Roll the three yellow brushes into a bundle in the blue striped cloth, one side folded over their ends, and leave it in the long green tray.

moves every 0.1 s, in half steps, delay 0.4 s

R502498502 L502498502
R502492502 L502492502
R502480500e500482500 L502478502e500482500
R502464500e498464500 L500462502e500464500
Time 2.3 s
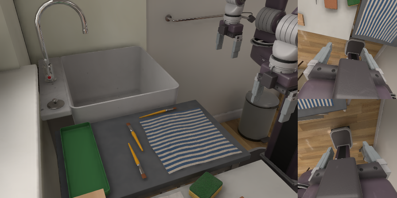C532 R585601506500600500461500592094e629497531 L586601397501600500461500592094e638510428

R500452502e500456500 L500452500e500456500
R502450502e504458501 L502450500e502458500
R502454502e502458502 L502452502e502458502
R502460502e498460498 L502460502e500460500
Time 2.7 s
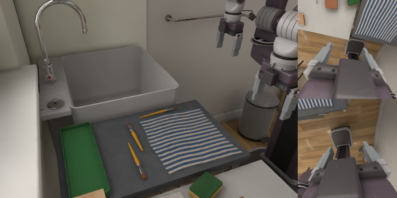C532 R585596506500600500461500592094e630493532 L586596397501600500461500592094e639506428

R500472502e491462493 L502472502e495464497
hold
hold
hold
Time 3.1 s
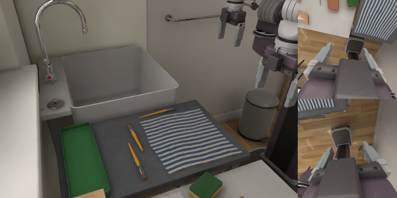C532 R586586506500600500461500592094e630484532 L586587397501600500461500592094e639497428

hold
hold
B502500498
B510501487
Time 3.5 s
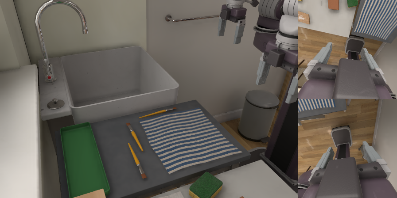C532 R585585506500600500461500592094e629481531 L586586397501600500461500592094e638494428

R500500500 B523503471
B536505454
B546505443
B550505439
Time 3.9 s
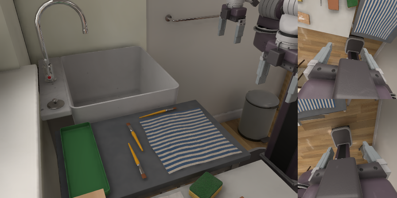C532 R585585507499600500463500593094e628481531 L584585398500600500462500593094e636494428

L496500501 B548505441
B541505448
B529503462
B515502480
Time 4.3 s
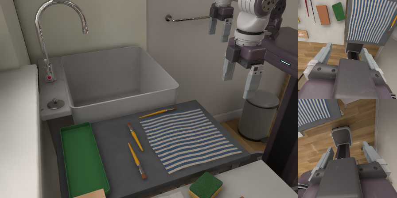C532 R569585511500600500478500597094e617481529 L552586404501600500477500597094e608494426

B509500494
B517500500
B531500501
B541500501
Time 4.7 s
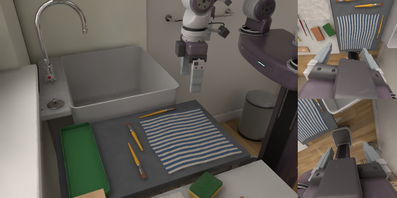C532 R559585517500600500489500599094e610481529 L529586413501600500489500599094e589494427

B542500501
B535500500
B521500500
hold
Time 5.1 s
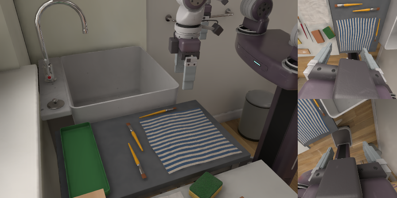C532 R549585516499600500489500599094e597481528 L519585412500600500489500599094e576494426

hold
hold
hold
hold
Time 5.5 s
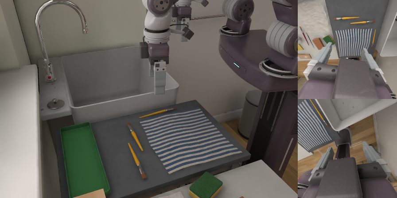C532 R537585515500600500489500599094e589481527 L507586410501600500489500599094e567494425

hold
hold
hold
R503498506500494500500 L506510515500498500460
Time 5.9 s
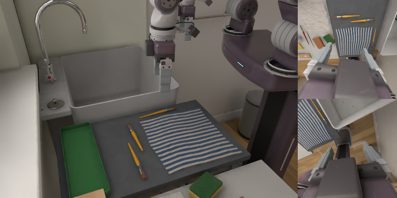C532 R539585515500600500489500599094e588481527 L508585411501600500489500599094e567494425

R496506513500488500500 L503530532500496500460
R492536517500486500500 L502548552500492500460
R494566517500486500500 L504558566500490500476
R498580512500490500500 L507564574500490502500
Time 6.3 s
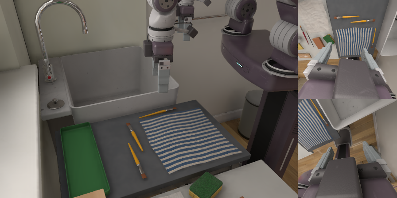C532 R539585515500600500488500599094e588481527 L509586412501600500488500599073e567494425

R501584510500494502500 L509566573500490502500
R503586508500494502500 L509566573502490502500
R503582506 L507566574502490502500
R501566506500498502500 L507568574500490500500
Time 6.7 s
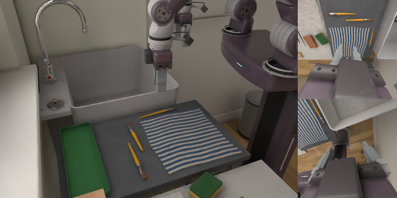C532 R537597518501600500478500598094e577485526 L509599425501600500482500598030e563498431

R501548504500498502500 L507568576500490500500
R502524502 L507566576502490502500
L507566574502490502500
L509568572502490502500
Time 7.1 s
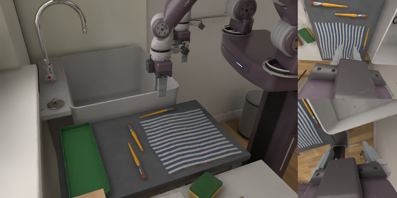C532 R536615520500600500475500597094e562493524 L511614441501600499474501597030e556504439

R502500500 L506570570502490502500
L504570568502490502500
L505570562500492502500
L505556550500494502500
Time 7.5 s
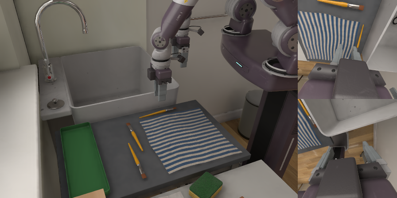C532 R537618520500600500475500597094e560495523 L512629457501600500467501594030e550514449

L505540536502496502500
L503520518
hold
hold
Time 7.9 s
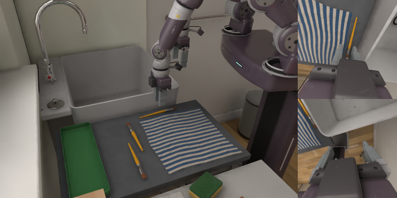C532 R536618520500600500475500597094e559496523 L513644470500600499461501592030e546526459

hold
R502498500
hold
hold
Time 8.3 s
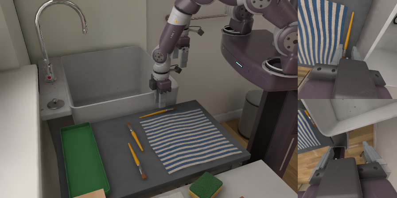C532 R536618520500600500475500597094e559496523 L513647472500600500460500592030e546529460

R504496499 L504496497
hold
L502498500
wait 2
L502500500
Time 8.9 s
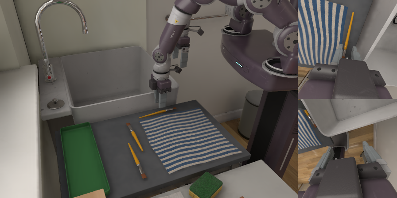C532 R537618520500600500475500597094e560495523 L513646472500600500460500592030e546528460

L500504500502502502500
L500508500507502503500
L500510498507502503500
L500510498505504503500
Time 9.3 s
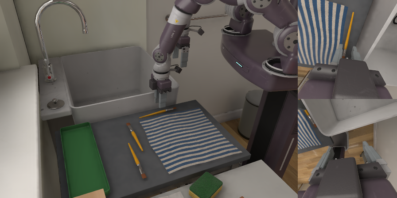C532 R537618520500600500475500597094e560495523 L513647472500600500460500592030e546528460

L502510500505504503500
L502510500504502501500
L502508500
L502508500
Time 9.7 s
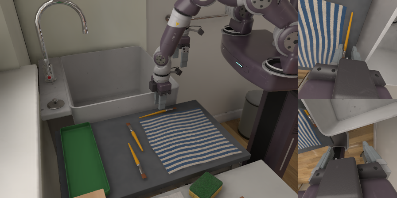C532 R537618520500600500475500597094e560495523 L513649472498600504462495592030e545530459

L502510500
L502510500
L500508500
L500508500
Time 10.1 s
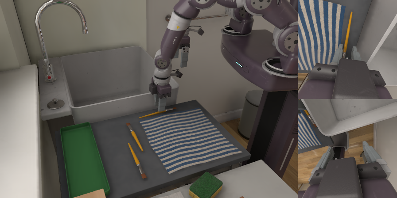C532 R537618520500600500475500597094e560495523 L513651473498600506463494593030e544532459

L502510500
L502510500
L502510500
L502510500
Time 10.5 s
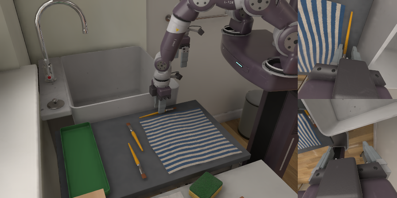C532 R537618520500600500475500597094e560495523 L513654473497600506463494593030e543534459

L502510500
L502508500
L502498500
hold
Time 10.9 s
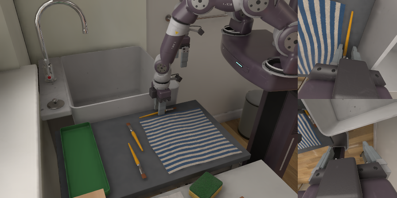C532 R537618520500600500475500597094e560495523 L513656473497600506463494593030e543536459

hold
hold
hold
hold
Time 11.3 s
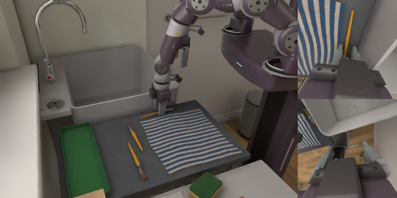C532 R537618520500600500475500597094e560495523 L513657473498600506463494593030e543536459

L501498496502500502470
L501498492
L501500492
L501496494500502500500
L501480496498502498500
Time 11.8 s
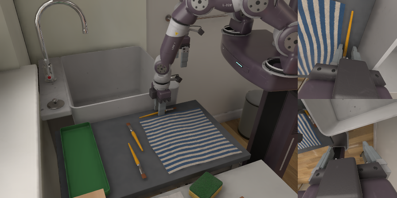C532 R537618520500600500475500597094e560495523 L513656473497600506463493593028e543536459

L503462495493498497500
L518452487492482497500
L536454472491466495500
L549472460495456497500
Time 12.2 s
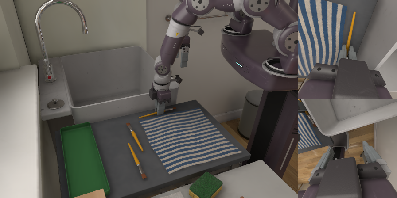C532 R537618520500600500475500597094e560495523 L513655471498600506464493593010e543535458

L556494453500448498500
L559504451500444498500
L559506449500442498500
L559506451500442498500
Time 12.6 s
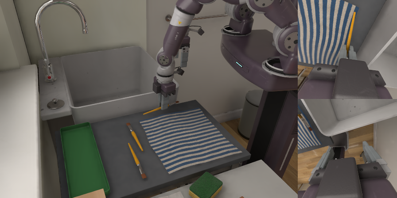C532 R537618520500600500475500597094e560495523 L519646466499600501444499583010e547525457

L559504451500444500500
L559504451500444500500
L560506453500444500500
L560506453500444498500
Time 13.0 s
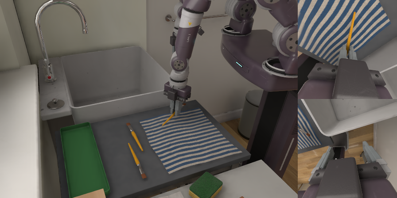C532 R537618520500600500475500597094e560495523 L531648455500600501414499552010e548523451

L561506451502444498500
L561506451500444500500
L560506455500448500500
L549506464500460498500
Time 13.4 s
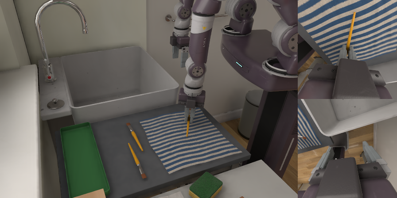C532 R537618520500600500475500597094e560495523 L544649445499600500401499511010e555522443

L537504474500472498500
L522502487498484498500
hold
L502500502500500500500
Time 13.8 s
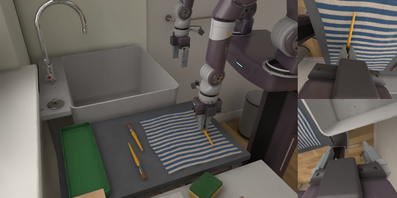C532 R537618520500600500475500597094e560495523 L555650435499600501404499473010e567524435

hold
hold
L499510506
L498520510
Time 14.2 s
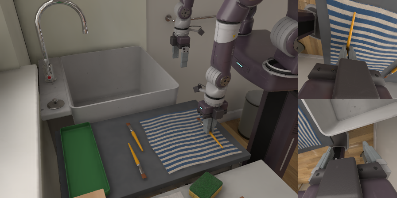C532 R537618520500600500475500597094e560495523 L557651434500600500406500466010e568524434

L499524508
L499522504
L500514502
L502506500500500500510
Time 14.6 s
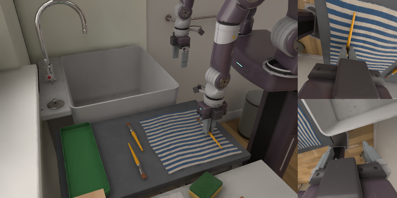C532 R537618520500600500475500597094e560495523 L557653435500600501406500467010e567526435

L500500500500500500507
L500496500
L500490500
L502484500
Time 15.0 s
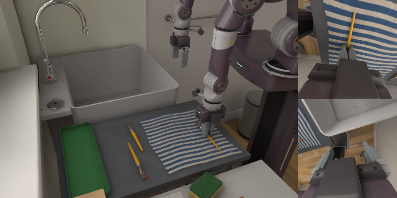C532 R537618520500600500475500597094e560495523 L557656435500600500406500467020e567530435

L502472500
L496460499500500500521
L465460499
L433470498
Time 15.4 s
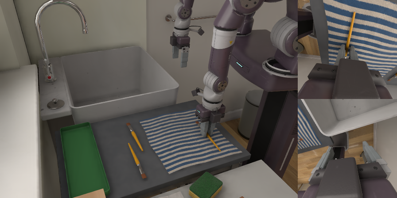C532 R537618520500600500475500597094e560495523 L557655435500600501406500467017e567528435

L415486498500498500500
L409498497
L415502498
L425502499
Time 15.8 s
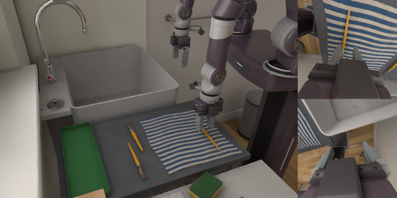C532 R537618520499600500475500597094e560495523 L549647435500600501406500467038e559520435

L429500498
L419498498500498502500
L407500498
L400502496
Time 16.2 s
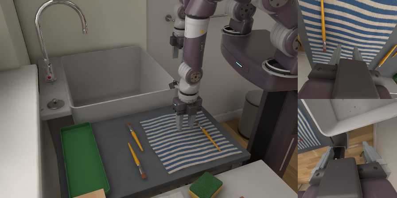C532 R536618520500600500475500597094e560495523 L531648435500600501406501466038e543521434

L398502497
L401500498
L405500498500498502500
L421500498
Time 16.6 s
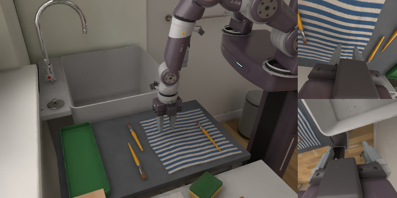C532 R537618520500600500475500597094e560495523 L511648434500600501406501465038e538526434

L441500499
L468498501
hold
L500498500
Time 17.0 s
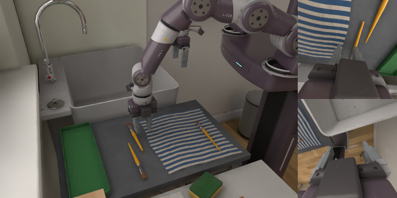C532 R537618520500600500475500597094e560495523 L491649434501600501407501464038e534536434

hold
hold
L500512498
L499528496
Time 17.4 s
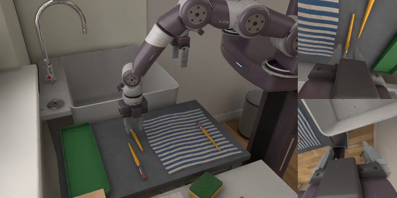C532 R537618520500600500475500597094e560495523 L487649434500600501407500464038e533539434

L499534496
L502532498
L502520500
hold
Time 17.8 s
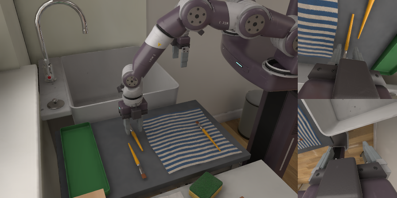C532 R537618520500600500475500597094e560495523 L486652433500600501407500464038e532542434

hold
L502498502498500500462
hold
L500498500500500500500
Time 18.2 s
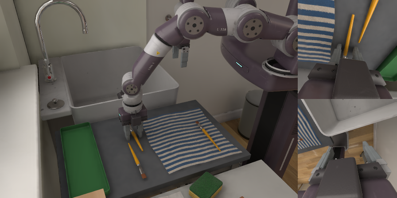C532 R537618520500600500475500597094e560495523 L486657433500600501407500464038e532546434

hold
L502498500
hold
hold
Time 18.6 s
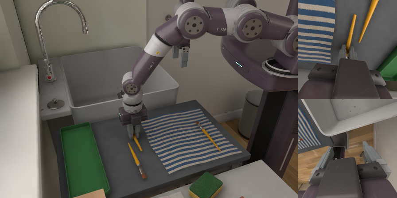C532 R537618520500600500475500597094e560495523 L486657433500600500407500464012e532546434

L502482500
L504464499
L524452498
L548450499
L573466499
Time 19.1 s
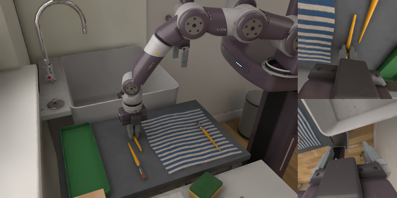C532 R537618520500600500475500597094e560495523 L486656433500600501407500464012e532545434

L592490496500502498500
L598504496
L601506497
L601506497
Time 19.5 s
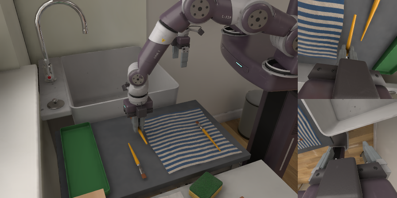C532 R537618520500600500475500597094e560495523 L495647433499600501407499464012e536532434

L599506498500502500500
L589506497
L576504497
L570502498
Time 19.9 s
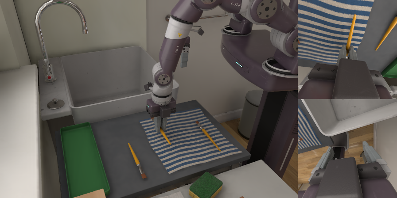C532 R537618520500600500475500597094e560495523 L517648432499600500406499465012e540524433

L577504499
L585506500502502500500
L575504499
L556502498500500498500
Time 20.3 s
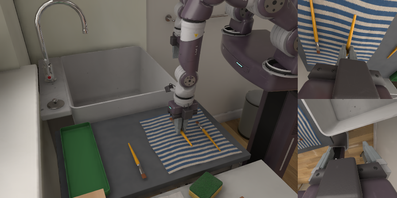C532 R537618520500600500475500597094e560495523 L534649431499600500406499466012e543522432

L534502499
Le631508511
Le631504511
Le631504511
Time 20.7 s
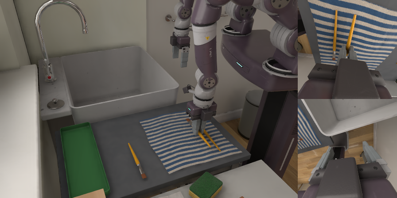C532 R537618520500600500475500597094e560495523 L549650431499600501406500466012e545523430

Le631504511
Le631504511
Le631504511
hold
hold
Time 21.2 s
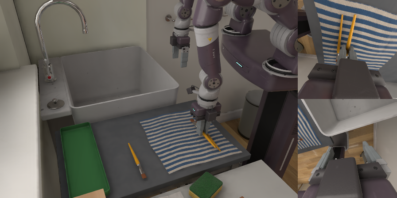C532 R537618520500600500475500597094e560495523 L551650431500600501406500466012e545523430

L502510500
L502522500
L502526500
L500522500
L502514500
L502506500500500502510
L502500502500500502507
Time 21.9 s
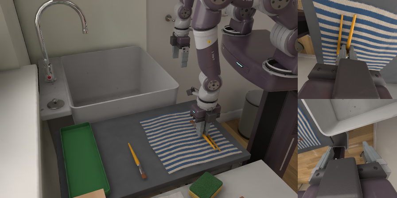C532 R537618520500600500475500597094e560495523 L551654431500600501406500466012e543528430

L500494502500500500500
L500490500
L502484500
L502472500
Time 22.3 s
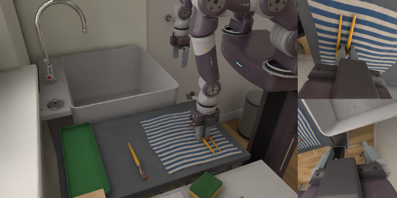C532 R537618520500600500475500597094e560495523 L551657431499600501406500466021e542530430

L495460497500500500519
L471460484
L448468473
L445484472
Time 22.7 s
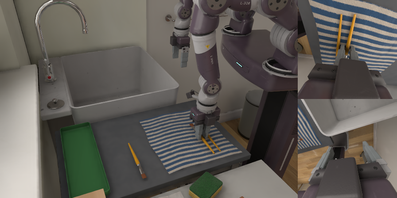C532 R537618520500600500475500597094e560495523 L551654431500600501406500466019e544526430

L454496476
L461500482
L461498483
L465498483
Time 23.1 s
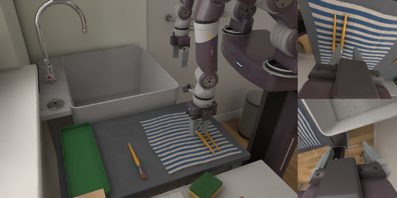C532 R537618520500600500475500597094e560495523 L543647427500600501406500467038e546519426

L478500489
hold
hold
L502498500
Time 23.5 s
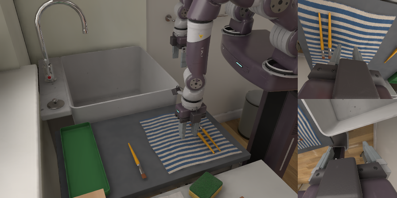C532 R537618520500600500475500597094e560495523 L534647423500600500406500467038e543520424

hold
hold
L480500491498500500500
L458500478
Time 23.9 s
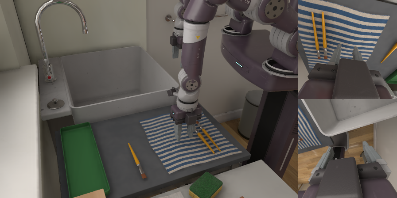C532 R537618520500600500475500597094e560495523 L532647422500600500406500466038e542520424

L435500467
L415500460
L406502453500498500500
L404502453
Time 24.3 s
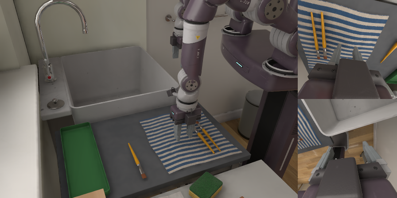C532 R537618520500600500475500597094e560495523 L529647420500600499406500466038e541521423

L404500453
L408500455
L426500464
L448500475
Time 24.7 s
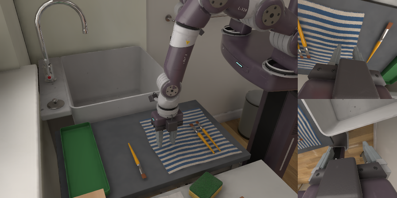C532 R537618520500600500475500597094e560495523 L510648411501600499406500466038e538529418

L474498486
hold
hold
hold
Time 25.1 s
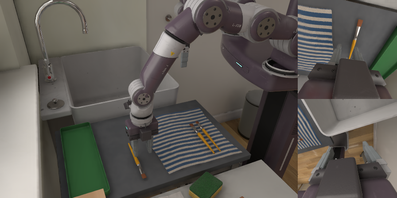C532 R537618520500600500475500597094e560495523 L492649403501600500406501466038e535539415

hold
hold
hold
L500500502
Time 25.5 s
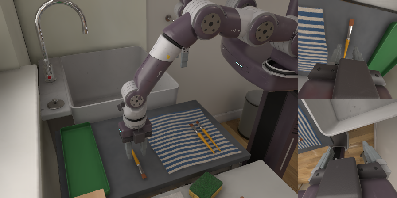C532 R537618520500600500475500597094e560495523 L490649402500600499406500466038e535540415

hold
hold
hold
L502514498
L501530496500502500500
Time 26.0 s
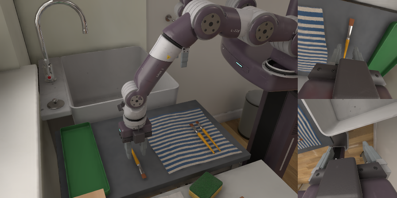C532 R537618520500600500475500597094e560495523 L490649402500600499406500466038e535540415

L502536498
L500530500500500500462
L502516500
L502504500
hold
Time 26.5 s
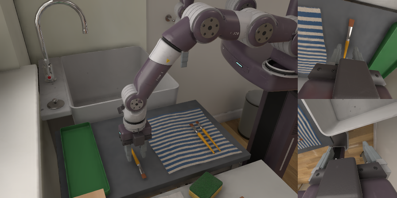C532 R537618520500600500475500597094e560495523 L489653401500600499406500466038e534545414

L502498502
hold
L502494502
L502476502
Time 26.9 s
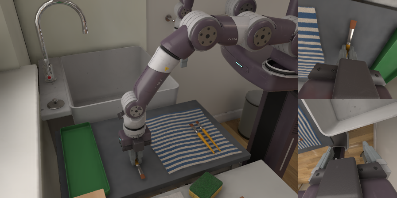C532 R537618520500600500475500597094e560495523 L489657401500600499406500466011e534547414

L502456502500504500500
L513448508500522500500
L528454514500542500500
L535474517500554498500
L537492519500560498500
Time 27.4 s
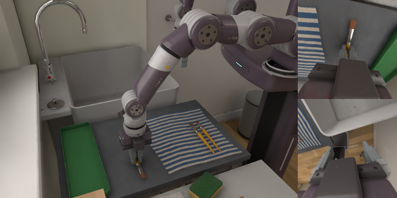C532 R537618520500600500475500597094e560495523 L490654401500600499406500467011e535543414

L539502520500562498500
L539502520500562498500
L539500520500560498500
L539502520500560500500
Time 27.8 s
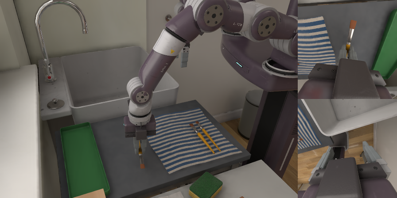C532 R537618520500600500475500597094e560495523 L495646404500600499400500499011e537533416

L539502520500562500500
L539502520500562498500
L539500518500562498500
L539502518500562498500
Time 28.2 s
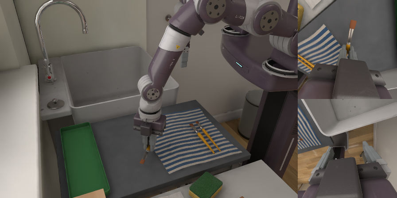C532 R537618520500600500475500597094e560495523 L503647408500600499410501544011e539529418

L539502520500562498500
L539502520500562498500
L539500520500562498500
L539502518500560500500
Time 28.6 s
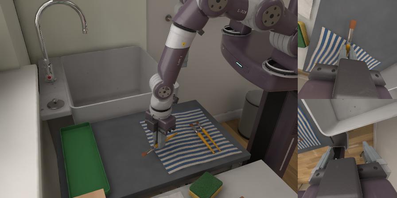C532 R537618520500600500475500597094e560495523 L511647412500600499440501580011e540526420

L539502518500560500500
L539502520500562498500
L539500520500562498500
L539502520500562498500
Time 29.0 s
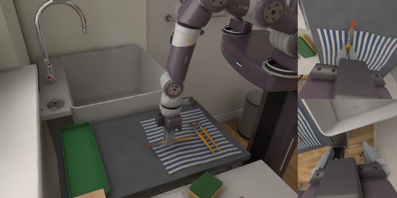C532 R537618520500600500475500597094e560495523 L520648417500600499484501599011e541524422

L537502519500560500500
L539502518500560500500
L539502520500562498500
L541502520500562498500
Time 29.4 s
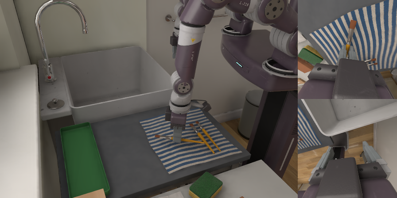C532 R537618520500600500475500597094e560495523 L528649421500600499530501595011e541523424

L541502520500560500500
L539502518500558500500
L533502515500548498500
L524502511500534498500
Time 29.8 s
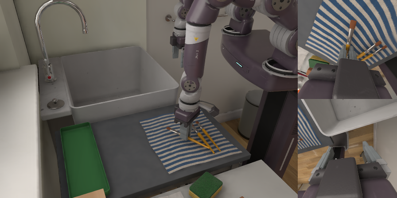C532 R537618520500600500475500597094e560495523 L536650425500600499570500571011e547523427

L515500506500518500500
hold
hold
hold
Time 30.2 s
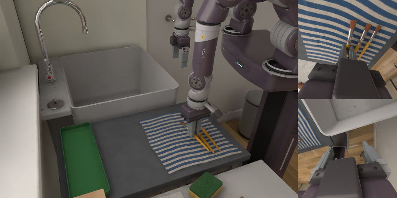C532 R537618520500600500475500597094e560495523 L543650428500600499592500538011e553524430

L499510506
L498522512
L498524510
L501522504
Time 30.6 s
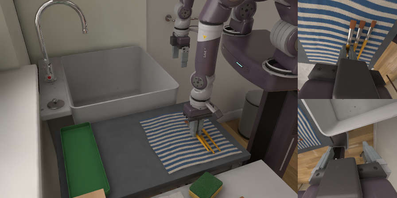C532 R537618520500600500475500597094e560495523 L544650429500600499594500533011e554524430

L502516500
L500506500500500502510
L500498500500500500507
L502494500
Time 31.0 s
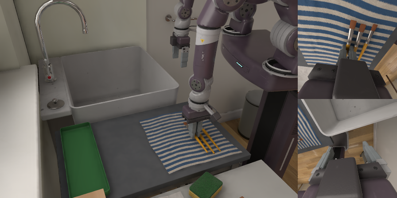C532 R537618520500600500475500597094e560495523 L543655431500600499594500534011e553529432

L502492500
L502486502
L502470502
R504498497500500500460 L498456502500498500510
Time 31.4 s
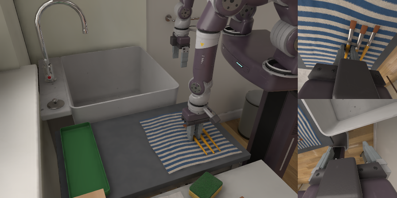C532 R537618520500600500475500597094e560495523 L543656431500600499594500534018e553529432

R505500481500498500460 L485456506500486500500
R509504464500498500460 L469466511500474500500
R509506454500498500464 L461482512500466500500
R511506452 L460492514500464500500
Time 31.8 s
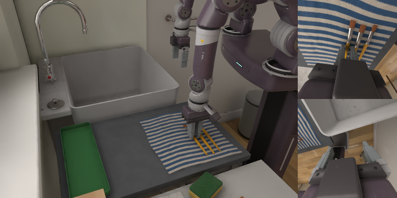C532 R537618520500600500475500597094e560495523 L543651431500600499594500534018e553523432

R511504454498498500500 L462496514500466502500
R512504458498496500500 L466496513500470502500
R512504458 L465496511500468502500
R511504454500498500500 L462496514502466500500
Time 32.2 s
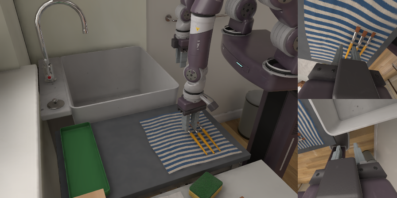C532 R538619512500600501473499596028e560496517 L536645433500600499585500552028e545519435

R511504452500498500500 L458496516502466500500
R511506452 L458496516500464502500
R511506452498498500500 L460494514500464502500
R511506452498496500500 L460494514500464502500
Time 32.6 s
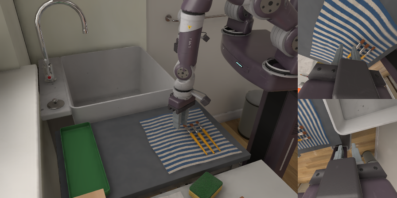C532 R540620503500600501472499596028e561498510 L528645436500600498570501572028e542519437

R511506452 L460496516500464500500
R511508454498498500500 L460496516500466500500
R510514460498498500500 L462496520500466502500
R511522466500498500500 L467496523500464502500
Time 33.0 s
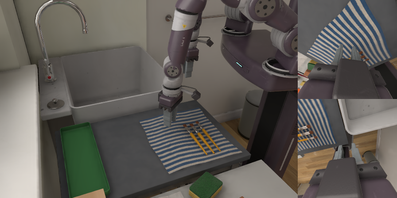C532 R542621492499600501470499595028e562499503 L518644439500600499548501588028e541521439

R510532472 L474498526500464502500
R509538476 L476500530500464502500
R507542481 L479502533502466500500
R508544485 L481502535502466500500
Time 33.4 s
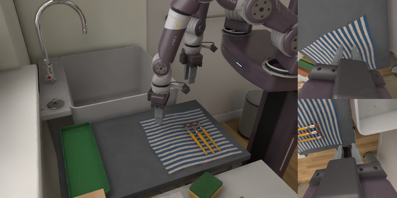C532 R544624482499600501468499595028e562503496 L510644443500600499522501597028e539523442

R510546486 L481502535500464502500
R508544485 L483502533500464502500
R506538487 L484502529500470502500
R507530491 L489500522500478500500
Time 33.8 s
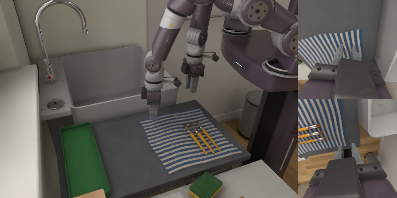C532 R545633477500600501468499595028e559511489 L504644450501600499495501600028e538526446

R505516493 L494500515500486500500
R504506497
R502500502
hold
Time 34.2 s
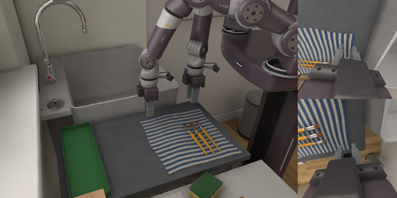C532 R547643474500600501468499595028e557519484 L500645456500600499471501596028e538529450

hold
hold
R500518498 L500518498
R497538496 L499538494
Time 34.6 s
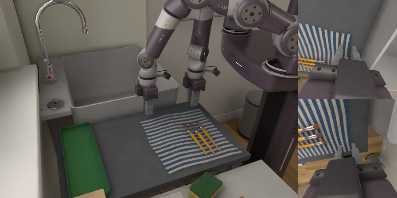C532 R547644474499600501468499595028e557520484 L500645458500600499467501594028e538529451

R495544497 L501544492
R495540497 L501538494
R500528500 L502528498
R502518500 L502518500
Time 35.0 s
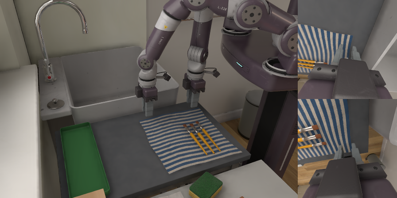C532 R546648473500600501468499595028e556524482 L500649457501600499467501594028e536533450

R502514502 L502514502
R502512502 L502514502
R502512502
R500512502 L502508500
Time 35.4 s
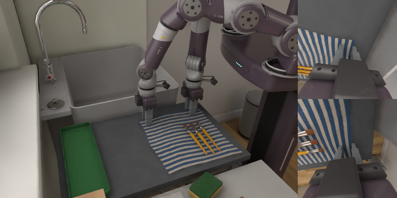C532 R546655473500600501468499595028e554530481 L499656456500600499467501594028e534539450

hold
L502508500500500500500
hold
hold
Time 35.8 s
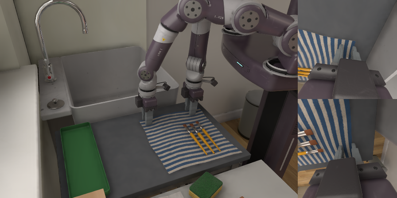C532 R546656473499600500468500595028e554531481 L499657456500600499467501594028e534540450

R502508500
R502502498500498500490 L504508497500500500490
R503502495500498500490 L503508493500500500490
R503502492500500500490 L504508489498500498490
R503502492502500500493 L506508489498500500493
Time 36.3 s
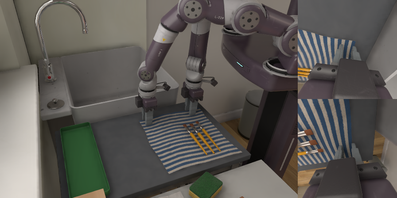C532 R546656472499600500468500595028e554531481 L499657456500600500467500595028e534540450

R505502491500500500492 L506508489500500500492
R505502491 L506508489
R505502493500500500495 L507508491498500500495
R505502493 L507508491
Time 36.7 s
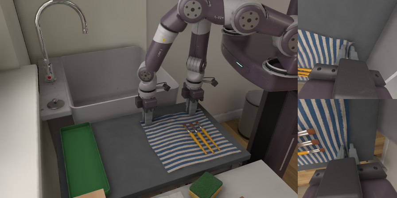C532 R546656471499600500467499595011e555531480 L500657455500600500467500594011e534539449

R503502495 L507508491
R503502495 L507508493
R505500495 L507506493
R505492495 L507498491
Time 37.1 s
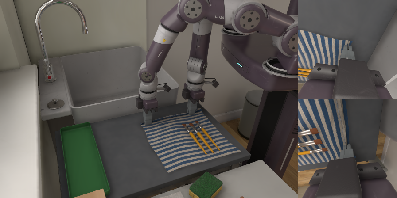C532 R546656470499600500467500595002e555531479 L500657453500600500467500594002e534539448

R505480493 L507486491
R505474493 L505476493
R503474495 L506474497
R502484500 L504484499
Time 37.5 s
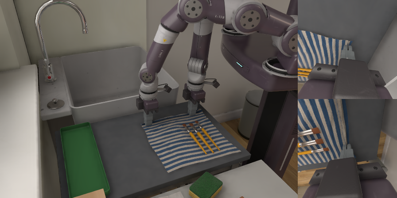C532 R547655469499600500467500595002e556530479 L501657452500600499467501594002e534538447

L502494500
hold
R502500500
hold
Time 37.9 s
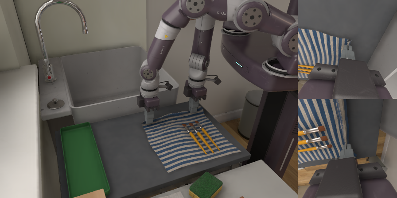C532 R547650467499600500467500594002e558526479 L501653451500600499467501594002e535534447

hold
hold
R506486485 L508484485
R513474466 L515470465502500500500
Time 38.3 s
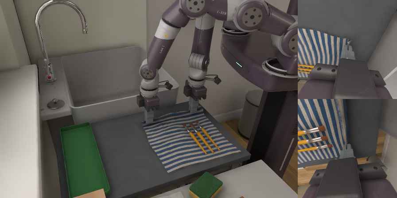C532 R547651467499600500467500595002e558526479 L501653451500600499467501594002e535534447

R522476442 L524474442
R528488427 L528486427
R527504433 L524506432
R520514446 L520524444
R515518461 L514530459
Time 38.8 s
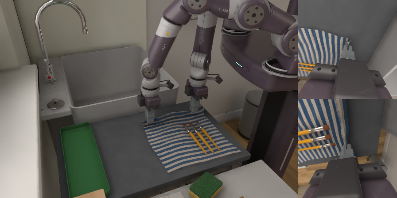C532 R549647462499600500467500595002e562523476 L503649446500600500467500594002e537529441

R512518472 L512528472
R508510487 L508518487
R504502497
R502500502500500500514 L502498502500500500514
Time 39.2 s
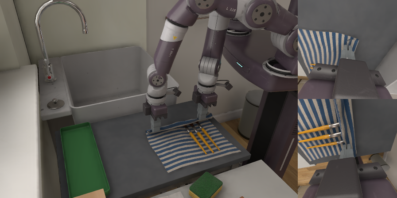C532 R554648448499600501467499595002e567528470 L508652432500600501467499594002e536531432

R502500500 L502498500
R503498495 L503498493
R506498489 L506498487
R508498483 L508498483
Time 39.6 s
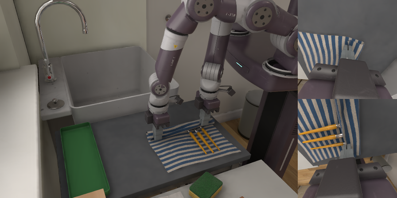C532 R555650445499600500467500595002e568529468 L509655429500600500467500595002e536533431

R511496476 L511496478
R512494472 L512494472
R507486477 L512480472
R499474490500500500512 L511462476498502500512
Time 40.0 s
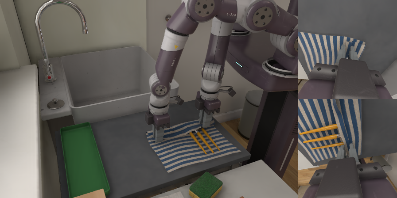C532 R556650443499600500467499595016e569530467 L510655427500600501467499594016e536533428

R495468505498490500500 L520454473498510500500
R495472519500478500500 L534458469500522498500
R498482525500468500500 L542472468500530498500
R500492528500464500500 L544488469500534500500
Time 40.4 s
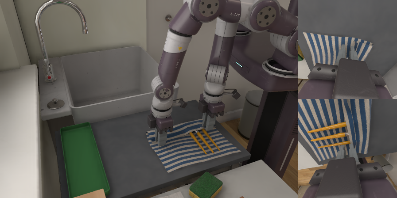C532 R557648438499600501467499595016e571529466 L512652421500600501467499595016e538528424

R501498532500464500500 L545496473498534500500
R501498534500464500500 L545496475498536500500
R501496534500464500500 L545496475500536498500
R501496532502464500500 L545496473500534498500
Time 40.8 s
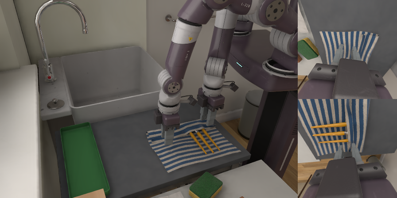C532 R556643442499600500451500587028e570524469 L519645414500600501485499599028e543522418

R502498530502464500500 L547498477498536500500
R504498526500464500500 L546498483498536500500
R505498521500464500500 L549496493500536500500
R505498518500464500500e500498500 L553496500500536500500e521494489
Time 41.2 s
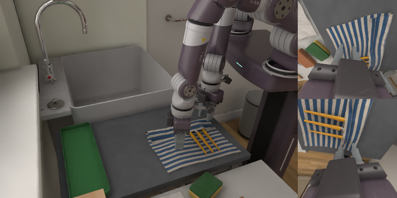C532 R556643449499600500429500570028e569522472 L528644408500600501512499599028e546519413

R506498511500464500500 L556498508500536500500
R509498509500462500500 L559498514500536498500
R511498504500462500500 L561498517500536498500
R510500502500464500500 L562500521500536500500
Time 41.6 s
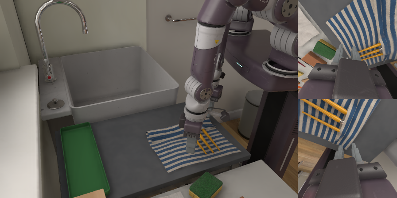C532 R556643453499600500412499548028e568521474 L539644404500600500538500592028e550518409

R510500502500464500500 L562500523500536500500
R510498502500464500500 L562498523500536498500
R510498502500464500500 L560498523498536500500
R510498502500464500500 L560500523498536500500
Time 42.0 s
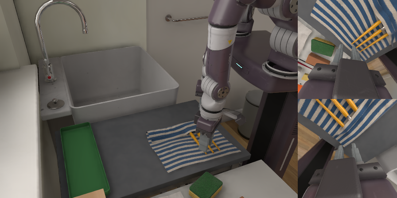C532 R558643455499600500402499521028e569520473 L551644407500600500562500578028e553517408

R510498502500464500500 L562500521500536500500
R510500502500466500500 L560498522500536500500
R510500501500472500500 L549498519500530500500
R508498501500478500500 L539500515500522498500
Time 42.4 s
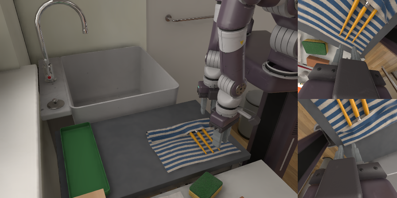C532 R560643455499600500400499493028e570520473 L564644412500600500581500558028e555518407

R504498501500488500500 L522500509500512498500
R500498502500496500500 L509498505
R500500502
hold
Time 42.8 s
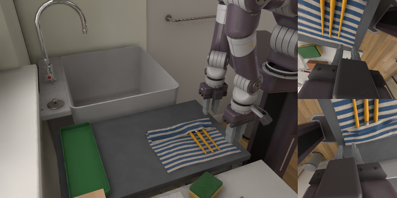C532 R562643455499600500405499470028e571520473 L576644415500600500593500537028e556522404

hold
hold
hold
R501498504
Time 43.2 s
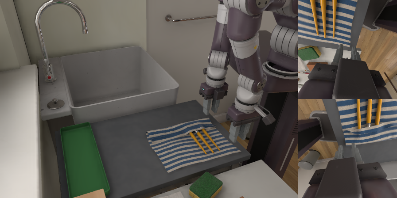C532 R562643455499600500406500466028e571520473 L578644416501600500594499534028e556522403

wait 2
R496520499 L497512505513500506500
R489536494 L491524505528500510500
R491526493 L490526503534500511500
R498510498 L493524505534500513500
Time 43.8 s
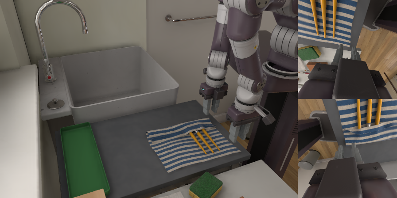C532 R562643455499600500406500466028e571520473 L578644416501600500594499534028e556522404

R498516498 L493522507532500513500
R493528497 L495522507530500512500
R494528499 L499518504519500507500
R498520500 L500516502
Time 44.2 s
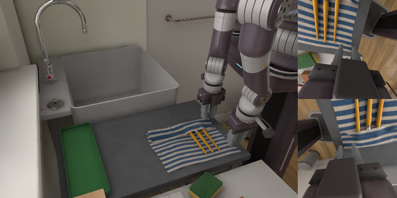C532 R560649454500600500406500466028e569525470 L576650417493597523594499534028e564529386

R500514502 L501514504
R500512502 L503510504
L500506502
R498504500500500500490 L498506500500500500490
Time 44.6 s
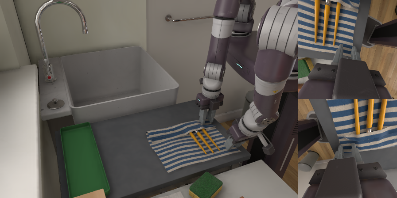C532 R559655453500600500406500467028e567531469 L575655417488592537594499534028e568536376

R496504501500500500490 L494506501500500500490
R492504499500500500490 L490506499500500500490
R490504498 L490506498498500500493
R490504498500500500494 L490506498498500500497
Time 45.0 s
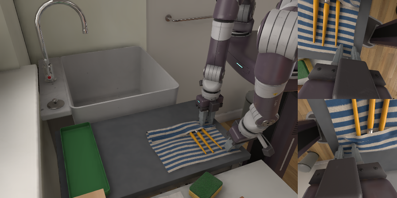C532 R559655453500600500406500466023e567532468 L575655417487592537594499534019e568537376

R490504499 L488506498
R492504499500500500495 L488506498500500502495
R492504501 L490506498
R492504501 L492506497
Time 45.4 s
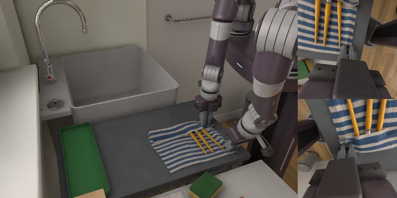C532 R557655452500600500406500466004e566532468 L574655417488592537594499534009e567537377

R494504501 L490506499
R494504501 L490506499498500500500
R494498501 L492502499494502499500
R496492501 L492496499487502496500
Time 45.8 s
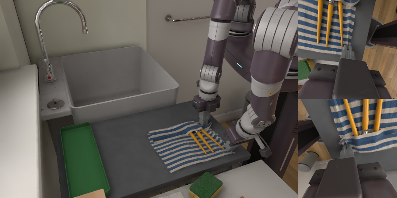C532 R556655452500600500406500466002e565532469 L572655417487592537594499534002e566537377

R496484501 L492488499483500494500
R496478501 L496484501481500495500
R498480500 L498484502481500495500
R498484500 L498484502485500494500
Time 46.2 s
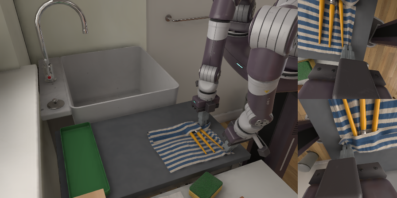C532 R555655451500600500406500466002e565532469 L571655416489594533594499534002e563535381

R500490500 L500490500492500497500
hold
hold
hold
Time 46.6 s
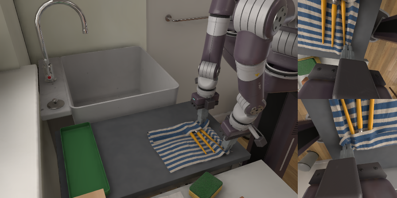C532 R554651451500600500406500466002e565529470 L570652416493598520594499534002e558529391

L501498504
hold
R496496501 L498496500496500499500
R490490498 L492492497489500496500
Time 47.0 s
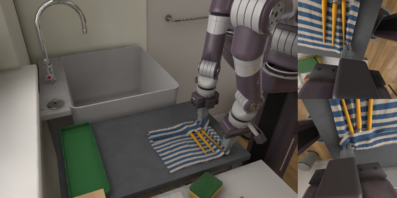C532 R554651451500600500406500466002e565528470 L570652415493598519594500534002e558529392

R481484495 L481486495483500494500
R473480492 L471480492476500491500
R458482486 L458480486478500491500
R441488480500500502500 L439488481485500496500
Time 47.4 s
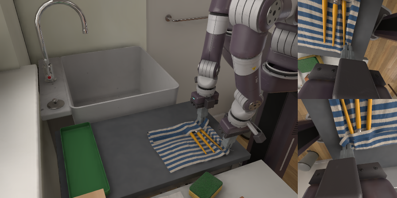C532 R553650450500600500406500466002e565528471 L569651415495599516594499534002e557527395

R436498477 L434498479494500499500
R444508480 L444510480498500498500
R455514484 L457518484
R466516489 L466520489
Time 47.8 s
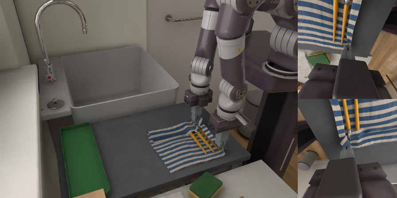C532 R543646447500600500406500466002e561528472 L559648412500600501594500534002e552521408

R475510494498500500514 L475514494500500502514
R486504498 L485506496
R487502496 L487500496
R483502494 L483502494
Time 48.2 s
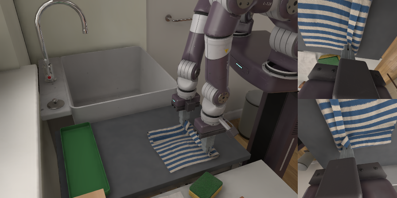C532 R533649443500600501406500466002e555534472 L548652408501600500594499534002e549524409

R475502492 L475504492
R468502491 L468500489
R468492491 L468490491
R477478493 L477474493
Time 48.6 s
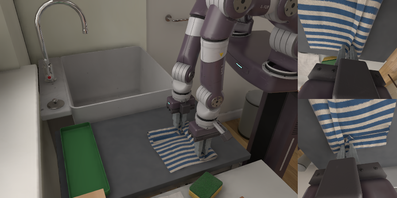C532 R529650442500600500406500466016e553536472 L544653407500600501594499534016e548526408

R472472490500500502512 L472464490500500500512
R451472485498500502500 L450466479
R430478480498500502500 L431474472
R422484477498500502500 L422484467
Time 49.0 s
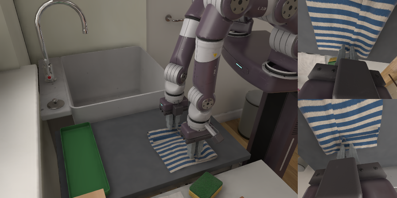C532 R522649440500600500406500466016e551538473 L538651404500600500594499534016e547524409

R430490480497500505500 L431488470
R449492485 L450492479
R471494492 L470494488
hold
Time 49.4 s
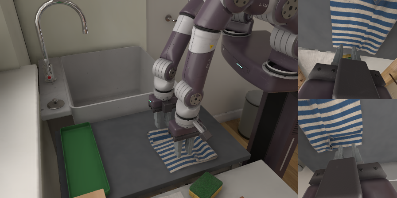C532 R508644435499600499406499466028e546543474 L524646398501600500594499534028e547523408

hold
hold
hold
hold
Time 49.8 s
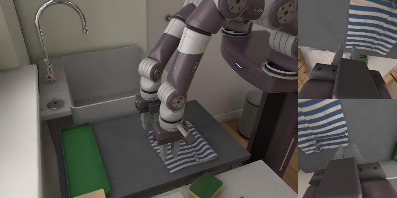C532 R501643433498600498406497466028e544548475 L516645395501600501594499534028e546525408

R508512501 L507510503
R514526502502500498500 L513524506
R516530502 L517530506
R516526502 L517528506
R514526502502500498500 L515526506
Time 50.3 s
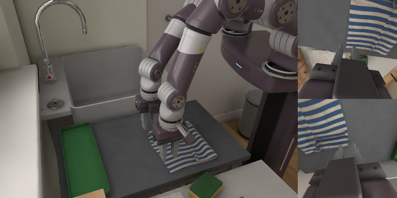C532 R501643433497600498406497466028e544549475 L516645395501600500594499534028e545526408

R512524502 L511524506
R508520503 L507520503
R505516503 L502516502
R502514502 L502512502
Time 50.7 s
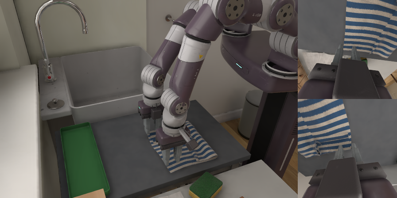C532 R504650433499600499406499466028e544554473 L519652396501600500594499534028e544530407

R502512502 L502510502
L502506502
R505506503500500500490 L505504503500500500490
R509506505502500500490 L507504503500500500490
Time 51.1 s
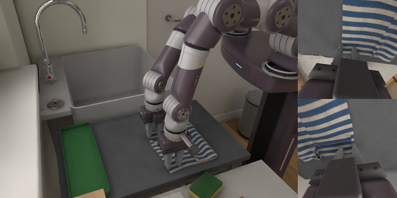C532 R505655433500600500406500466028e544557473 L520656396501600500594499534028e543534406

R511506506502500500493 L509504505500500500493
R513506508 L513504506
R513506508500500498492 L513504506500500500496
R511506508 L513504506
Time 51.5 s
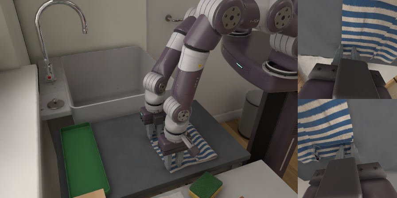C532 R505655433499600500406499466018e545557473 L521657396500600500594500534018e543534406

R511506506 L511504504500500498495
R511506506 L511504504
R511506506 L511504504
R511506506 L511504504
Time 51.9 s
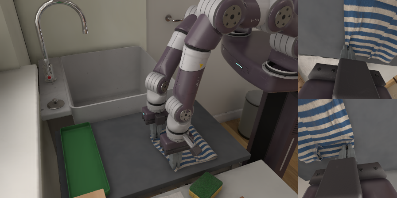C532 R507655433499600500406499466008e545555473 L522657397500600500594500534004e543533406

R509504507 L509502505
R509496507 L509494505
R509484507 L511482504
R509476507500500500495 L509474505
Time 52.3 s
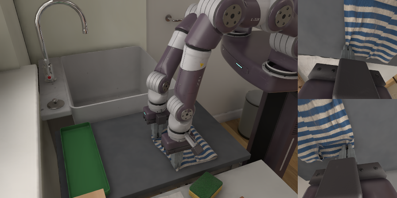C532 R508655434499600500406499466008e545554473 L523657397500600500594500534002e543533406

R509474505 L507472505
R507482503 L507482503
hold
R500498502
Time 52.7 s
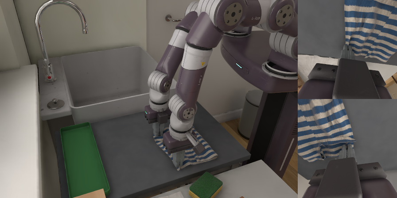C532 R509653434499600500406500466004e546550473 L525655398501600500594499534002e545530407

hold
L500498502
hold
hold
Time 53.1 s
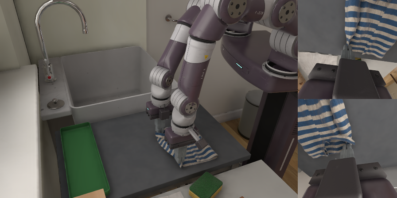C532 R510651435499600500406500466002e546548473 L526652398501600500594499534002e545528407

R515486506 L515486508
R530472512 L532472513
R545460518 L549460519
R556454522 L560454522
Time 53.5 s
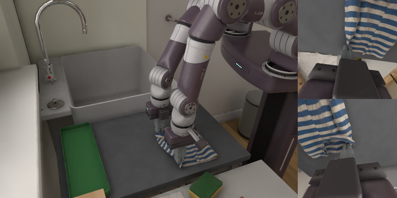C532 R510651435499600500406500466002e546548473 L526652398501600500594499534002e545528407

R564456525 L566458525
R567466527 L571468528
R571484526 L573484528
R573500528 L575500529
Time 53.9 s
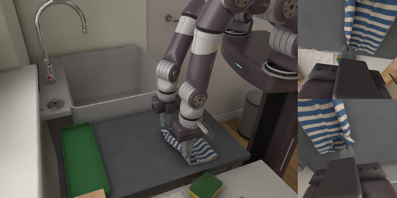C532 R519643438499600499406499466002e551536474 L535644401500600500594500534002e550519409

R573510528 L577510529
R573514528 L577514529
R571524526 L573524528
R566534525 L569534526
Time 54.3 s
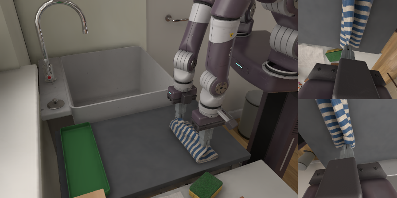C532 R534640443499600500406499466002e558526475 L550641407500600500594500534002e556514410

R560538523 L564538525e485556478
R554538522 L558538522e480560475
R541532518e509512491 L545532518e489554479
R530526514500500500514e508518483 L532526513500502500514
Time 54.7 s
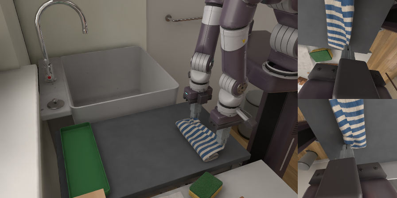C532 R549645448499600500406499466002e564525473 L566646413501600500594499534002e556520408

R520514509e504510489 L520514509
R513504506 L513502506
R515496506 L513496506
R515490508 L515490506
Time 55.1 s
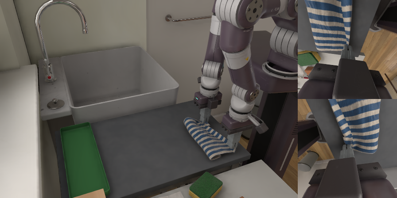C532 R558653452499600500406499466007e567529469 L576654416501600500594499533016e553532404

R507478509 L508478503
R496464513500500500540 L496464501500500500540
R484446527500500500540 L482452503500500500540
R478436542500500498540 L469448507500500500540
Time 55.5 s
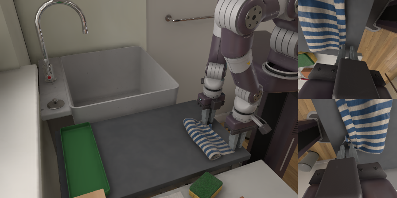C532 R561652453499600500406499466016e569528469 L579654417501600500594499533016e554533403

R472440559500500498538 L455460513500498500536
R468450571 L448476516
R467456576 L444484518
R467456578 L442486519
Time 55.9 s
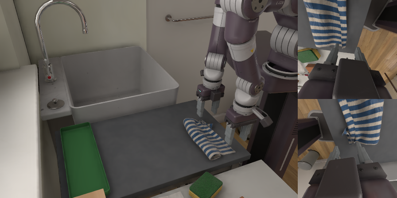C532 R558642458500600500406499466056e568518475 L575644417501600500594499533061e556520408

R469456577 L442486519
R470460573 L448488518
R476468558 L460490514
R484478541 L471492510
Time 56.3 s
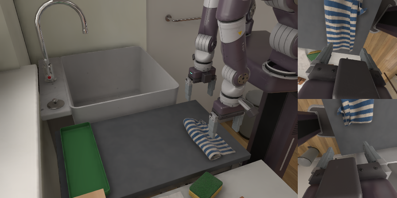C532 R551632474500600499406500466094e564508489 L563640421501600500594499534088e555514419

R493488521 L487494506
R499494508
R500498502
hold
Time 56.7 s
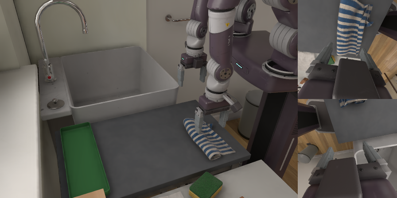C532 R545625486500600499406500466094e562502500 L554638424501600500594499534088e554511424

hold
hold
L495512509500498500490
L488526516
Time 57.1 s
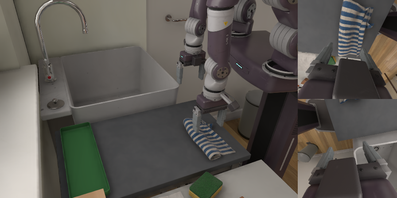C532 R545624487500600500406500466094e562502500 L553638424501600500594499534088e554511424

L485536520500496500500
L485542522500494502500
L490542518
L496538511
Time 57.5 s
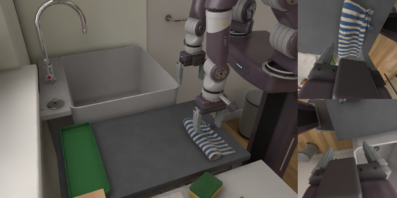C532 R545624487500600500406500466094e562502500 L552641426501600500594499535078e552514426

L499534506
L501530504
L501522504
L500514502500500500484
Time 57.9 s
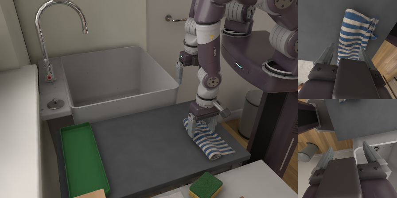C532 R545624487500600500406500466094e562502500 L549650429501600500593499537078e546523429

L504506501
L508500503500500500470
L508498503
L507498503
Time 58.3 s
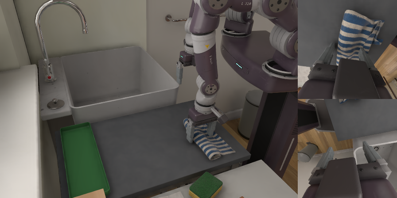C532 R545624487500600500406500466094e562502500 L549656430501600500593499537076e543529429

hold
hold
hold
L502498502500500500497
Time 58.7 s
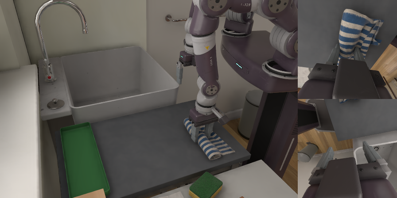C532 R545624487500600500406500466094e562502500 L550656430501600500593499537046e543529429

hold
L500500500500500500497
L500500500
L502498502498500502497
L502498502
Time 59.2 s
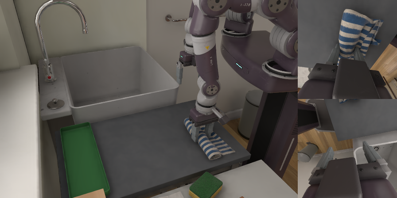C532 R545624487500600500406500466094e562502500 L550656430501600501593499537043e543529430

L502498500500500500497
hold
L500498502500500500497
L500500502
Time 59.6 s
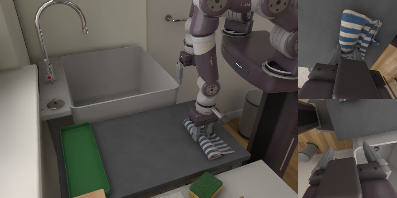C532 R545624487500600500406500466094e562502500 L550656430500600500593500537037e543529430

L500500502500500500497
L502498500
L502498500500500500497
hold
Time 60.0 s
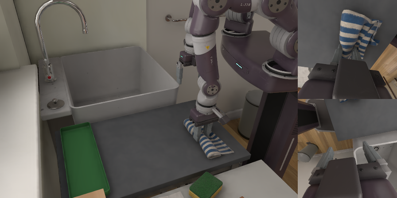C532 R545624487500600500406500466094e562502500 L550656430500600500593500537031e543529430

L502500502500500500497
hold
L500498502500500500497
hold
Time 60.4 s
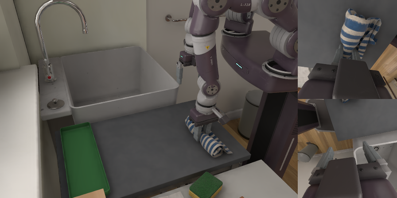C532 R545624487500600500406500466094e562502500 L550656430501600500593499537026e543529430

L502500500500500500497
hold
L504500501500500500497
L502500502500500500497
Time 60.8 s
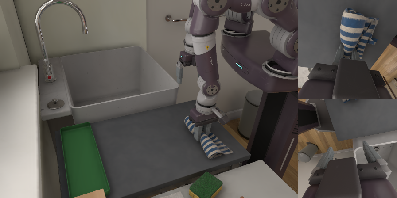C532 R545624487500600500406500466094e562502500 L550656430501600500593499538024e543529430

L504498501
L504494501500500500497
L504492501
L504490501500500500497
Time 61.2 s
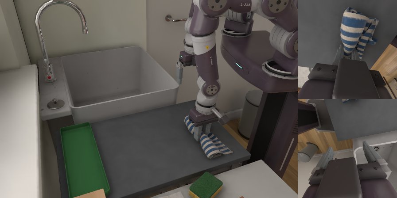C532 R545624487500600500406500466094e562502500 L550656430500600500593500538023e543529429

L502488502500500500497
L500488502500500500497
L500486500500500500497
L502480500500500500497
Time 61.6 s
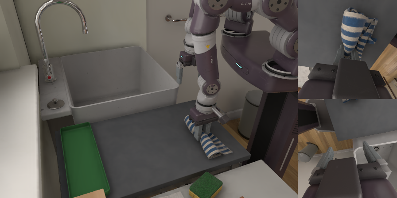C532 R545624487500600500406500466094e562502500 L550655430500600501593500538020e544528429

L498466500500500500497
L490452498
L483434496500500500497
L477420493
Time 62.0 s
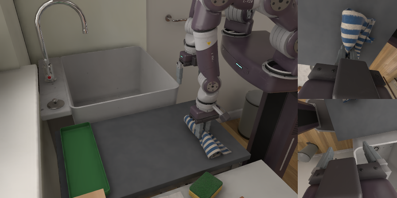C532 R545624487500600500406500466094e562502500 L550652430500600501593499538015e545524430

L464420489
L452428487500500498500
L431444482
L412460477
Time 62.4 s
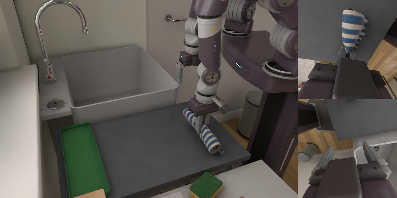C532 R545624487500600500406500466094e562502500 L547640430500600501593500538014e553511430

L403476474
L399488472
L397494471498502502500
L397494471
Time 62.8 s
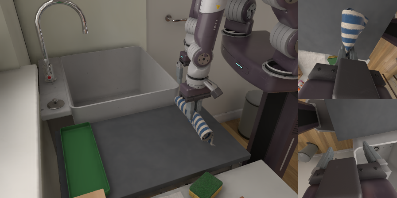C532 R545624487500600500406500466094e562502500 L534626426501600500593499537014e557503428

L397494473
L395494473
L395496471497500508500
L393496471494502515500
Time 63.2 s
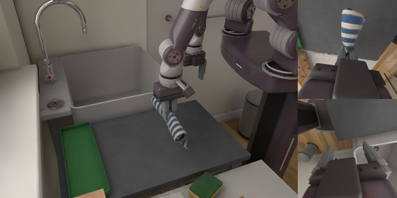C532 R545624487500600500406500466094e562501500 L512624420501600500593499537014e549510426

L393496471491502524500
L391496472489500532500
L391494472487500536500
L391494472485502539497
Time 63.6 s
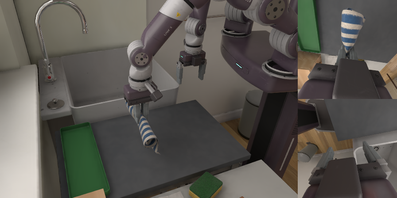C532 R545624487500600500406500466094e562501500 L488624413498600499593502536014e541522423

L391494472485502539500
L395494473485500537500
L416494478489500532500
L437494485492500525500
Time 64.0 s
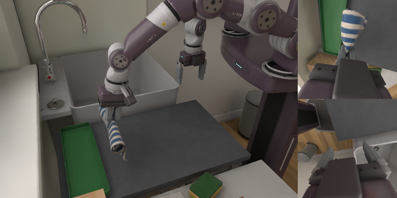C532 R545624487500600500406500466094e562501500 L464623407477597491591525535014e536533422

L467494493494500515500
L490496499
hold
hold
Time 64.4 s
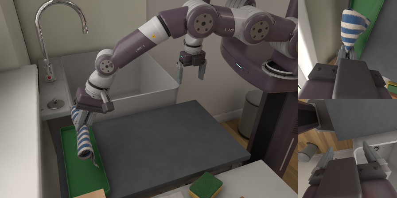C532 R545624487500600500406500466094e562501500 L444622401455588483582547531014e533545422

hold
hold
hold
hold
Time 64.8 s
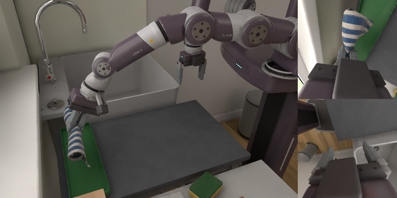C532 R545624487500600500406500466094e562501500 L441622401452586482580551530014e533546422

hold
hold
L498516500499500504500
L494538499497500507500
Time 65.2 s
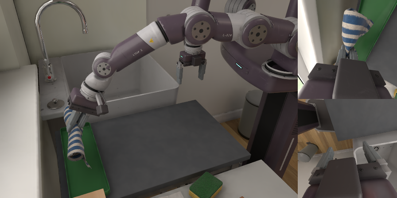C532 R545624487500600500406500466094e562501500 L441622401452586482580552530014e533546422

L492554497497500508500
L492560497496500511500
L495562497496500511500
L500562500497500508500
L511554504500500500500
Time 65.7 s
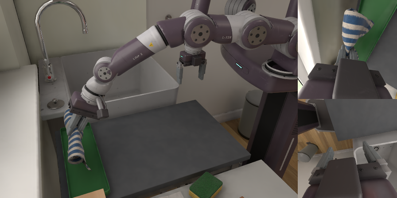C532 R545624487500600500406500466094e562501500 L440628400449584481579554529014e532552422

L524546511504500489500
L530538514506500485500
L532534513506500487500
L525528508503500492500
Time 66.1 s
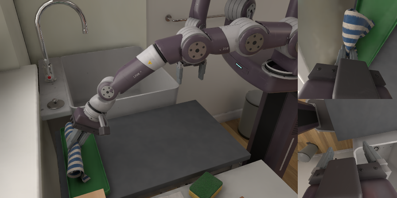C532 R545624487500600500406500466094e562501500 L439642400445581479575559528014e532564422

L515522506501500496513
L507510503
L502498502500500500521
L500488500
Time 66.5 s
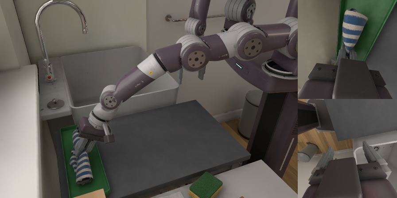C532 R545624487500600500406500466094e562501500 L445651402453586482581550531014e532567422

L500486500500500500509
L502482502
L508478503
L515470506
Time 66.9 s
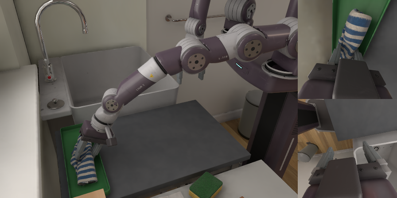C532 R545624487500600500406500466094e562501500 L445653402454587483581549531041e532568423

L522460509
L530452512500500498500
L538448511501500496540
L552448511503500493540
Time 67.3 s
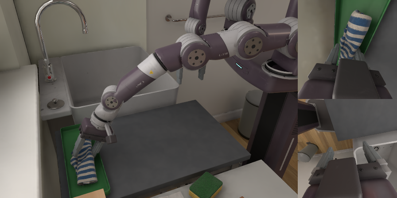C532 R545624487500600500406500466094e562501500 L446649402453587483581550531049e532561423

L566452510504500489536
L580456508506500483500
L592460507507500479500
L596460506507500477500
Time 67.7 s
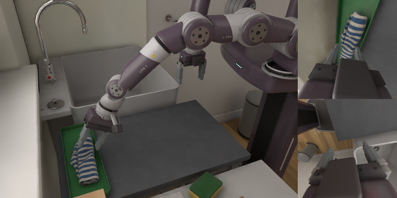C532 R545624487500600500406500466094e562501500 L453639404455588483582548531073e534543423

L596460508509500476500
L596462508509500478500
L590464507507500479500
L574470505506500483500
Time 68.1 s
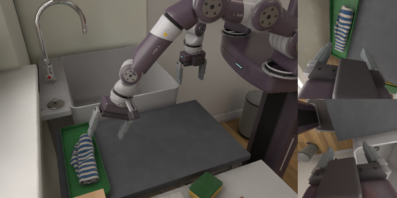C532 R545624487500600500406500466094e562501500 L470630406465593487587537533094e541525422

L553478504506500487500
L529488504503500492500
hold
hold
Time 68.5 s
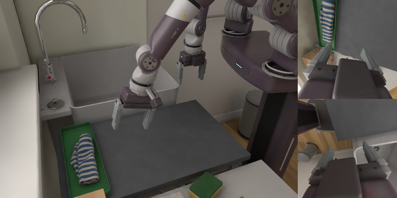C532 R545624487500600500406500466094e562502500 L490622407479597492591523534094e549513422

hold
hold
hold
hold
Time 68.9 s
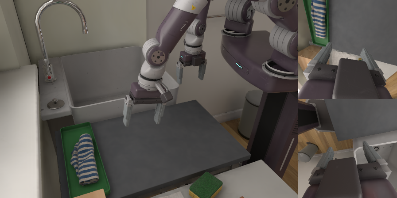C532 R545624487500600500406500466094e562502500 L495620407483598494592518534094e550511422

hold
hold
hold
hold
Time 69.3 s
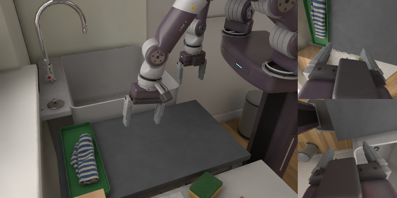C532 R545624487500600500406500466094e562501500 L495620407483598494592518534094e550511422

hold
hold
hold
hold
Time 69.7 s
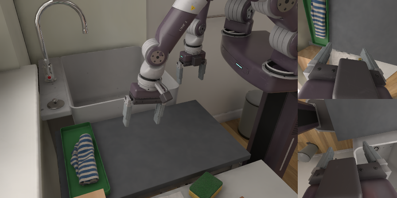C532 R545624487500600500406500466094e562501500 L495620407483598494592518534094e550511422

done
